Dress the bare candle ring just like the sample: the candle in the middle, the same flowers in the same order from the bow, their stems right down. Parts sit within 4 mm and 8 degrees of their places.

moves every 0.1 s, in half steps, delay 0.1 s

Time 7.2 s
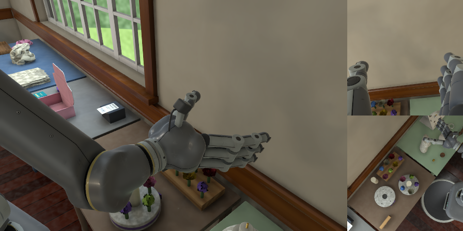C533 R525574362575507566563524426152t500408676i530590678m500590678r470590678e400503321

hold
Ri500503499r500503499
Ri500513494r500513494
Ri500520490r500520490
Ri500528483r500528483
Ri500521485r500521485
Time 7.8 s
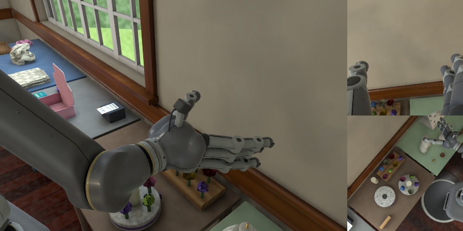C533 R525574362575507566563524426152t500408676i530606671m500590678r470606671e400503321

Ri500511491r500511491
Ri500505496r500505496
Ri500503497r500503497
Rt500501500i500507494m500499500r500507494
R500504508496496499500t500509500m500491500
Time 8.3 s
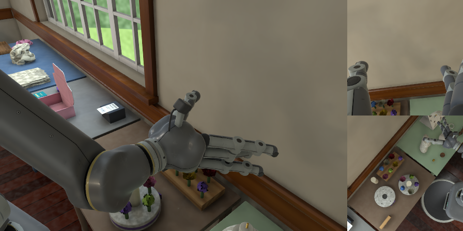C533 R525574362575507566563524426152t500407676i530619662m500590678r470619662e400503321

R497512525487490497500t500512500m500488500
R495524544476482493500t500511499m500489499
R493534559467474489500t500509499m500490499
R488542568462468486500t500507500m500489500
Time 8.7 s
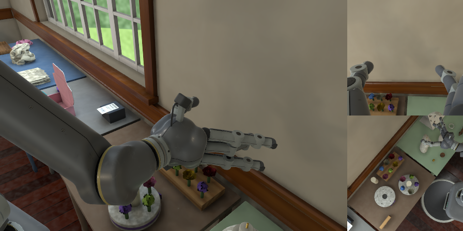C533 R524578369568513572571512430133t500420676i530625657m500577678r470625657e402503321

R485544573460466484500t500507500m500488500
R483548573457464483500t500507500m500488500
R481548572459462480500t500507500m500488500
R481548570460460478500t500508500m500488500
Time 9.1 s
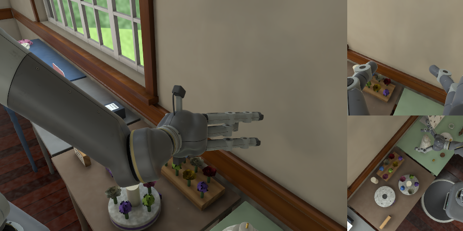C533 R520588386550529581586482453111t500428676i530625657m500562678r470625657e410503321

R478548568462460478500t500508499m500488500
R478548566464460477500t500509500m500488500
R476548567464460475500t500509500m500489500
R478548566466460475500t500510500m500495500
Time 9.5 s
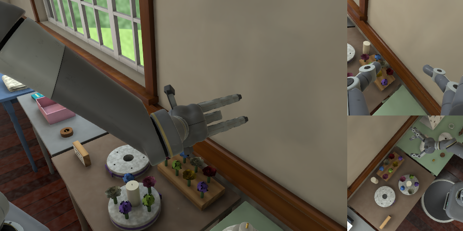C533 R515600401532546583590457490087t500437676i530625657m500548678r470625657e419505323

R476548569468458474500t500510500m500495500
R476546569469458472500t500510500
R476546569471458472500t500510500m500498500
R474546569473458471500t500501500m500498500
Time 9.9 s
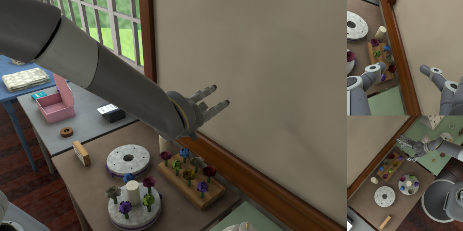C533 R510611416516561578575441530071t500448676i530625657m500542678r470625657e429507327

R475548571475458469500t500508499i500498502m500485497r500498502
R475548573475458469500t500504500i500499500m500499500r500499500
R475548573477458468500t500505500m500503501
R475548573479458468500t500503500i500502498r500502498
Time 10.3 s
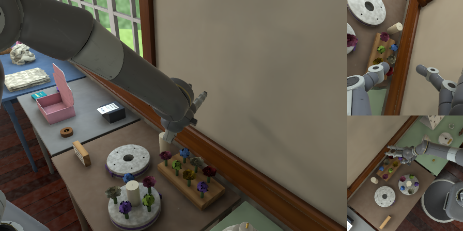C533 R505621430508571570549436560057t500453676i530623658m500534677r470623658e438511334

R475550573478456466500i500503497m500504500r500503497
R476552575480456465500i500503497r500503497
R476552575482458465500i500505496r500505496
R475552573482458465500i500503497r500503497
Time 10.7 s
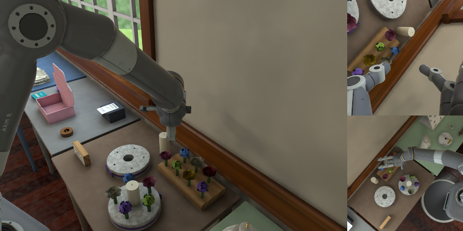C533 R498634449505581558502441581062t500456676i530620661m500542678r470620661e445517346

R475554571484456465500
R474558569484456465500i500505496r500505496
R476560569486456464500i500503497r500503497
R476560569486456464500
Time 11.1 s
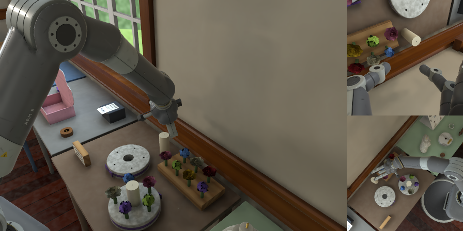C533 R493647464509586550460457581062t500456676i530621661m500542678r470621661e446524362

R475560565486456464500i500505496r500505496
R475556561488458466500i500505496r500505496
R475552555491462467500
R478548548492466471500i500503497r500503497
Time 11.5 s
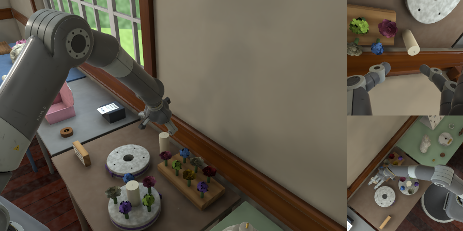C533 R488660479515588545426480564062t500456676i530623659m500542678r470623659e443534379

R477544544492468475500
R481536537495474479500
R485526526497482484500
R491514514498488492500
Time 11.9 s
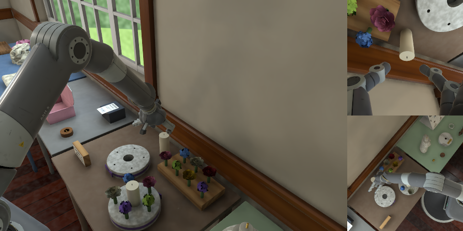C533 R484668487520587545412496547062t500456676i530625657m500542678r470624657e437542390

hold
R502500500
hold
hold
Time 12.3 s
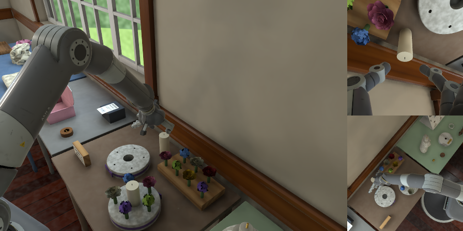C533 R482670489521587545409500542062t500456676i530625657m500542678r470625657e436544392

R503510505
R507528513
R509548521
R511558524500500498500
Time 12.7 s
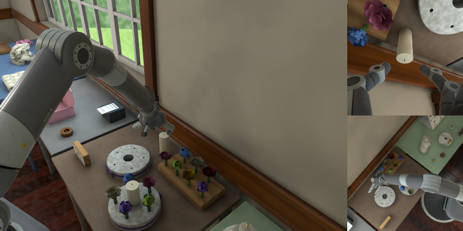C533 R483674491521587545410500543062t500456676i530625657m500542678r470625657e437547393

R511556522
R509546521
R508536517
R507528513
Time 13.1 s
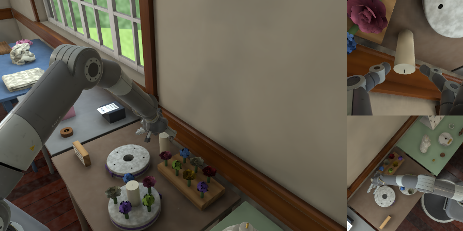C533 R486686496521587545410500543062t500456676i530625657m500542678r470625657e439558400

R504518507
hold
hold
hold
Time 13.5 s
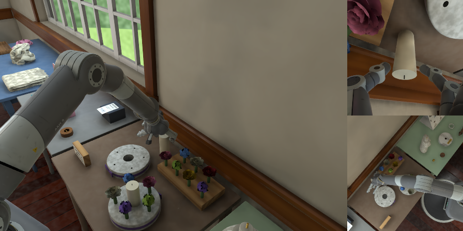C533 R486689498521587545410500543062t500456676i530625657m500542678r470625657e440562401

hold
R500502500t500505500m500495500
R500504500t500512500m500488500
Rt500512500m500488500
Rt500512500m500488500
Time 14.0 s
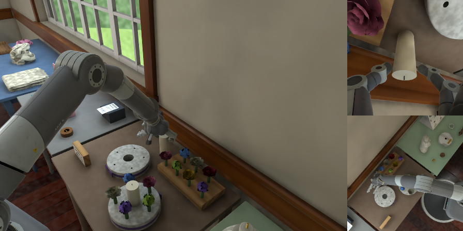C533 R486690498522587545410500543049t500462676i530625657m500535678r470625657e440562401

R498500500t500502499i500499501m500496499r500499501
Rt500507497i500493506m500486495r500493506
Rt500513496m500477492
Rt500514496i500492506r500492506
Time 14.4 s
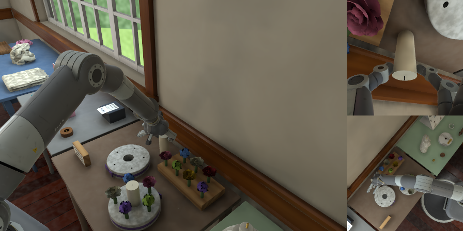C533 R486690498522587545410500543044t500464676i530621660m500532678r470621660e440562401

Rt500517496i500492506m500477493r500492506
Ri500492506r500492506
Ri500492505r500492505
Ri500492505r500492505
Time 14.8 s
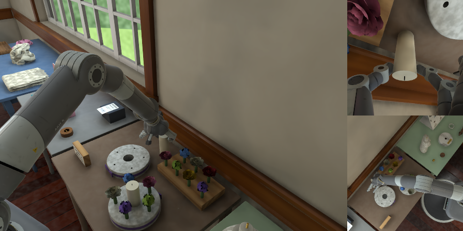C533 R486690498522587545410500543043t500465676i530613666m500532677r470613666e440562402

R500496500i500492505r500492505
R500482500i500492505r500492505
R498464498i500492505r500492505
R484450493
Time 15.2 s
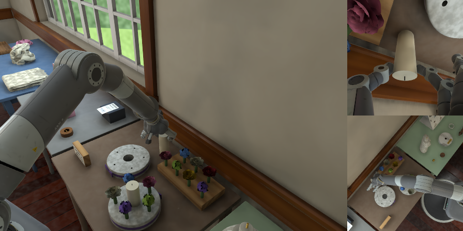C533 R486687498522587545409500543043t500465676i530602673m500532678r470602673e440561401

R464444485500496500500
R440452476500492500500
R421468468500490500500
R413482466500488500500
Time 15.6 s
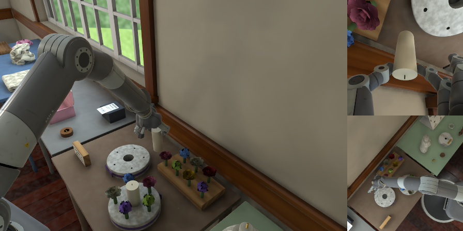C533 R476677494520586546408500539042t500466676i530598676m500532678r470598676e435550397

R411492466498486500500
R410498464498486500500
R411498466500486502500
R419498469500490502500
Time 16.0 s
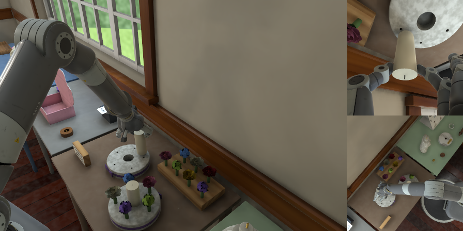C533 R456676486515586548404501529042t500466676i530598676m500532678r470598676e428541393

R435500473498494500500
R455506483498496500500
R476510491
R493506495
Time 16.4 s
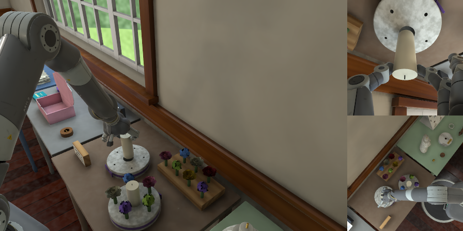C533 R443676481512587548403500525042t500466676i530598676m500532678r470598676e421537391

hold
hold
hold
hold
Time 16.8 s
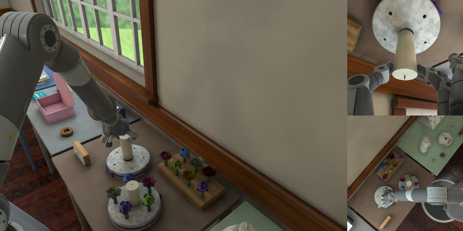C533 R443677481512587548403500525042t500466676i530598676m500532678r470598676e420537392

R500502502496500501500
R499506504494500501500
R499510504
R500510502
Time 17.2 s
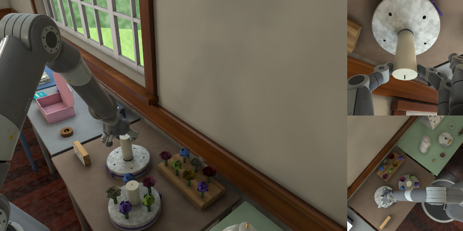C533 R442678482512588546403500525042t500466676i530598676m500532678r470598676e420538392

R502510498
R502510498
R500510500
R500510500
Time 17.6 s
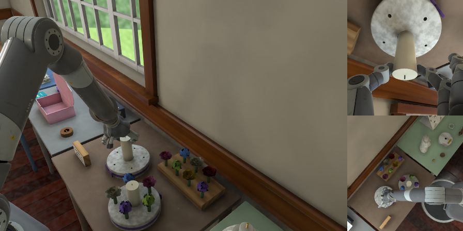C533 R443681482512588546403500525042t500466676i530598676m500532678r470598676e421540394

R500510498
R500510498
R500508500
R500508500
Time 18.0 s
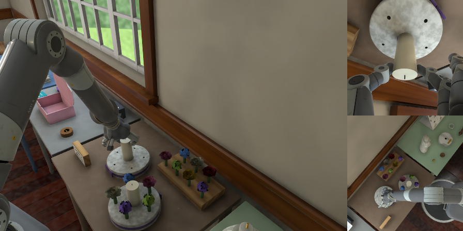C533 R443684482512588546403500525042t500466676i530598676m500532678r470598676e421541395

R500510500
R500510500
R500510498
R500510498
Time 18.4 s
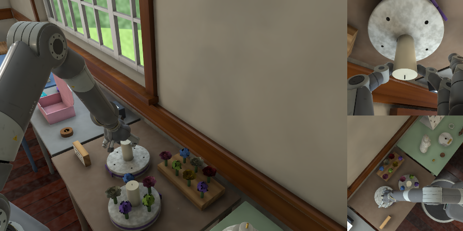C533 R443686482512588546403500525042t500466676i530598676m500532678r470598676e421543396

R500510498
R500508500
hold
R500504498
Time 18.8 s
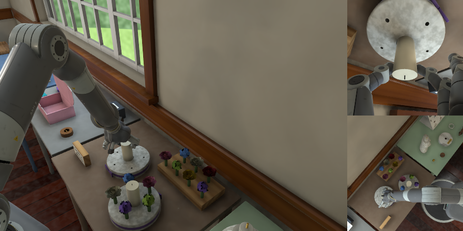C533 R443688482512588546403500525042t500466676i530598676m500532678r470598676e421544397

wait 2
R500502498t500508498m500487497
R500498498t500501500m500499500
Rt500499500m500501500
Rt500497500m500502500
R500498500t500496500m500503500
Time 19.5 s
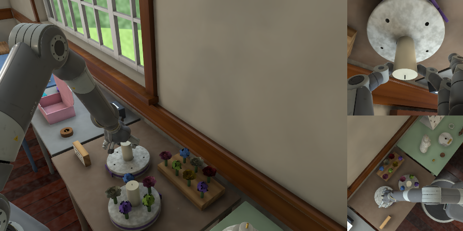C533 R443687482512588546403500525046t500464676i530598676m500534678r470598676e421544397

R500494500t500495500i500506497m500504500r500506497
R502476500t500496500i500515491m500504500r500515491
R508456498i500519488r500515491
R530448495500508500500i500516488r500513491
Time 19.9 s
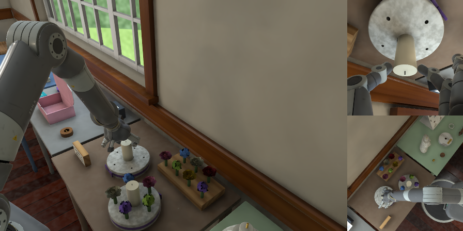C533 R443684482512588546403500525054t500460676i530607670m500538678r470607671e421542396

R554450494500518502500i500510492r500510492
R570464493500526502500i500508493
R578476491500530502500i500506495r500507494
R574486492500532502500r500505496
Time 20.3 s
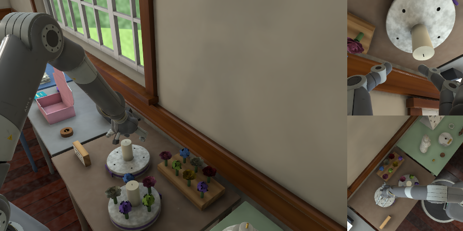C533 R456674480518588544408499539056t500459676i530622659m500539678r470615665e422537391

R570492493500534502500r500505496e482508512
R566496494502534502500r500505496e477514517
R563496496502534502500r500505496
R562500493502534502500r500505496
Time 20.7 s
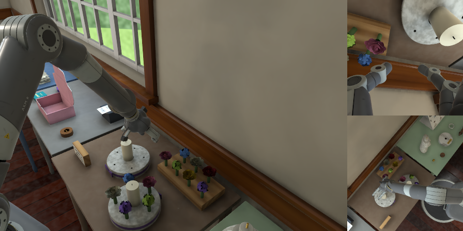C533 R471673479527588540421496561056t500459676i530624657m500539678r470620662e420538393

R562500494502534500500r500504496
R564502494502532500500r500503497
R566502494502532502500
R570506493502534502500
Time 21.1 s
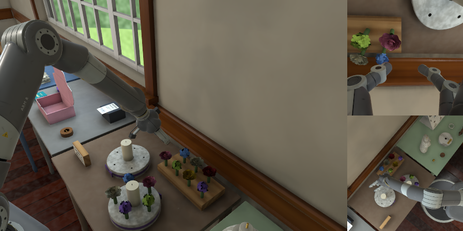C533 R486673477535588533439494579056t500459676i530624657m500539678r470624658e417543397

R574508492502534500500
R578516493502532500500
R578524493502528500500
R560530493502518500500
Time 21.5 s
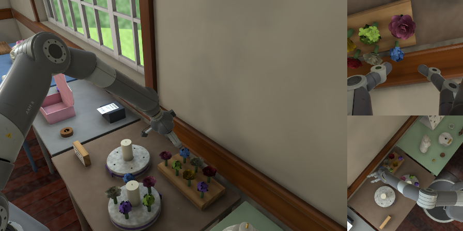C533 R503676476541588525461492592056t500459676i530624657m500539678r470624657e418552403

R534530495502508500500
R512518497
R502506500500500498500
hold
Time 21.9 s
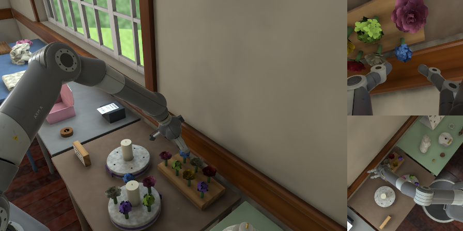C533 R509681475543588523467491594056t500459676i530624657m500539678r470624657e423559406

hold
R504518499
R508538500
R506546501
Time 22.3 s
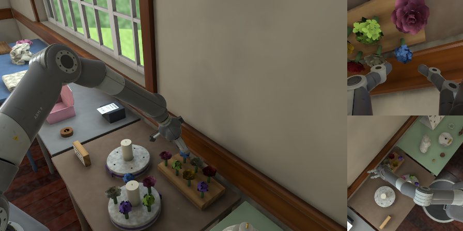C533 R510683475543587522467492594056t500459676i530624657m500539678r470624657e423561407

R500540500
R498530498
R500522500t500504500m500496500
R502514500t500512500m500488500
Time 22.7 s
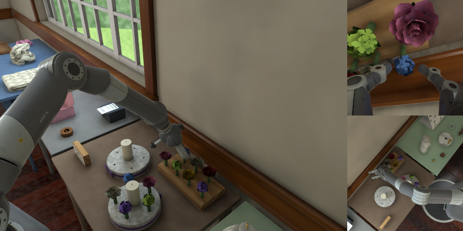C533 R510692475543587523467492594056t500459676i530624657m500539678r470624657e424567409

R500506500t500512500m500488500
Rt500504500m500498500
Rt500503499i500498502m500490497r500497502
Rt500509497i500493506m500481494r500493506
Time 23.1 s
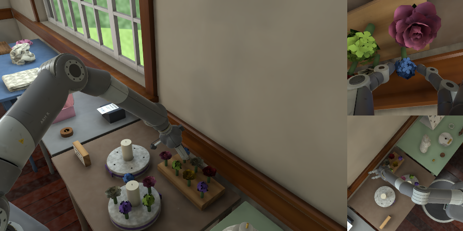C533 R510693475543587523467492594046t500465676i530624657m500535679r470624657e425568409

R502502500t500514495m500475491r500492506
Ri500492506m500477493r500492506
Rt500516495i500492506m500475492r500492506
Rt500516496i500492506r500492505
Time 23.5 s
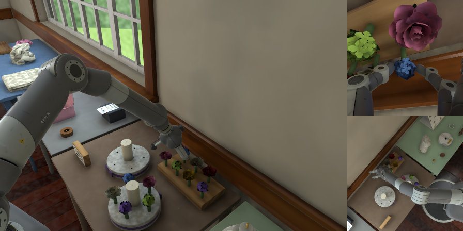C533 R510693475543587523467492594044t500465675i530616664m500533678r470615664e425568409

Ri500492505r500492505
R500498500i500492505r500492505
R500482500i500493504r500492505
R500460500i500492504r500492504
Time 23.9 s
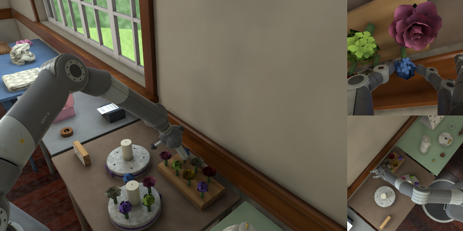C533 R510693475543587523467492594044t500465675i530606671m500533678r470605671e425568409

R498438500r500491504
R496426499500498502500i500494503r500493503e484452483
R483416496500492500500i500494503e482436473
R466412493500482500500e485420458
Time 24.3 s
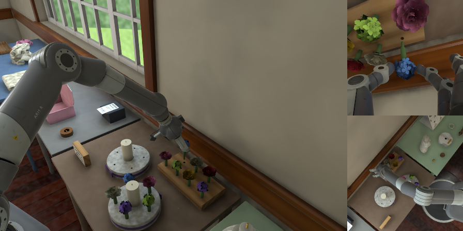C533 R509678475542587524466491593044t500465675i530598675m500533678r470596675e423559406

R442422488500476500500e483416451
R425442484498472500500
R408468483498468500500
R402486483498466500500
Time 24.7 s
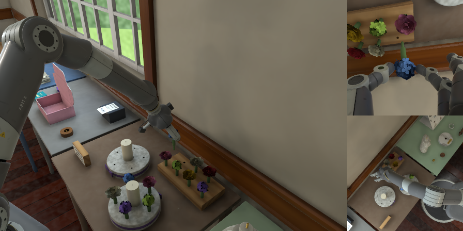C533 R495663472537587532448492585044t500465675i530595676m500533678r470595676e419541395

R402498483500466500500
R404504482500466502500
R402512481498464502500
R402518483498466502500
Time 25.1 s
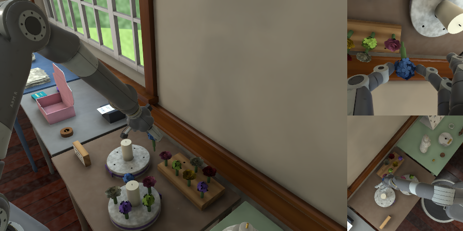C533 R473663468528587540427492568044t500465675i530595677m500533678r470595676e418530385

R404532484500468502500
R413544484500472500500
R436558488500478500500
R457564493500484502500
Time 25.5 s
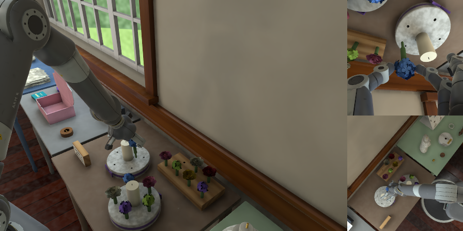C533 R453671465518587545414492550044t500465675i530595677m500533678r470595676e420528382

R481554496500490502500
R495538497
R498520498
hold
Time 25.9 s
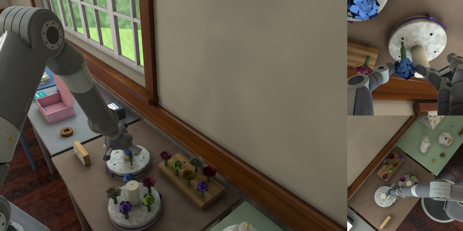C533 R449682464515587546411492544044t500465675i530595677m500533678r470595676e425533387

hold
hold
hold
hold
R500504500
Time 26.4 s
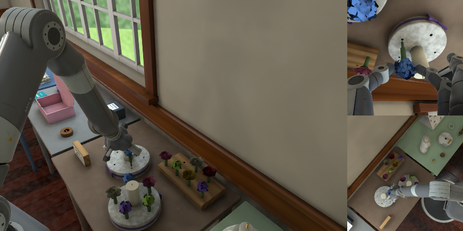C533 R449682464515587546411492544044t500465675i530595677m500533678r470595676e425534387

R502508502
R502510502
R500512500
R500512500
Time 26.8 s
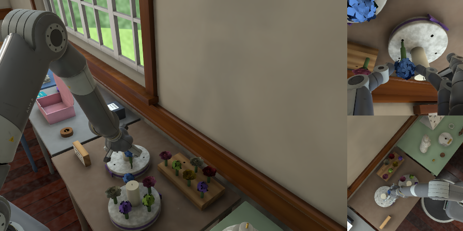C533 R449684464515587546411492544044t500465675i530595677m500533678r470595676e426535388

R500512500
R500510500
R500510500
R500510500
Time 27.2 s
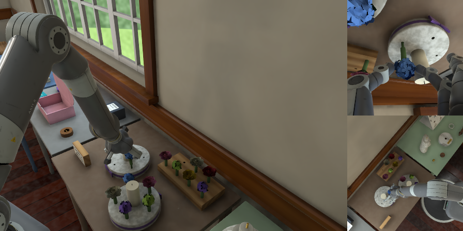C533 R449686464515587546411492544044t500465675i530595677m500533678r470595676e426537390

R500510500
R500512500
R500512498
R500512498
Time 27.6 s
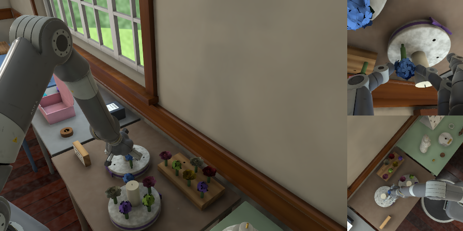C533 R449689464515587546411492544044t500465675i530595677m500533678r470595676e427539391

R500510500
R500510500
R500512500
R500512500
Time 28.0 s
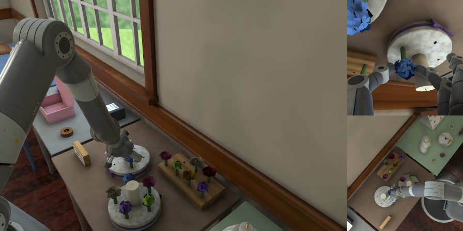C533 R449691464515587546411492544044t500465675i530595677m500533678r470595676e427541393

R500510500e515508503
R500510498e515508501
Re507506503
hold
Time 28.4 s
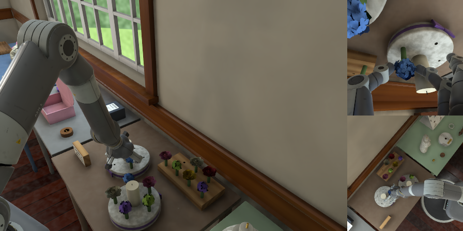C533 R449692464515587547411492544044t500465675i530595677m500532677r470595676e429542393

hold
hold
R500504500498500502500t500510498m500484496
R500500500t500502500m500496500
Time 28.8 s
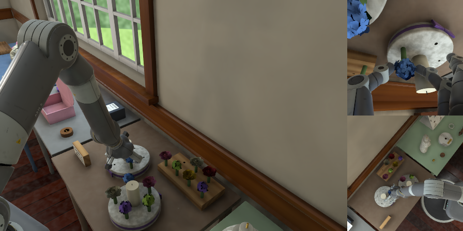C533 R449692464515587547411491544044t500465675i530595677m500532677r470595676e429542393

R500498500t500499500m500501500
Rt500498500m500502500
Rt500497500m500503500
R500494500t500497500
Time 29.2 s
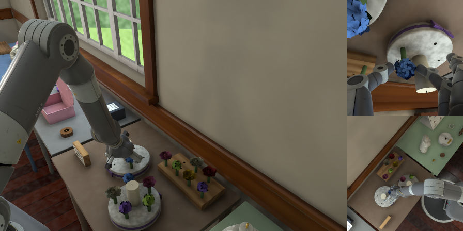C533 R449692464514587546411491545049t500463676i530595677m500535678r470595676e430541393

R500474500i500502499r500502499
R504452499t500497500i500515492m500502500r500513493
R521442493500498498500i500519489m500502500r500520489
R545442490499494496500i500519489m500502500r500517490
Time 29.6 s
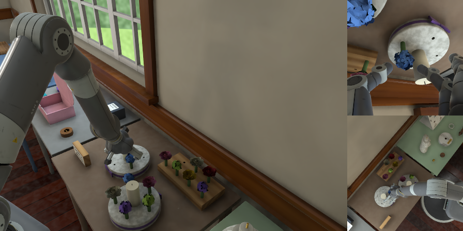C533 R449685464514587546411491544053t500460676i530603672m500537678r470602672e428537390

R570454485499488494500i500516489r500516489
R589468478496482493500i500511491
R600480478496480491500i500506494r500508494
R602488478498478490500i500505496r500504496
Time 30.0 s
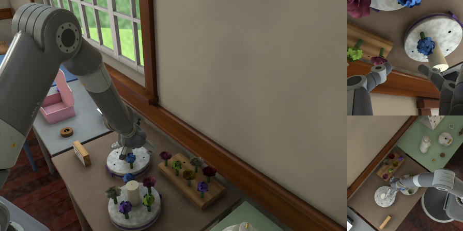C533 R463676460514587546407496536056t500459676i530621661m500539678r470620661e437531380

R601498476498476490500i500503497
R604500477498478490500r500501499
R600508478498482492500i500505496
R589516478498484492500i500503497r500501500
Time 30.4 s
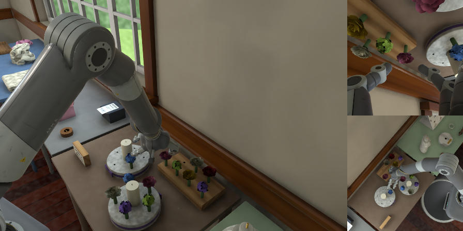C533 R486675455513587547402505520056t500459676i530619662m500539678r470624657e456535368

R564526484499490496500
R537530492500496498500i500505496
R514520497i500505496
hold
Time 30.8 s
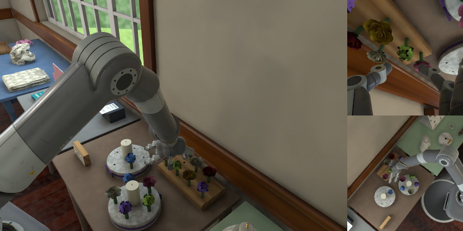C533 R501681452513588546401508511056t500459676i530620661m500539678r470625657e469543362

Ri500504496
Ri500502498
R502502502
R506518507
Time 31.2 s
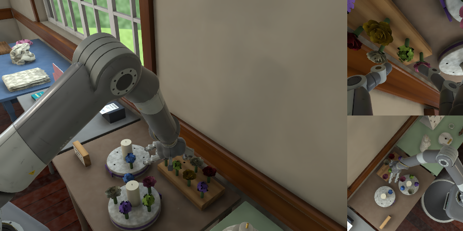C533 R501681452513588547401509511056t500459676i530624657m500539678r470625657e469543363

R506536511
R504544507
R502540502
R500532500
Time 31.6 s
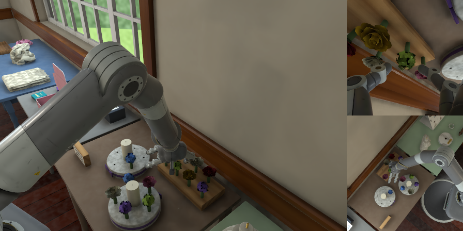C533 R502689454513588546401508511056t500459676i530625657m500539678r470625657e471548366

R500524500t500504500m500496500
R500514500t500512500m500488500
R500506500m500488500
Rt500504500m500498500
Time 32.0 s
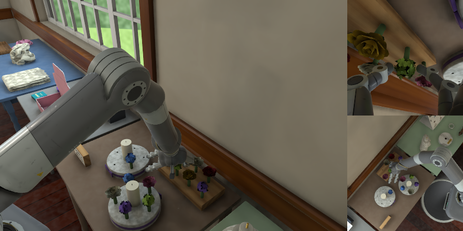C533 R502693454513588547401509511043t500465676i530625657m500532678r470625657e472552368

Rt500503499i500498502m500494498r500499501
Rt500508497i500493506m500484495r500495504
Rt500514496m500476492r500491507
Rt500514496i500492506r500492506
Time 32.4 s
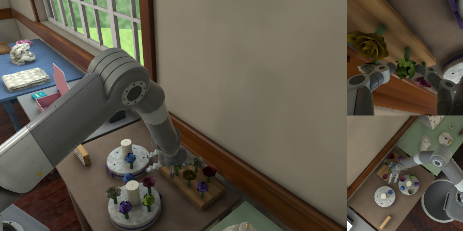C533 R502693454513588547401509511040t500467675i530621661m500530678r470621660e472552368

Rt500516496i500492506m500476493r500492506
Ri500492506r500492505
Ri500492505r500492505
R500498500i500492505m500476492r500492505
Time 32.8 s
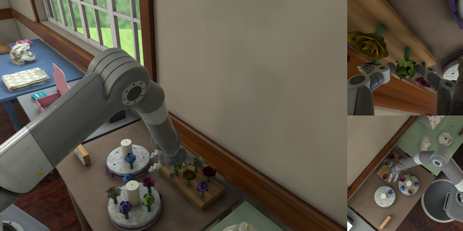C533 R502693454513588547401509511039t500468675i530611668m500530678r470611668e472552368

R500482500t500515496i500492505r500492505
R500462500i500492505r500492505
R500442500r500491504
R497428503
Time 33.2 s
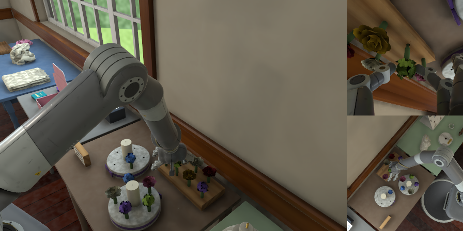C533 R502687453513587547401509511039t500468675i530602674m500530678r470601673e471549367

R487414507500496500500r500495502
R474410512500492502500
R458416524500488502500e474458475
R443430531500486500500
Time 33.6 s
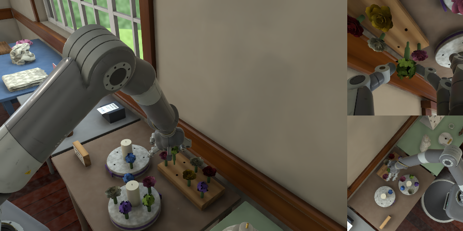C533 R498669455511587547401508508039t500468675i530600675m500530678r470595676e467538359

R427448539500484500500
R417462543500482500500
R414474546498482500500
R410484548498482502500
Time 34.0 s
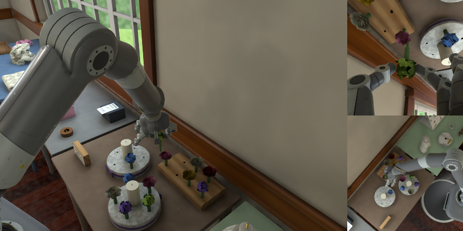C533 R481658464505587548401509495039t500468675i530600675m500530678r470595676e459532359

R410492548500480500500
R410498546500480500500
R408500547500480502500
R408500549502480502500
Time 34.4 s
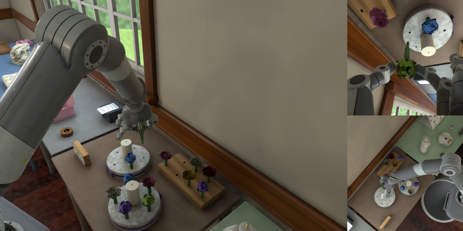C533 R461656475498588548402508480039t500468675i530600675m500530678r470595676e454532366

R410500546502480500500
R412500546500482500500
R415510543500482500500
R423524542500484500500
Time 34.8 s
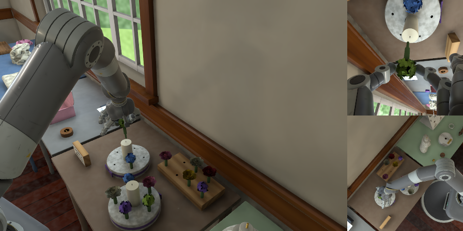C533 R440657485491588547406508466039t500468675i530600675m500530678r470595676e450534374

R441552531500486500500
R460576521502488502500
R478586511502490502500
R491580504500492500500
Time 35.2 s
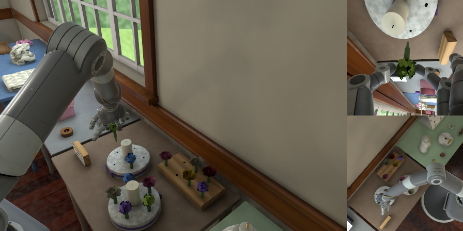C533 R428670491485587546410508457039t500468675i530600675m500530678r470595676e448543384

R496560501
R500540498
R502518498
hold
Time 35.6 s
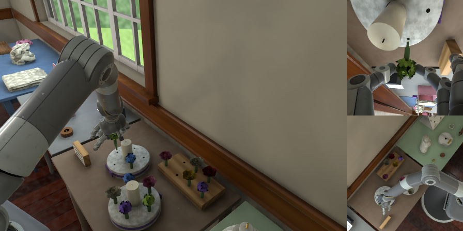C533 R428682492484588546412508454039t500468675i530600675m500530678r470595676e450552390

hold
R500500500
R502504500
R502510500
R502512500
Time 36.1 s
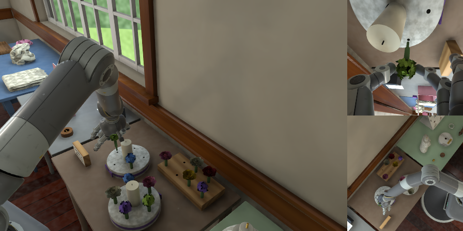C533 R428683492484588546411508454039t500468675i530600675m500530678r470595676e450552391

R500510500
R500510500
R500510500
R500510500
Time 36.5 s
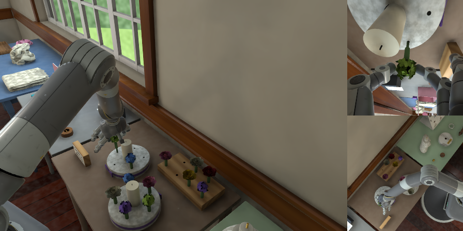C533 R428685492484588546411508454039t500468675i530600675m500530678r470595676e450554392

R502512500
R502512500
R500510500
R500510500
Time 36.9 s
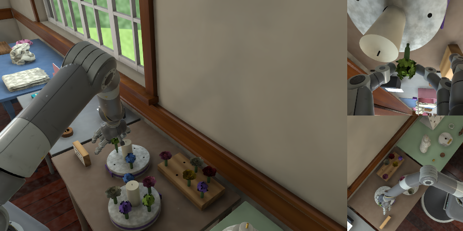C533 R428688492484588546411508454039t500468675i530600675m500530678r470595676e450556393

R500510500
R500510500
R500512500
R500512498
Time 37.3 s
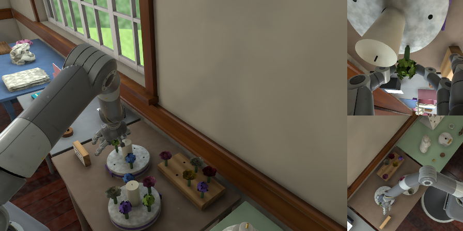C533 R428690492484588546411508454039t500468675i530600675m500530678r470595676e450557393

R500512498
R500510500
R500510500
R500512500
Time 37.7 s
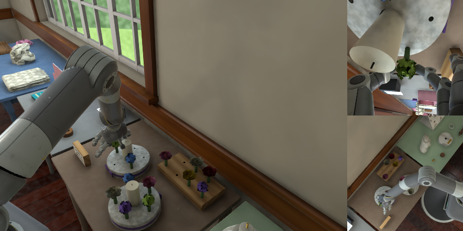C533 R428692492484587546412508454039t500468675i530600675m500530678r470595676e450559394

hold
hold
R502504498t500510498m500484496
R502500498t500502499m500496499
R500498500t500499500m500501500
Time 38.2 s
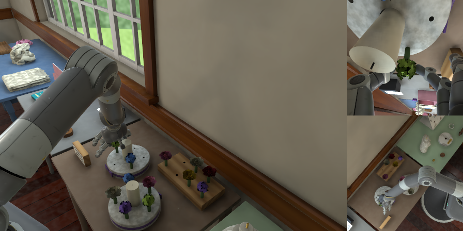C533 R428692492484587546411508454039t500468676i530600675m500530678r470595676e450559394

Rt500498500m500502500
Rt500497500m500503500
R500494500t500495500i500503498m500505500r500504498
R500474498t500494500i500514491m500505500r500515492
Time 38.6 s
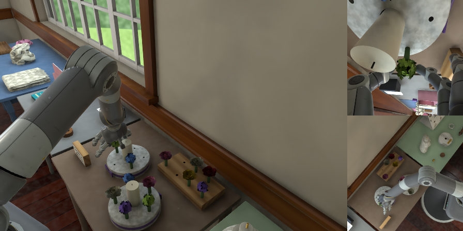C533 R428692492484588546411508454044t500465676i530600675m500533678r470595676e450559394

R503452497t500496500i500515490r500517491
R519438492500506500500t500491500i500516489m500508500r500516490
R538436486500514500500i500513490r500514490e495448466
R554450476498524502500i500510492m500506500r500512491e491450467
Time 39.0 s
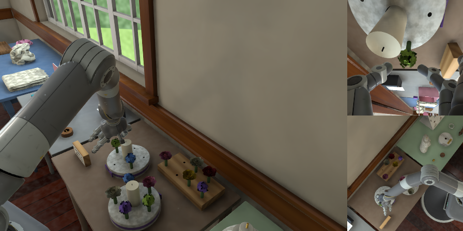C533 R430683491485587546411508456056t500459676i530614665m500539678r470611667e450552390

R567466471499532504500r500509493e490458472
R568480473498534502500e487466480
R564488474498534502500e483472489
R560492476498534502500i500501499r500501499e476476495
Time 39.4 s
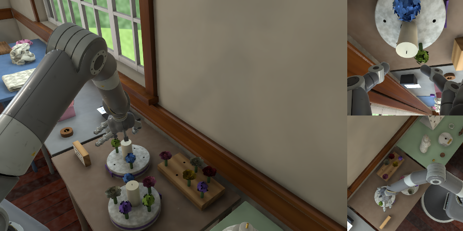C533 R443674485494588548403506477067t500454676i530624658m500544678r470623658e448542384

R556496475498534502500
R556498477498534502500
R556500477498534502500
R558500477500534502500
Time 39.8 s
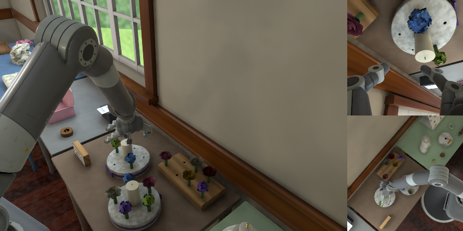C533 R457673480504588548400503503067t500454676i530625657m500544678r470624657e444538383

R558502475500534500500
R562504474498534500500
R566504473500534502500
R574510472500532502500
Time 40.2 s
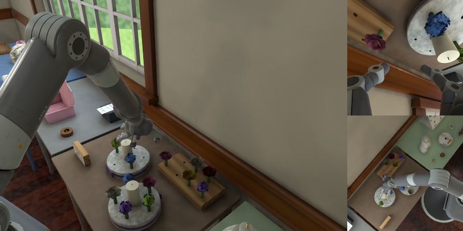C533 R470674474515588545404502529067t500454676i530625657m500544678r470624657e439537384

R575516469500530502500
R558522477500520500500
R536526486500510500500
R517516494
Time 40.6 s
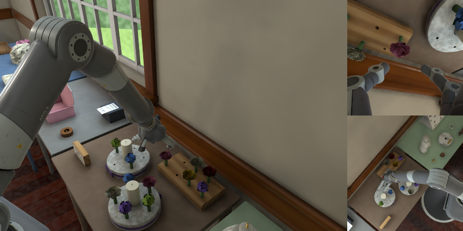C533 R485677468523588541413500548067t500454676i530625657m500544678r470624657e441539385

R505506497
R498500498
hold
hold
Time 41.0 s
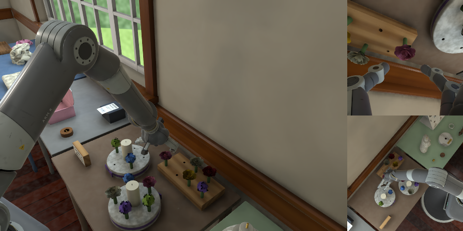C533 R488679467523588541413499550067t500454676i530625657m500544678r470624657e442540386

hold
R506518507
R509536512498500498500
R508546510
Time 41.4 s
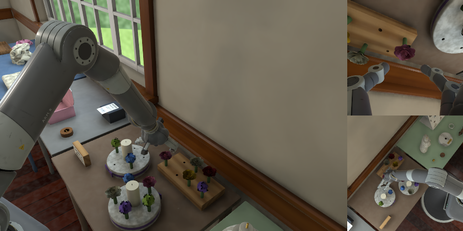C533 R488681468523588541413500550067t500454676i530625657m500544678r470624657e443542387

R503542503
R500532498
R500522500t500504500m500496500
R498516500t500512500m500488500
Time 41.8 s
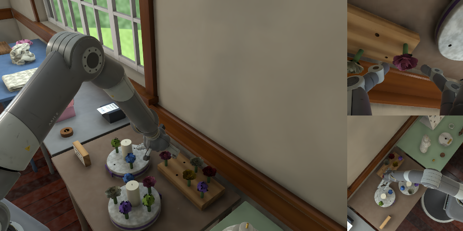C533 R489690469524589540413501550067t500454676i530625657m500544678r470624657e444548391

Rm500488500
R500502498t500503500i500499501m500496500r500499501
Rt500506498i500495504m500489497r500495504
Rt500512497i500493506m500480494r500493506
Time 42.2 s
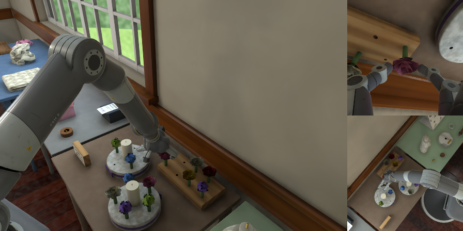C533 R489692469524588540413501550053t500461676i530625657m500538679r470624657e444550392

Rt500516496i500492506m500476493r500492506
R500500500i500492506m500478494r500492506
Rt500517496i500492506m500477494r500492506
Ri500492505r500492505
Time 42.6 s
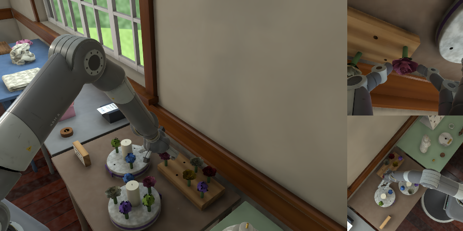C533 R489692469524588540413501550051t500461676i530616664m500535677r470616664e444550392

Ri500492505r500492505
R500496500i500492505r500492505
R500480500i500492505r500492505
R500460500i500492505r500492505
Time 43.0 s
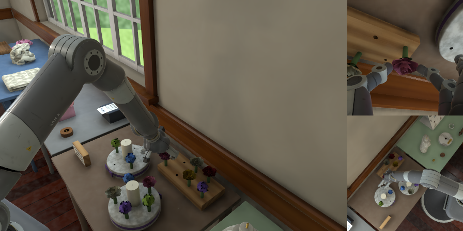C533 R489692469524588540413501550051t500461676i530606670m500535677r470606670e444550392

R500438500i500492504r500493504
R496426499
R482414500500496500500
R466410501500492500500i500498501
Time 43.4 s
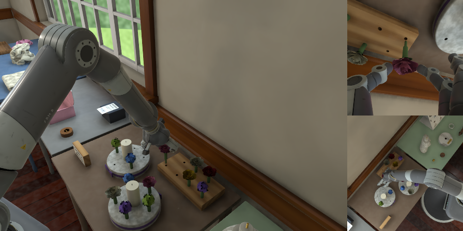C533 R488679469524588540413501550051t500461676i530597675m500535677r470598676e442541387

R445420500500492502500
R424438500500490502500
R408458502498488500500
R398474502498486500500
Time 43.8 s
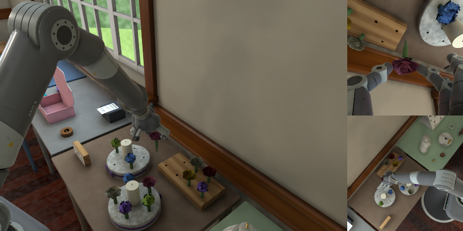C533 R479663469521588542411500545051t500461676i530595676m500535677r470597676e435529378

R394488503500486500500
R394498501500486500500
R396510500498486500500
R398522502498486500500
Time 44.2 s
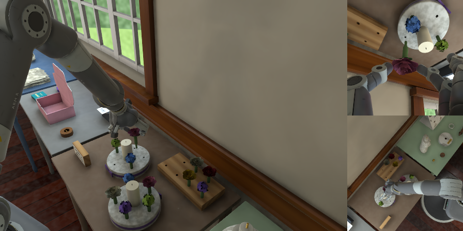C533 R453659470516588544406500534051t500461676i530595676m500535677r470597676e423524376

R408540502500486500500
R420556499500488500500
R441568501500492502500
R465574500500494502500
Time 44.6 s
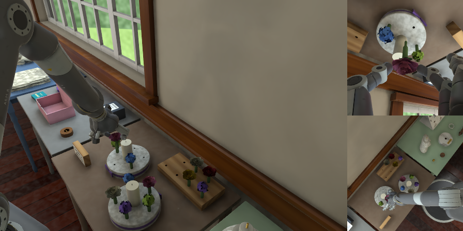C533 R433667470512588545403501524051t500461676i530595676m500535677r470597676e412526382

R485560499500496500500
R496542499
R498520498
hold
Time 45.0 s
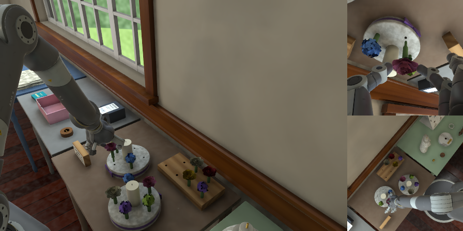C533 R428680470510589545402500522051t500461676i530595676m500535677r470597676e409533390

hold
hold
R500500500
R502504500
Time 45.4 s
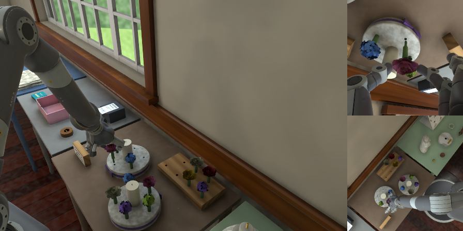C533 R428681470510588545402500522051t500461676i530595676m500535677r470597676e409534391

R504508499
R504510501
R500510502
R500510500
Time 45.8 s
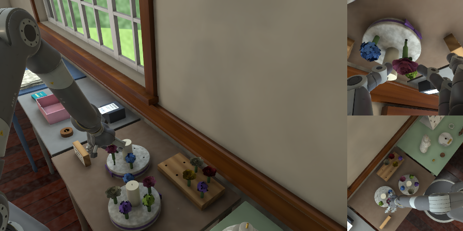C533 R428683470510588545402500522051t500461676i530595676m500535677r470597676e409535392

R500512498
R500512498
R500510500e505508505
R500510502
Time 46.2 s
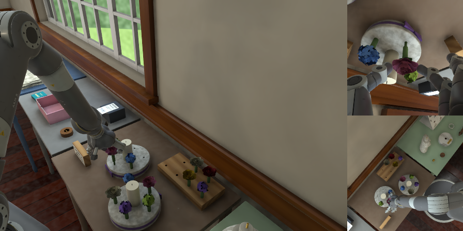C533 R428685470510589545402500522051t500461676i530595676m500535677r470597676e409537393

R502510500
R500510500
R500512500
R500512500
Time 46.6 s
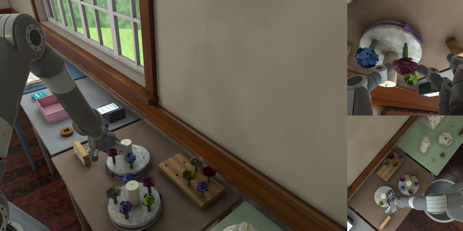C533 R428688470510588545402500522051t500461676i530595676m500535677r470597676e410538394

R500510500
R500510498
R500512498
R500512500
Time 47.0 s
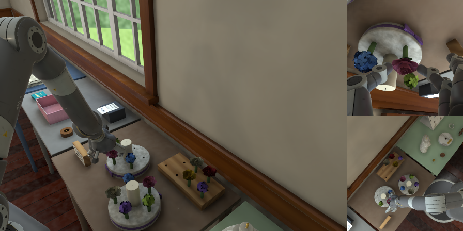C533 R428690470510588545402500522051t500461676i530595676m500535677r470597676e410540396

R500512500
R500510498
R500510498
hold
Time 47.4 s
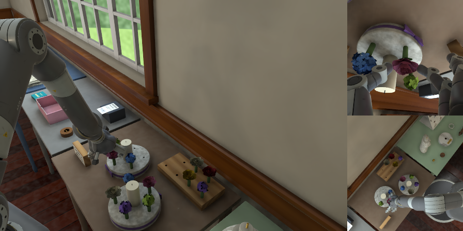C533 R428691470510588546402500522051t500461675i530595676m500536677r470597676e409541397

hold
Rt500516497m500478495
R502504498t500507499m500489498
R502500498t500499500m500500501
R502500500t500498500m500501500
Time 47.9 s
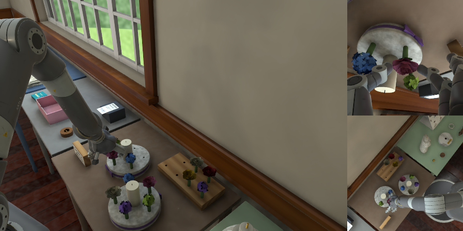C533 R428691470511588546402501522051t500461675i530595676m500536678r470597676e409541397

Rt500497500m500502500
R500498498t500496500m500503500
R500494498t500495500i500510495m500505500r500509495
R500476500i500517491r500516490
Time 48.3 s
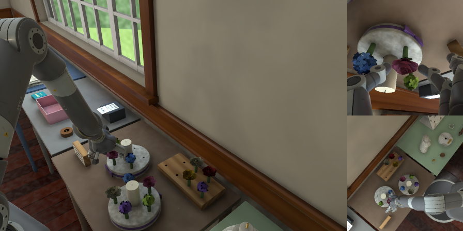C533 R428691470510588545402500522058t500458676i530595676m500539678r470597676e409541397

R504456499t500497500i500520488m500504500r500516490
R520444498t500498500i500516489m500503500r500516489
R540442495i500512490r500513491
R566454492i500509493r500510492
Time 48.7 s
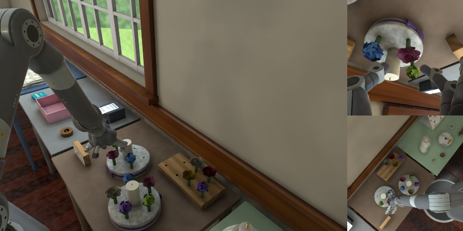C533 R431681469510588546402500522066t500454676i530617663m500544678r470617663e411535391

R585468487500498500500i500506495
R595478487
R599486486500498502500
R602492488500496502500i500503498
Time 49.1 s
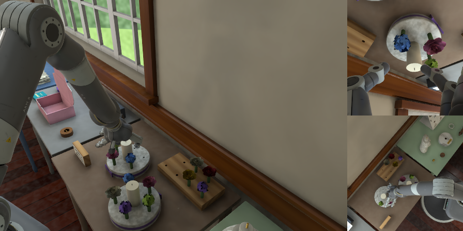C533 R450674467510588546402501521067t500454676i530622659m500544678r470624657e427531383

R601496486
R599500486498498500500i500502498
R599500486498496500500
R599500486
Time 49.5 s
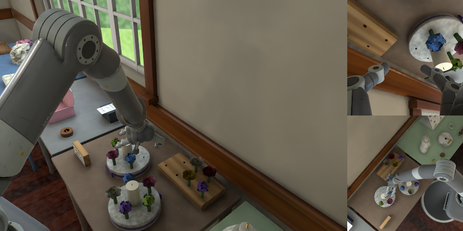C533 R472673464509589545402501518067t500454676i530625657m500544678r470624657e448534374

R601500484e576532455
R599500486500498500500e570534456
R597502487500496500500e566540457
R599504486e563544460
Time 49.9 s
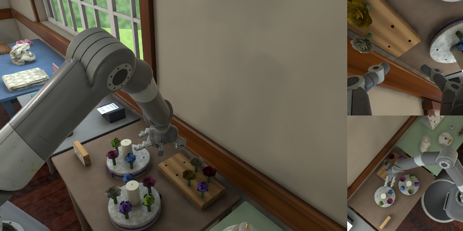C533 R495673461508589545401501516067t500454676i530625657m500544678r470624657e466541364

R599506486e557548463
R597512487502498500500e550550468
R587518487
R565522490500500500500
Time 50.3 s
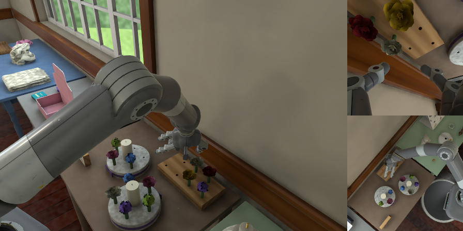C533 R516675458507589545401500514067t500454676i530625657m500544678r470624657e479552356

R538524496500500500500
R516514499
R504504499
hold
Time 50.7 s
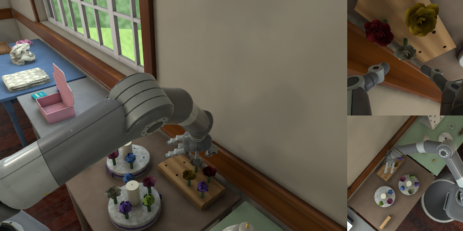C533 R524679457506589545401500514067t500454676i530625657m500544678r470624657e484559354

hold
R500518508
R499538513
R498546511
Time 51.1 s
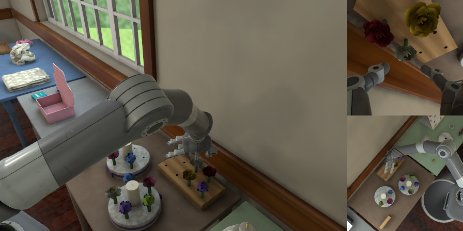C533 R524682458506589545401500514067t500454676i530625657m500544678r470624657e484560355

R501540504
R500530498
R500524498t500504500m500496500
R500516500t500512500m500488500
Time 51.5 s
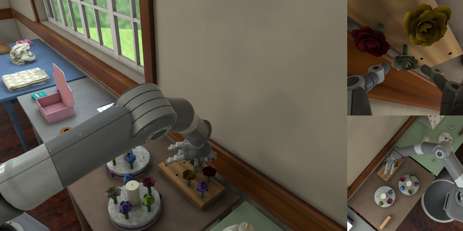C533 R524690458506589545401500514067t500454676i530625657m500544678r470624657e486566358

R500506500
Rt500503500i500499501m500496500
Rt500506499i500494505m500486497r500494505
Rt500512497i500493506m500476494r500493506
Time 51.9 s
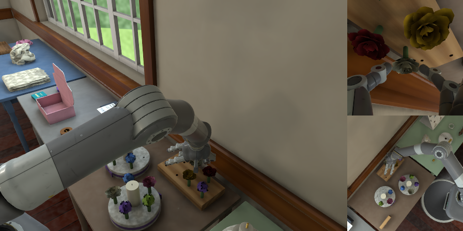C533 R524691458507589545401500514059t500459676i530624657m500541679r470624657e486568358

R500502500t500514496i500492506m500476493r500492506
Rt500518496i500492506m500475493r500492506
Ri500492506r500492506
Ri500492505r500492505
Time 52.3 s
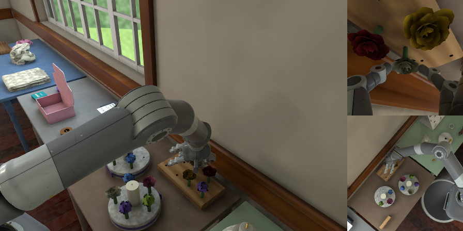C533 R524692458507589545401500514056t500459676i530614665m500538678r470614665e486568358

Ri500492505r500492505
R500498500i500492505r500492505
R500482500i500492505r500492505
R500464502i500492505r500492505
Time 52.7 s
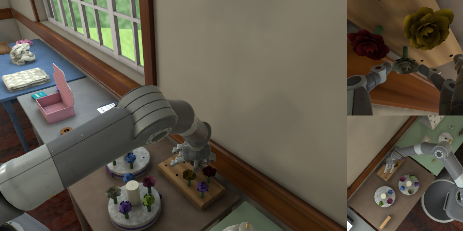C533 R524691458507589545401500514056t500459676i530605671m500538678r470605672e486568358

R498452502
R490454502
R466466514500506500500
R438480524500514500500
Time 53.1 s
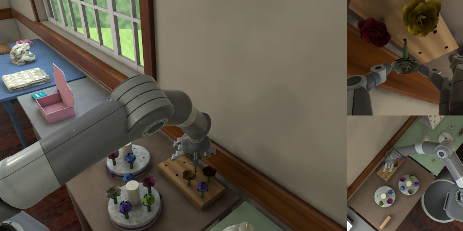C533 R522682459507589545401500515056t500459676i530598675m500538678r470598676e484561357

R421490530498524500500
R419494530498530500500
R428496528500532500500
R436496524500534500500e404464574
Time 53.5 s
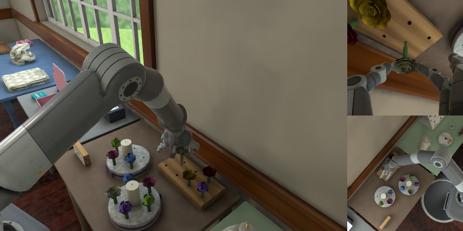C533 R506680465515589543406500533056t500459676i530598676m500539678r470598676e470550369

R438496524498534498500e401472571
R438498524498534498500e397482570
R440500524500532498500e395490564
R442500523500532498500e396496558
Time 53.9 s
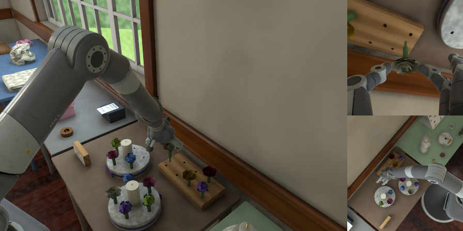C533 R494679470524589538416500554056t500459676i530598676m500539678r470598676e449543384

R442498523498534500500e395504554
R438500526498534500500e394510550
R431500530500534498500e395516544
R427500530500534498500e399520536
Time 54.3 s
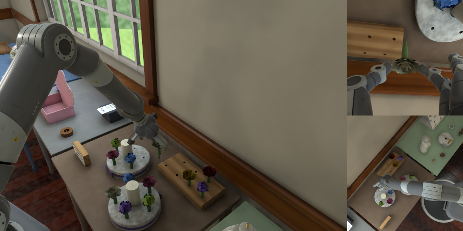C533 R479679476534589530435499576056t500459676i530598676m500539678r470598676e427544395

R424502529498530498500
R428502528498526498500
R447506520498516498500
R468510511
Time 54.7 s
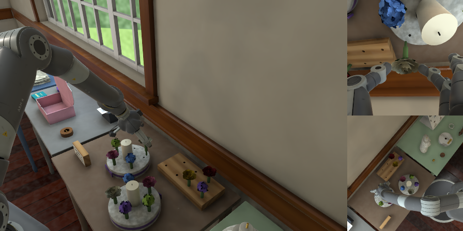C533 R463679482540589522452500588056t500459676i530598676m500539678r470598676e407548402

R487508505500500500500
hold
hold
hold
R502504500
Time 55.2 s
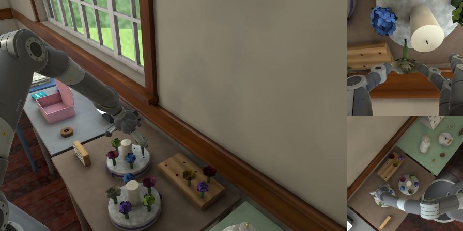C533 R460680483540589521453500588056t500459676i530598676m500539678r470598676e404550403

R504508499
R504510499
R502510500
R500510500
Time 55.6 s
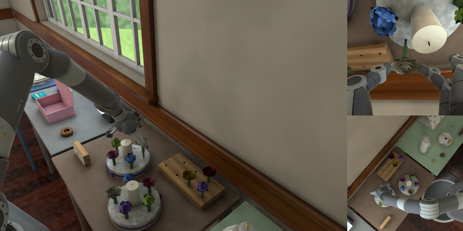C533 R461682483540589521453500588056t500459676i530598676m500539678r470598676e404551404

R500510500
R500510500
R500510500
R500512500
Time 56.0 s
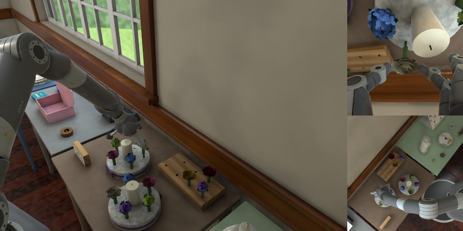C533 R461684483540589521453500588056t500459676i530598676m500539678r470598676e404553405

R500512500
R500510500
R500510498
R500510498
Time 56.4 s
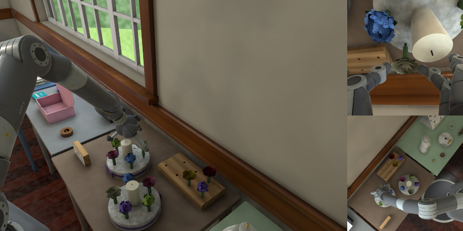C533 R461687483540589521453500588056t500459676i530598676m500539678r470598676e404554406

R500510500
R500510500
R500512498
R500512500
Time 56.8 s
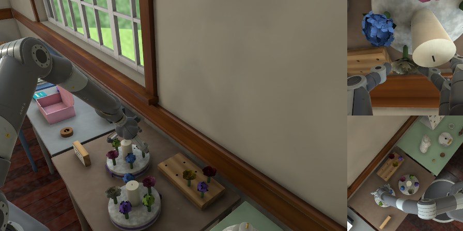C533 R461689483540589521453500588056t500459676i530598676m500539678r470598676e404556407

R500510500
R502510500
R500512500
R500512500
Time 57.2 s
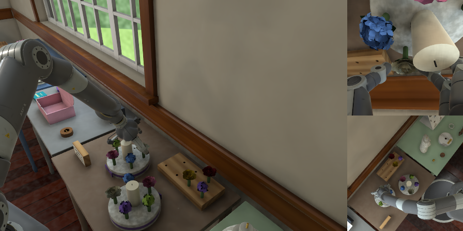C533 R461691483540589521453500588056t500459676i530598676m500538678r470598676e404557407

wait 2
R500506498t500511498m500484497
R500500498t500503500m500496500
R500500500t500499500m500501500
Rt500497500m500502500
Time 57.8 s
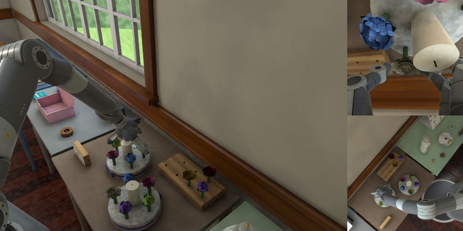C533 R461691483540589521453500588057t500459676i530598676m500539678r470598676e403557407

R500500500t500496500m500502500
R500494500m500502500
R502474500
R505452497t500504500i500527481m500497500r500527481
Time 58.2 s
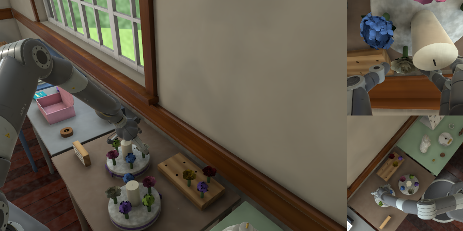C533 R461690483540589521453500588064t500455676i530598676m500542678r470598676e404557407

R518444482500496500500i500525483m500493499r500526482
R537448463500490500500t500503500i500521484m500497500r500521484
R559460444500482498500t500505499i500506495m500493499r500506495
R573472431498474498500t500501500i500503497m500501501r500503497
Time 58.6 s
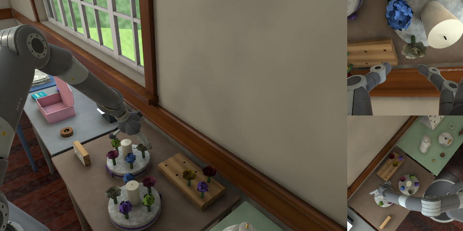C533 R467678477539589524448500585056t500458676i530623659m500538678r470623658e407547401

R576484426498470498500
R578492427498468498500r500501499
R573496431498466498500
R568498436500466498500
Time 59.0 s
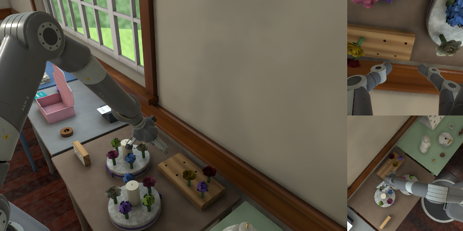C533 R484675461535589531429503570056t500459676i530624657m500538678r470625657e422537391

R559500442500470498500
R552500450500474498500
R549500454500476498500
R548502457500478500500
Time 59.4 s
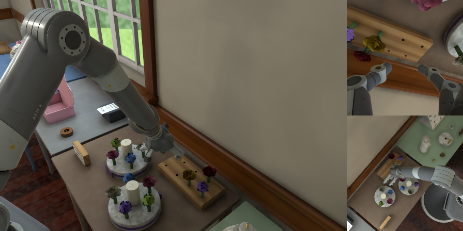C533 R496675449529588538415505552056t500459676i530625657m500538678r470625657e441533379

R546502457500478500500
R546500457500478500500
R544502458500480500500e575514422
R548502457502480498500e569518421
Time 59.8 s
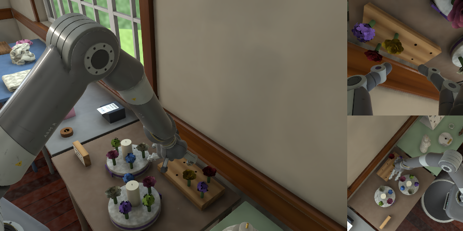C533 R506675440523588541408507538056t500459676i530625657m500538678r470625657e459534363

R551504454502478498500e574526408
R556508447500480500500e575534402
R561512442500480500500e571544396
R561516443502480498500e562548402
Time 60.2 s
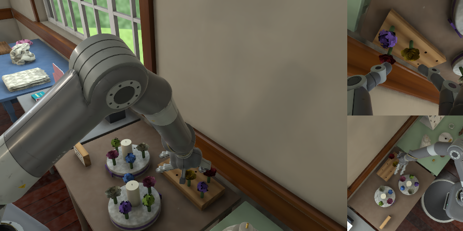C533 R516676431518588544403508525056t500459676i530625657m500538678r470625657e474539345

R546522457502486500500e545544433
R527524474e527534465
R510516490500498500500
hold
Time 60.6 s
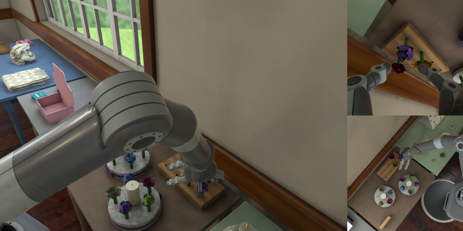C533 R526681421514588546401508515056t500459676i530625657m500538678r470625657e484548330

R500500500
hold
R500506502
R503522505
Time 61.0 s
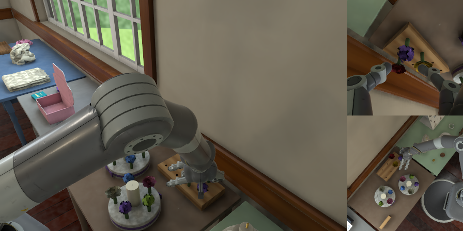C533 R526681421514588546401508514056t500459676i530625657m500538678r470625657e485548329

R506538509
R503544505
R502540502
R500530500
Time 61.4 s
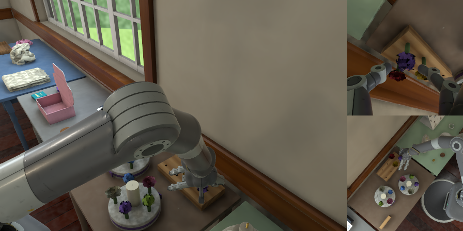C533 R527689422514588546401508514056t500459676i530625657m500538678r470625657e487553332

R500522498t500506500m500494500
R500512500t500512500m500487500
R500504500t500512500m500487500
Rt500502500m500497499
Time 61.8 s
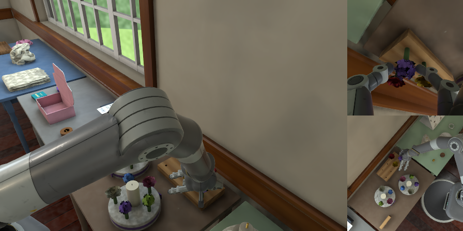C533 R527693422514588546401508514043t500465676i530625657m500531679r470625657e489557334

Rt500504498i500497503m500491496r500497503
Rt500510496i500494505m500481493r500494505
Rt500515495i500493506m500476492r500493506
Ri500492506m500478493r500492506
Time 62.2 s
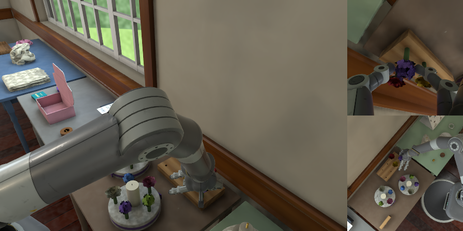C533 R527693422514588546401508514040t500466675i530621660m500530677r470621660e489557334

Rt500515496i500492506m500477493r500492506
R500500500i500492506r500492506
Ri500492505r500492505
R500494500i500492505r500492505
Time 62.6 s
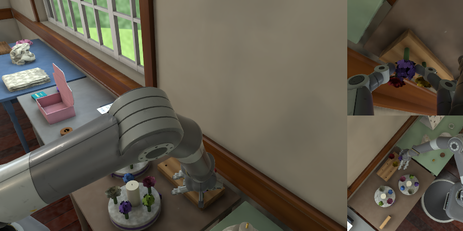C533 R527693422514588546401508514039t500467675i530611667m500530678r470611667e489557334

R500478500i500492505r500492505
R500460500i500492505r500492505
R498444500i500492504r500492504
R495432503500502500500
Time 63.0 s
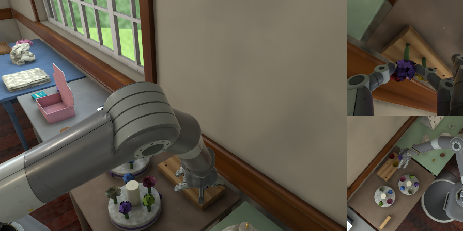C533 R527687422514587546401509514039t500467675i530602673m500530678r470602673e487554333

R488420513500504500500i500495502r500495502
R476418522500506500500
R459428538500508500500
R448440550500510500500
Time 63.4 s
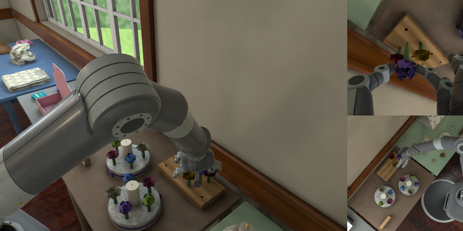C533 R524670426516587546402509518039t500467675i530596676m500530678r470596676e480542331

R438456561498510500500
R433468566498512500500
R429480569500514500500
R429488569500514500500e435478576
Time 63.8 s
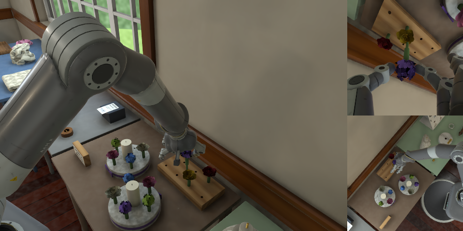C533 R510661439520587544404509527039t500467675i530596676m500530678r470596676e466531345

R429494569500514500500e438488573
R431498566500514500500e436492571
R429498569500516500500e437496569
R429498567500516500500e437502565
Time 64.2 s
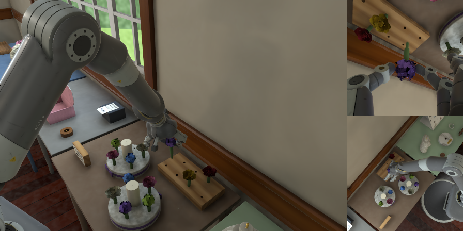C533 R494660455524587542408508537039t500467675i530596676m500530678r470596676e452527362

R429500569500516498500e432506564
R429500569498516498500e432510564
R428498571500516500500e435514559
R427500569500516500500
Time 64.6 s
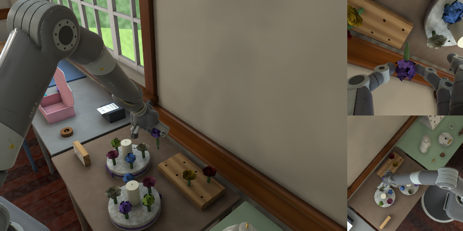C533 R480660468529588539412508547039t500467675i530596676m500530678r470596676e438529376

R427506569500514500500
R427510569500514500500
R429518567500514498500
R431526566500512498500
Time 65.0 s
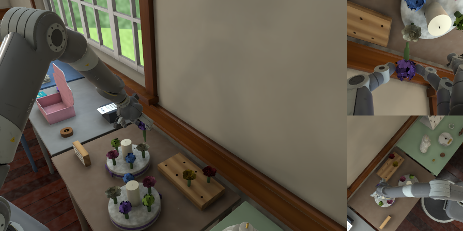C533 R462662485533588534419508558039t500467675i530596676m500530678r470596676e426534387

R438542561500510500500
R446554553502510500500
R463564537502508500500
R478566521
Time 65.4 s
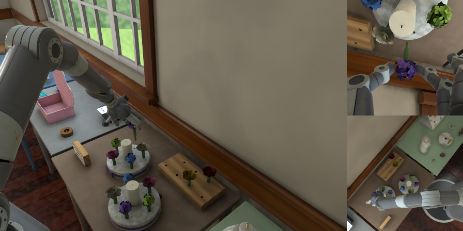C533 R449672498537588531424508565039t500467675i530596676m500530678r470596676e417546400

R492554508502502500500
R498536502
R500516500
R500504498500498500500
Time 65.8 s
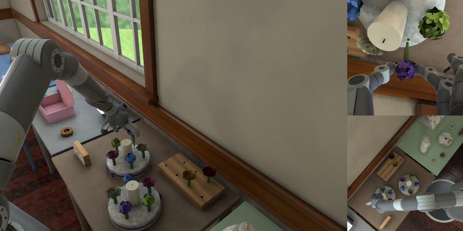C533 R447682500537587531426508566039t500467675i530596676m500530678r470596676e413555406

hold
hold
hold
R500504500
R500510498
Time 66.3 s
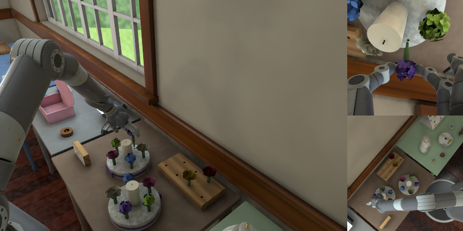C533 R447682500537587531425508566039t500467675i530596676m500530678r470596676e413555406

R500512498
R500512500
R500510500
R500510500
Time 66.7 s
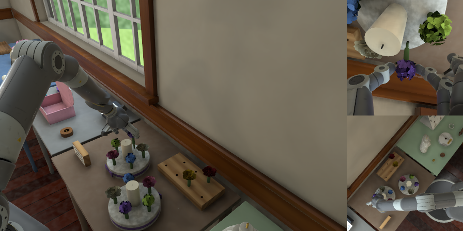C533 R447684500537587531425508566039t500467675i530596676m500530678r470596676e413557406

R500510500
R500510500
R500510500
R502512500
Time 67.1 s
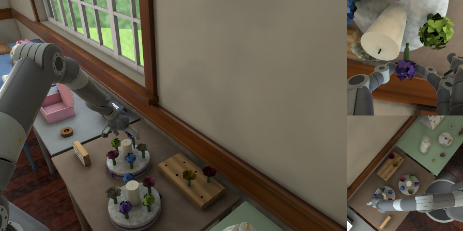C533 R447687500537587531425508566039t500467675i530596676m500530678r470596676e413558407

R502512500
R500510500
R500508500
R500510498
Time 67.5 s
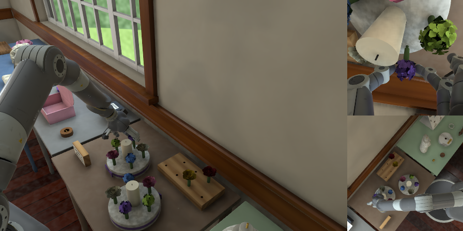C533 R447690500537587531425508566039t500467675i530596676m500530678r470596676e412560408

R500512498
R500512500
R500510500
R500510500
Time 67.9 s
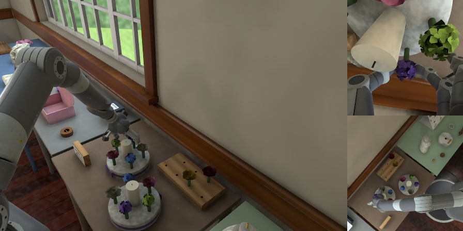C533 R447692500537587531425508566039t500467675i530596676m500530678r470596676e412562409

R500512498
hold
hold
R500506498t500511497m500484495r500499500
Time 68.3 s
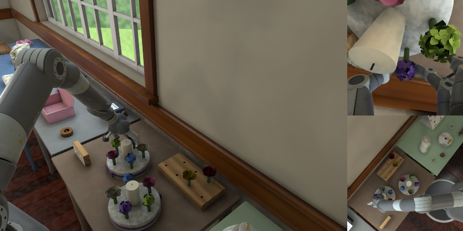C533 R447693500537587532425508566039t500467675i530596676m500530678r470596676e412562409

R500502498t500503499m500495499r500499500
R500500500t500499500m500501500r500501500
Rt500498500m500502500r500501500
R502500500t500497500m500503500
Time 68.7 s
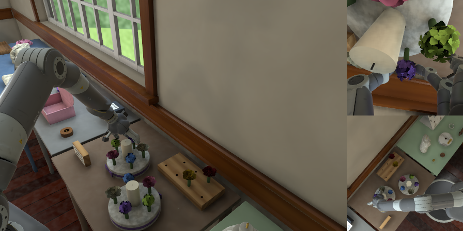C533 R447692500537587531425508566042t500466675i530596676m500531678r470595676e412562409

R502494500t500495500i500502499m500505500r500502499
R500476500t500494500i500515492m500506500r500515492
R500452498t500497500i500520489m500504500r500519489
R499428494500498500500i500519488r500518488
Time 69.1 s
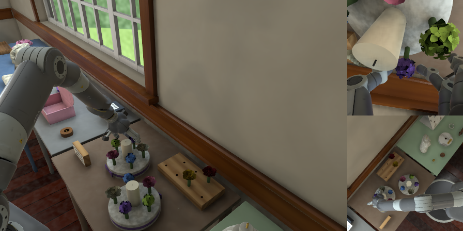C533 R447690500537587531425508566051t500461675i530600674m500536678r470600674e412560408

R497414486500494502500i500514490r500515489
R493414469500488502500i500509492r500510492
R491422449501484504500i500506495r500507495
R485434432501480504500i500504497
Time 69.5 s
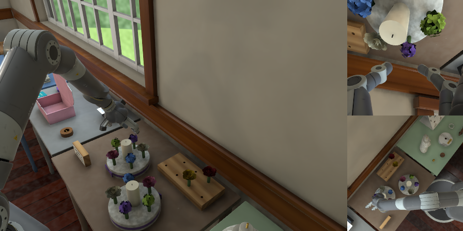C533 R446673496535587534422507562054t500460675i530621660m500538678r470621660e414546400

R482446420501478506500
R481456412501478506500t500499501
R482466408501478506500i500501499
R480474408501478506500
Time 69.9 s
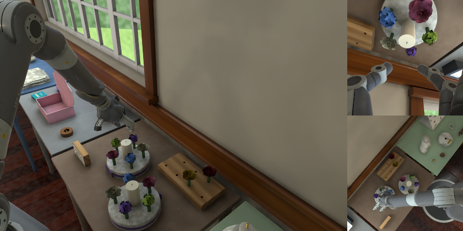C533 R442660479526588541413503548054t500460675i530623658m500538678r470624657e416528384

R481480412499482504500
R483488430498488502500
R487494452498492502500
R492500475
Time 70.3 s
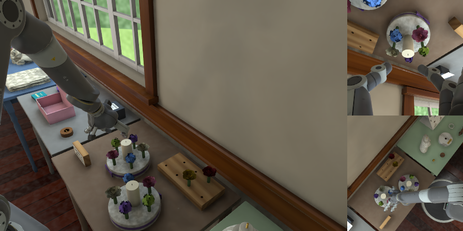C533 R438655461518588545407501536055t500459676i530623659m500538678r470624657e416518369

hold
hold
hold
hold
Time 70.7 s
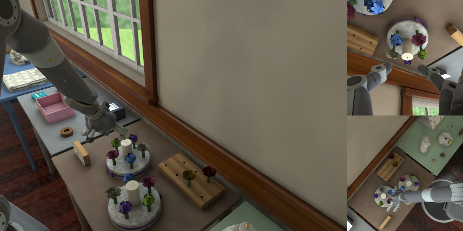C533 R437655458516588544406500534055t500459676i530623659m500538678r470624657e416516367

hold
hold
hold
hold
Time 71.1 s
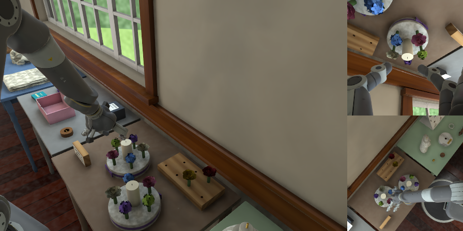C533 R437655458516588544406500535055t500459676i530623659m500538678r470624657e416516367

hold
hold
hold
hold
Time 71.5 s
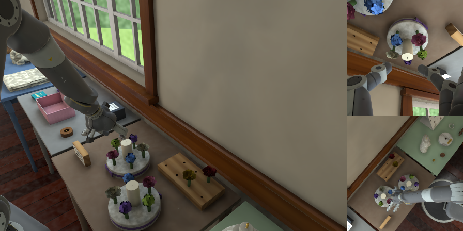C533 R437655458516588544406500535055t500459676i530623659m500538678r470624657e416516367

done
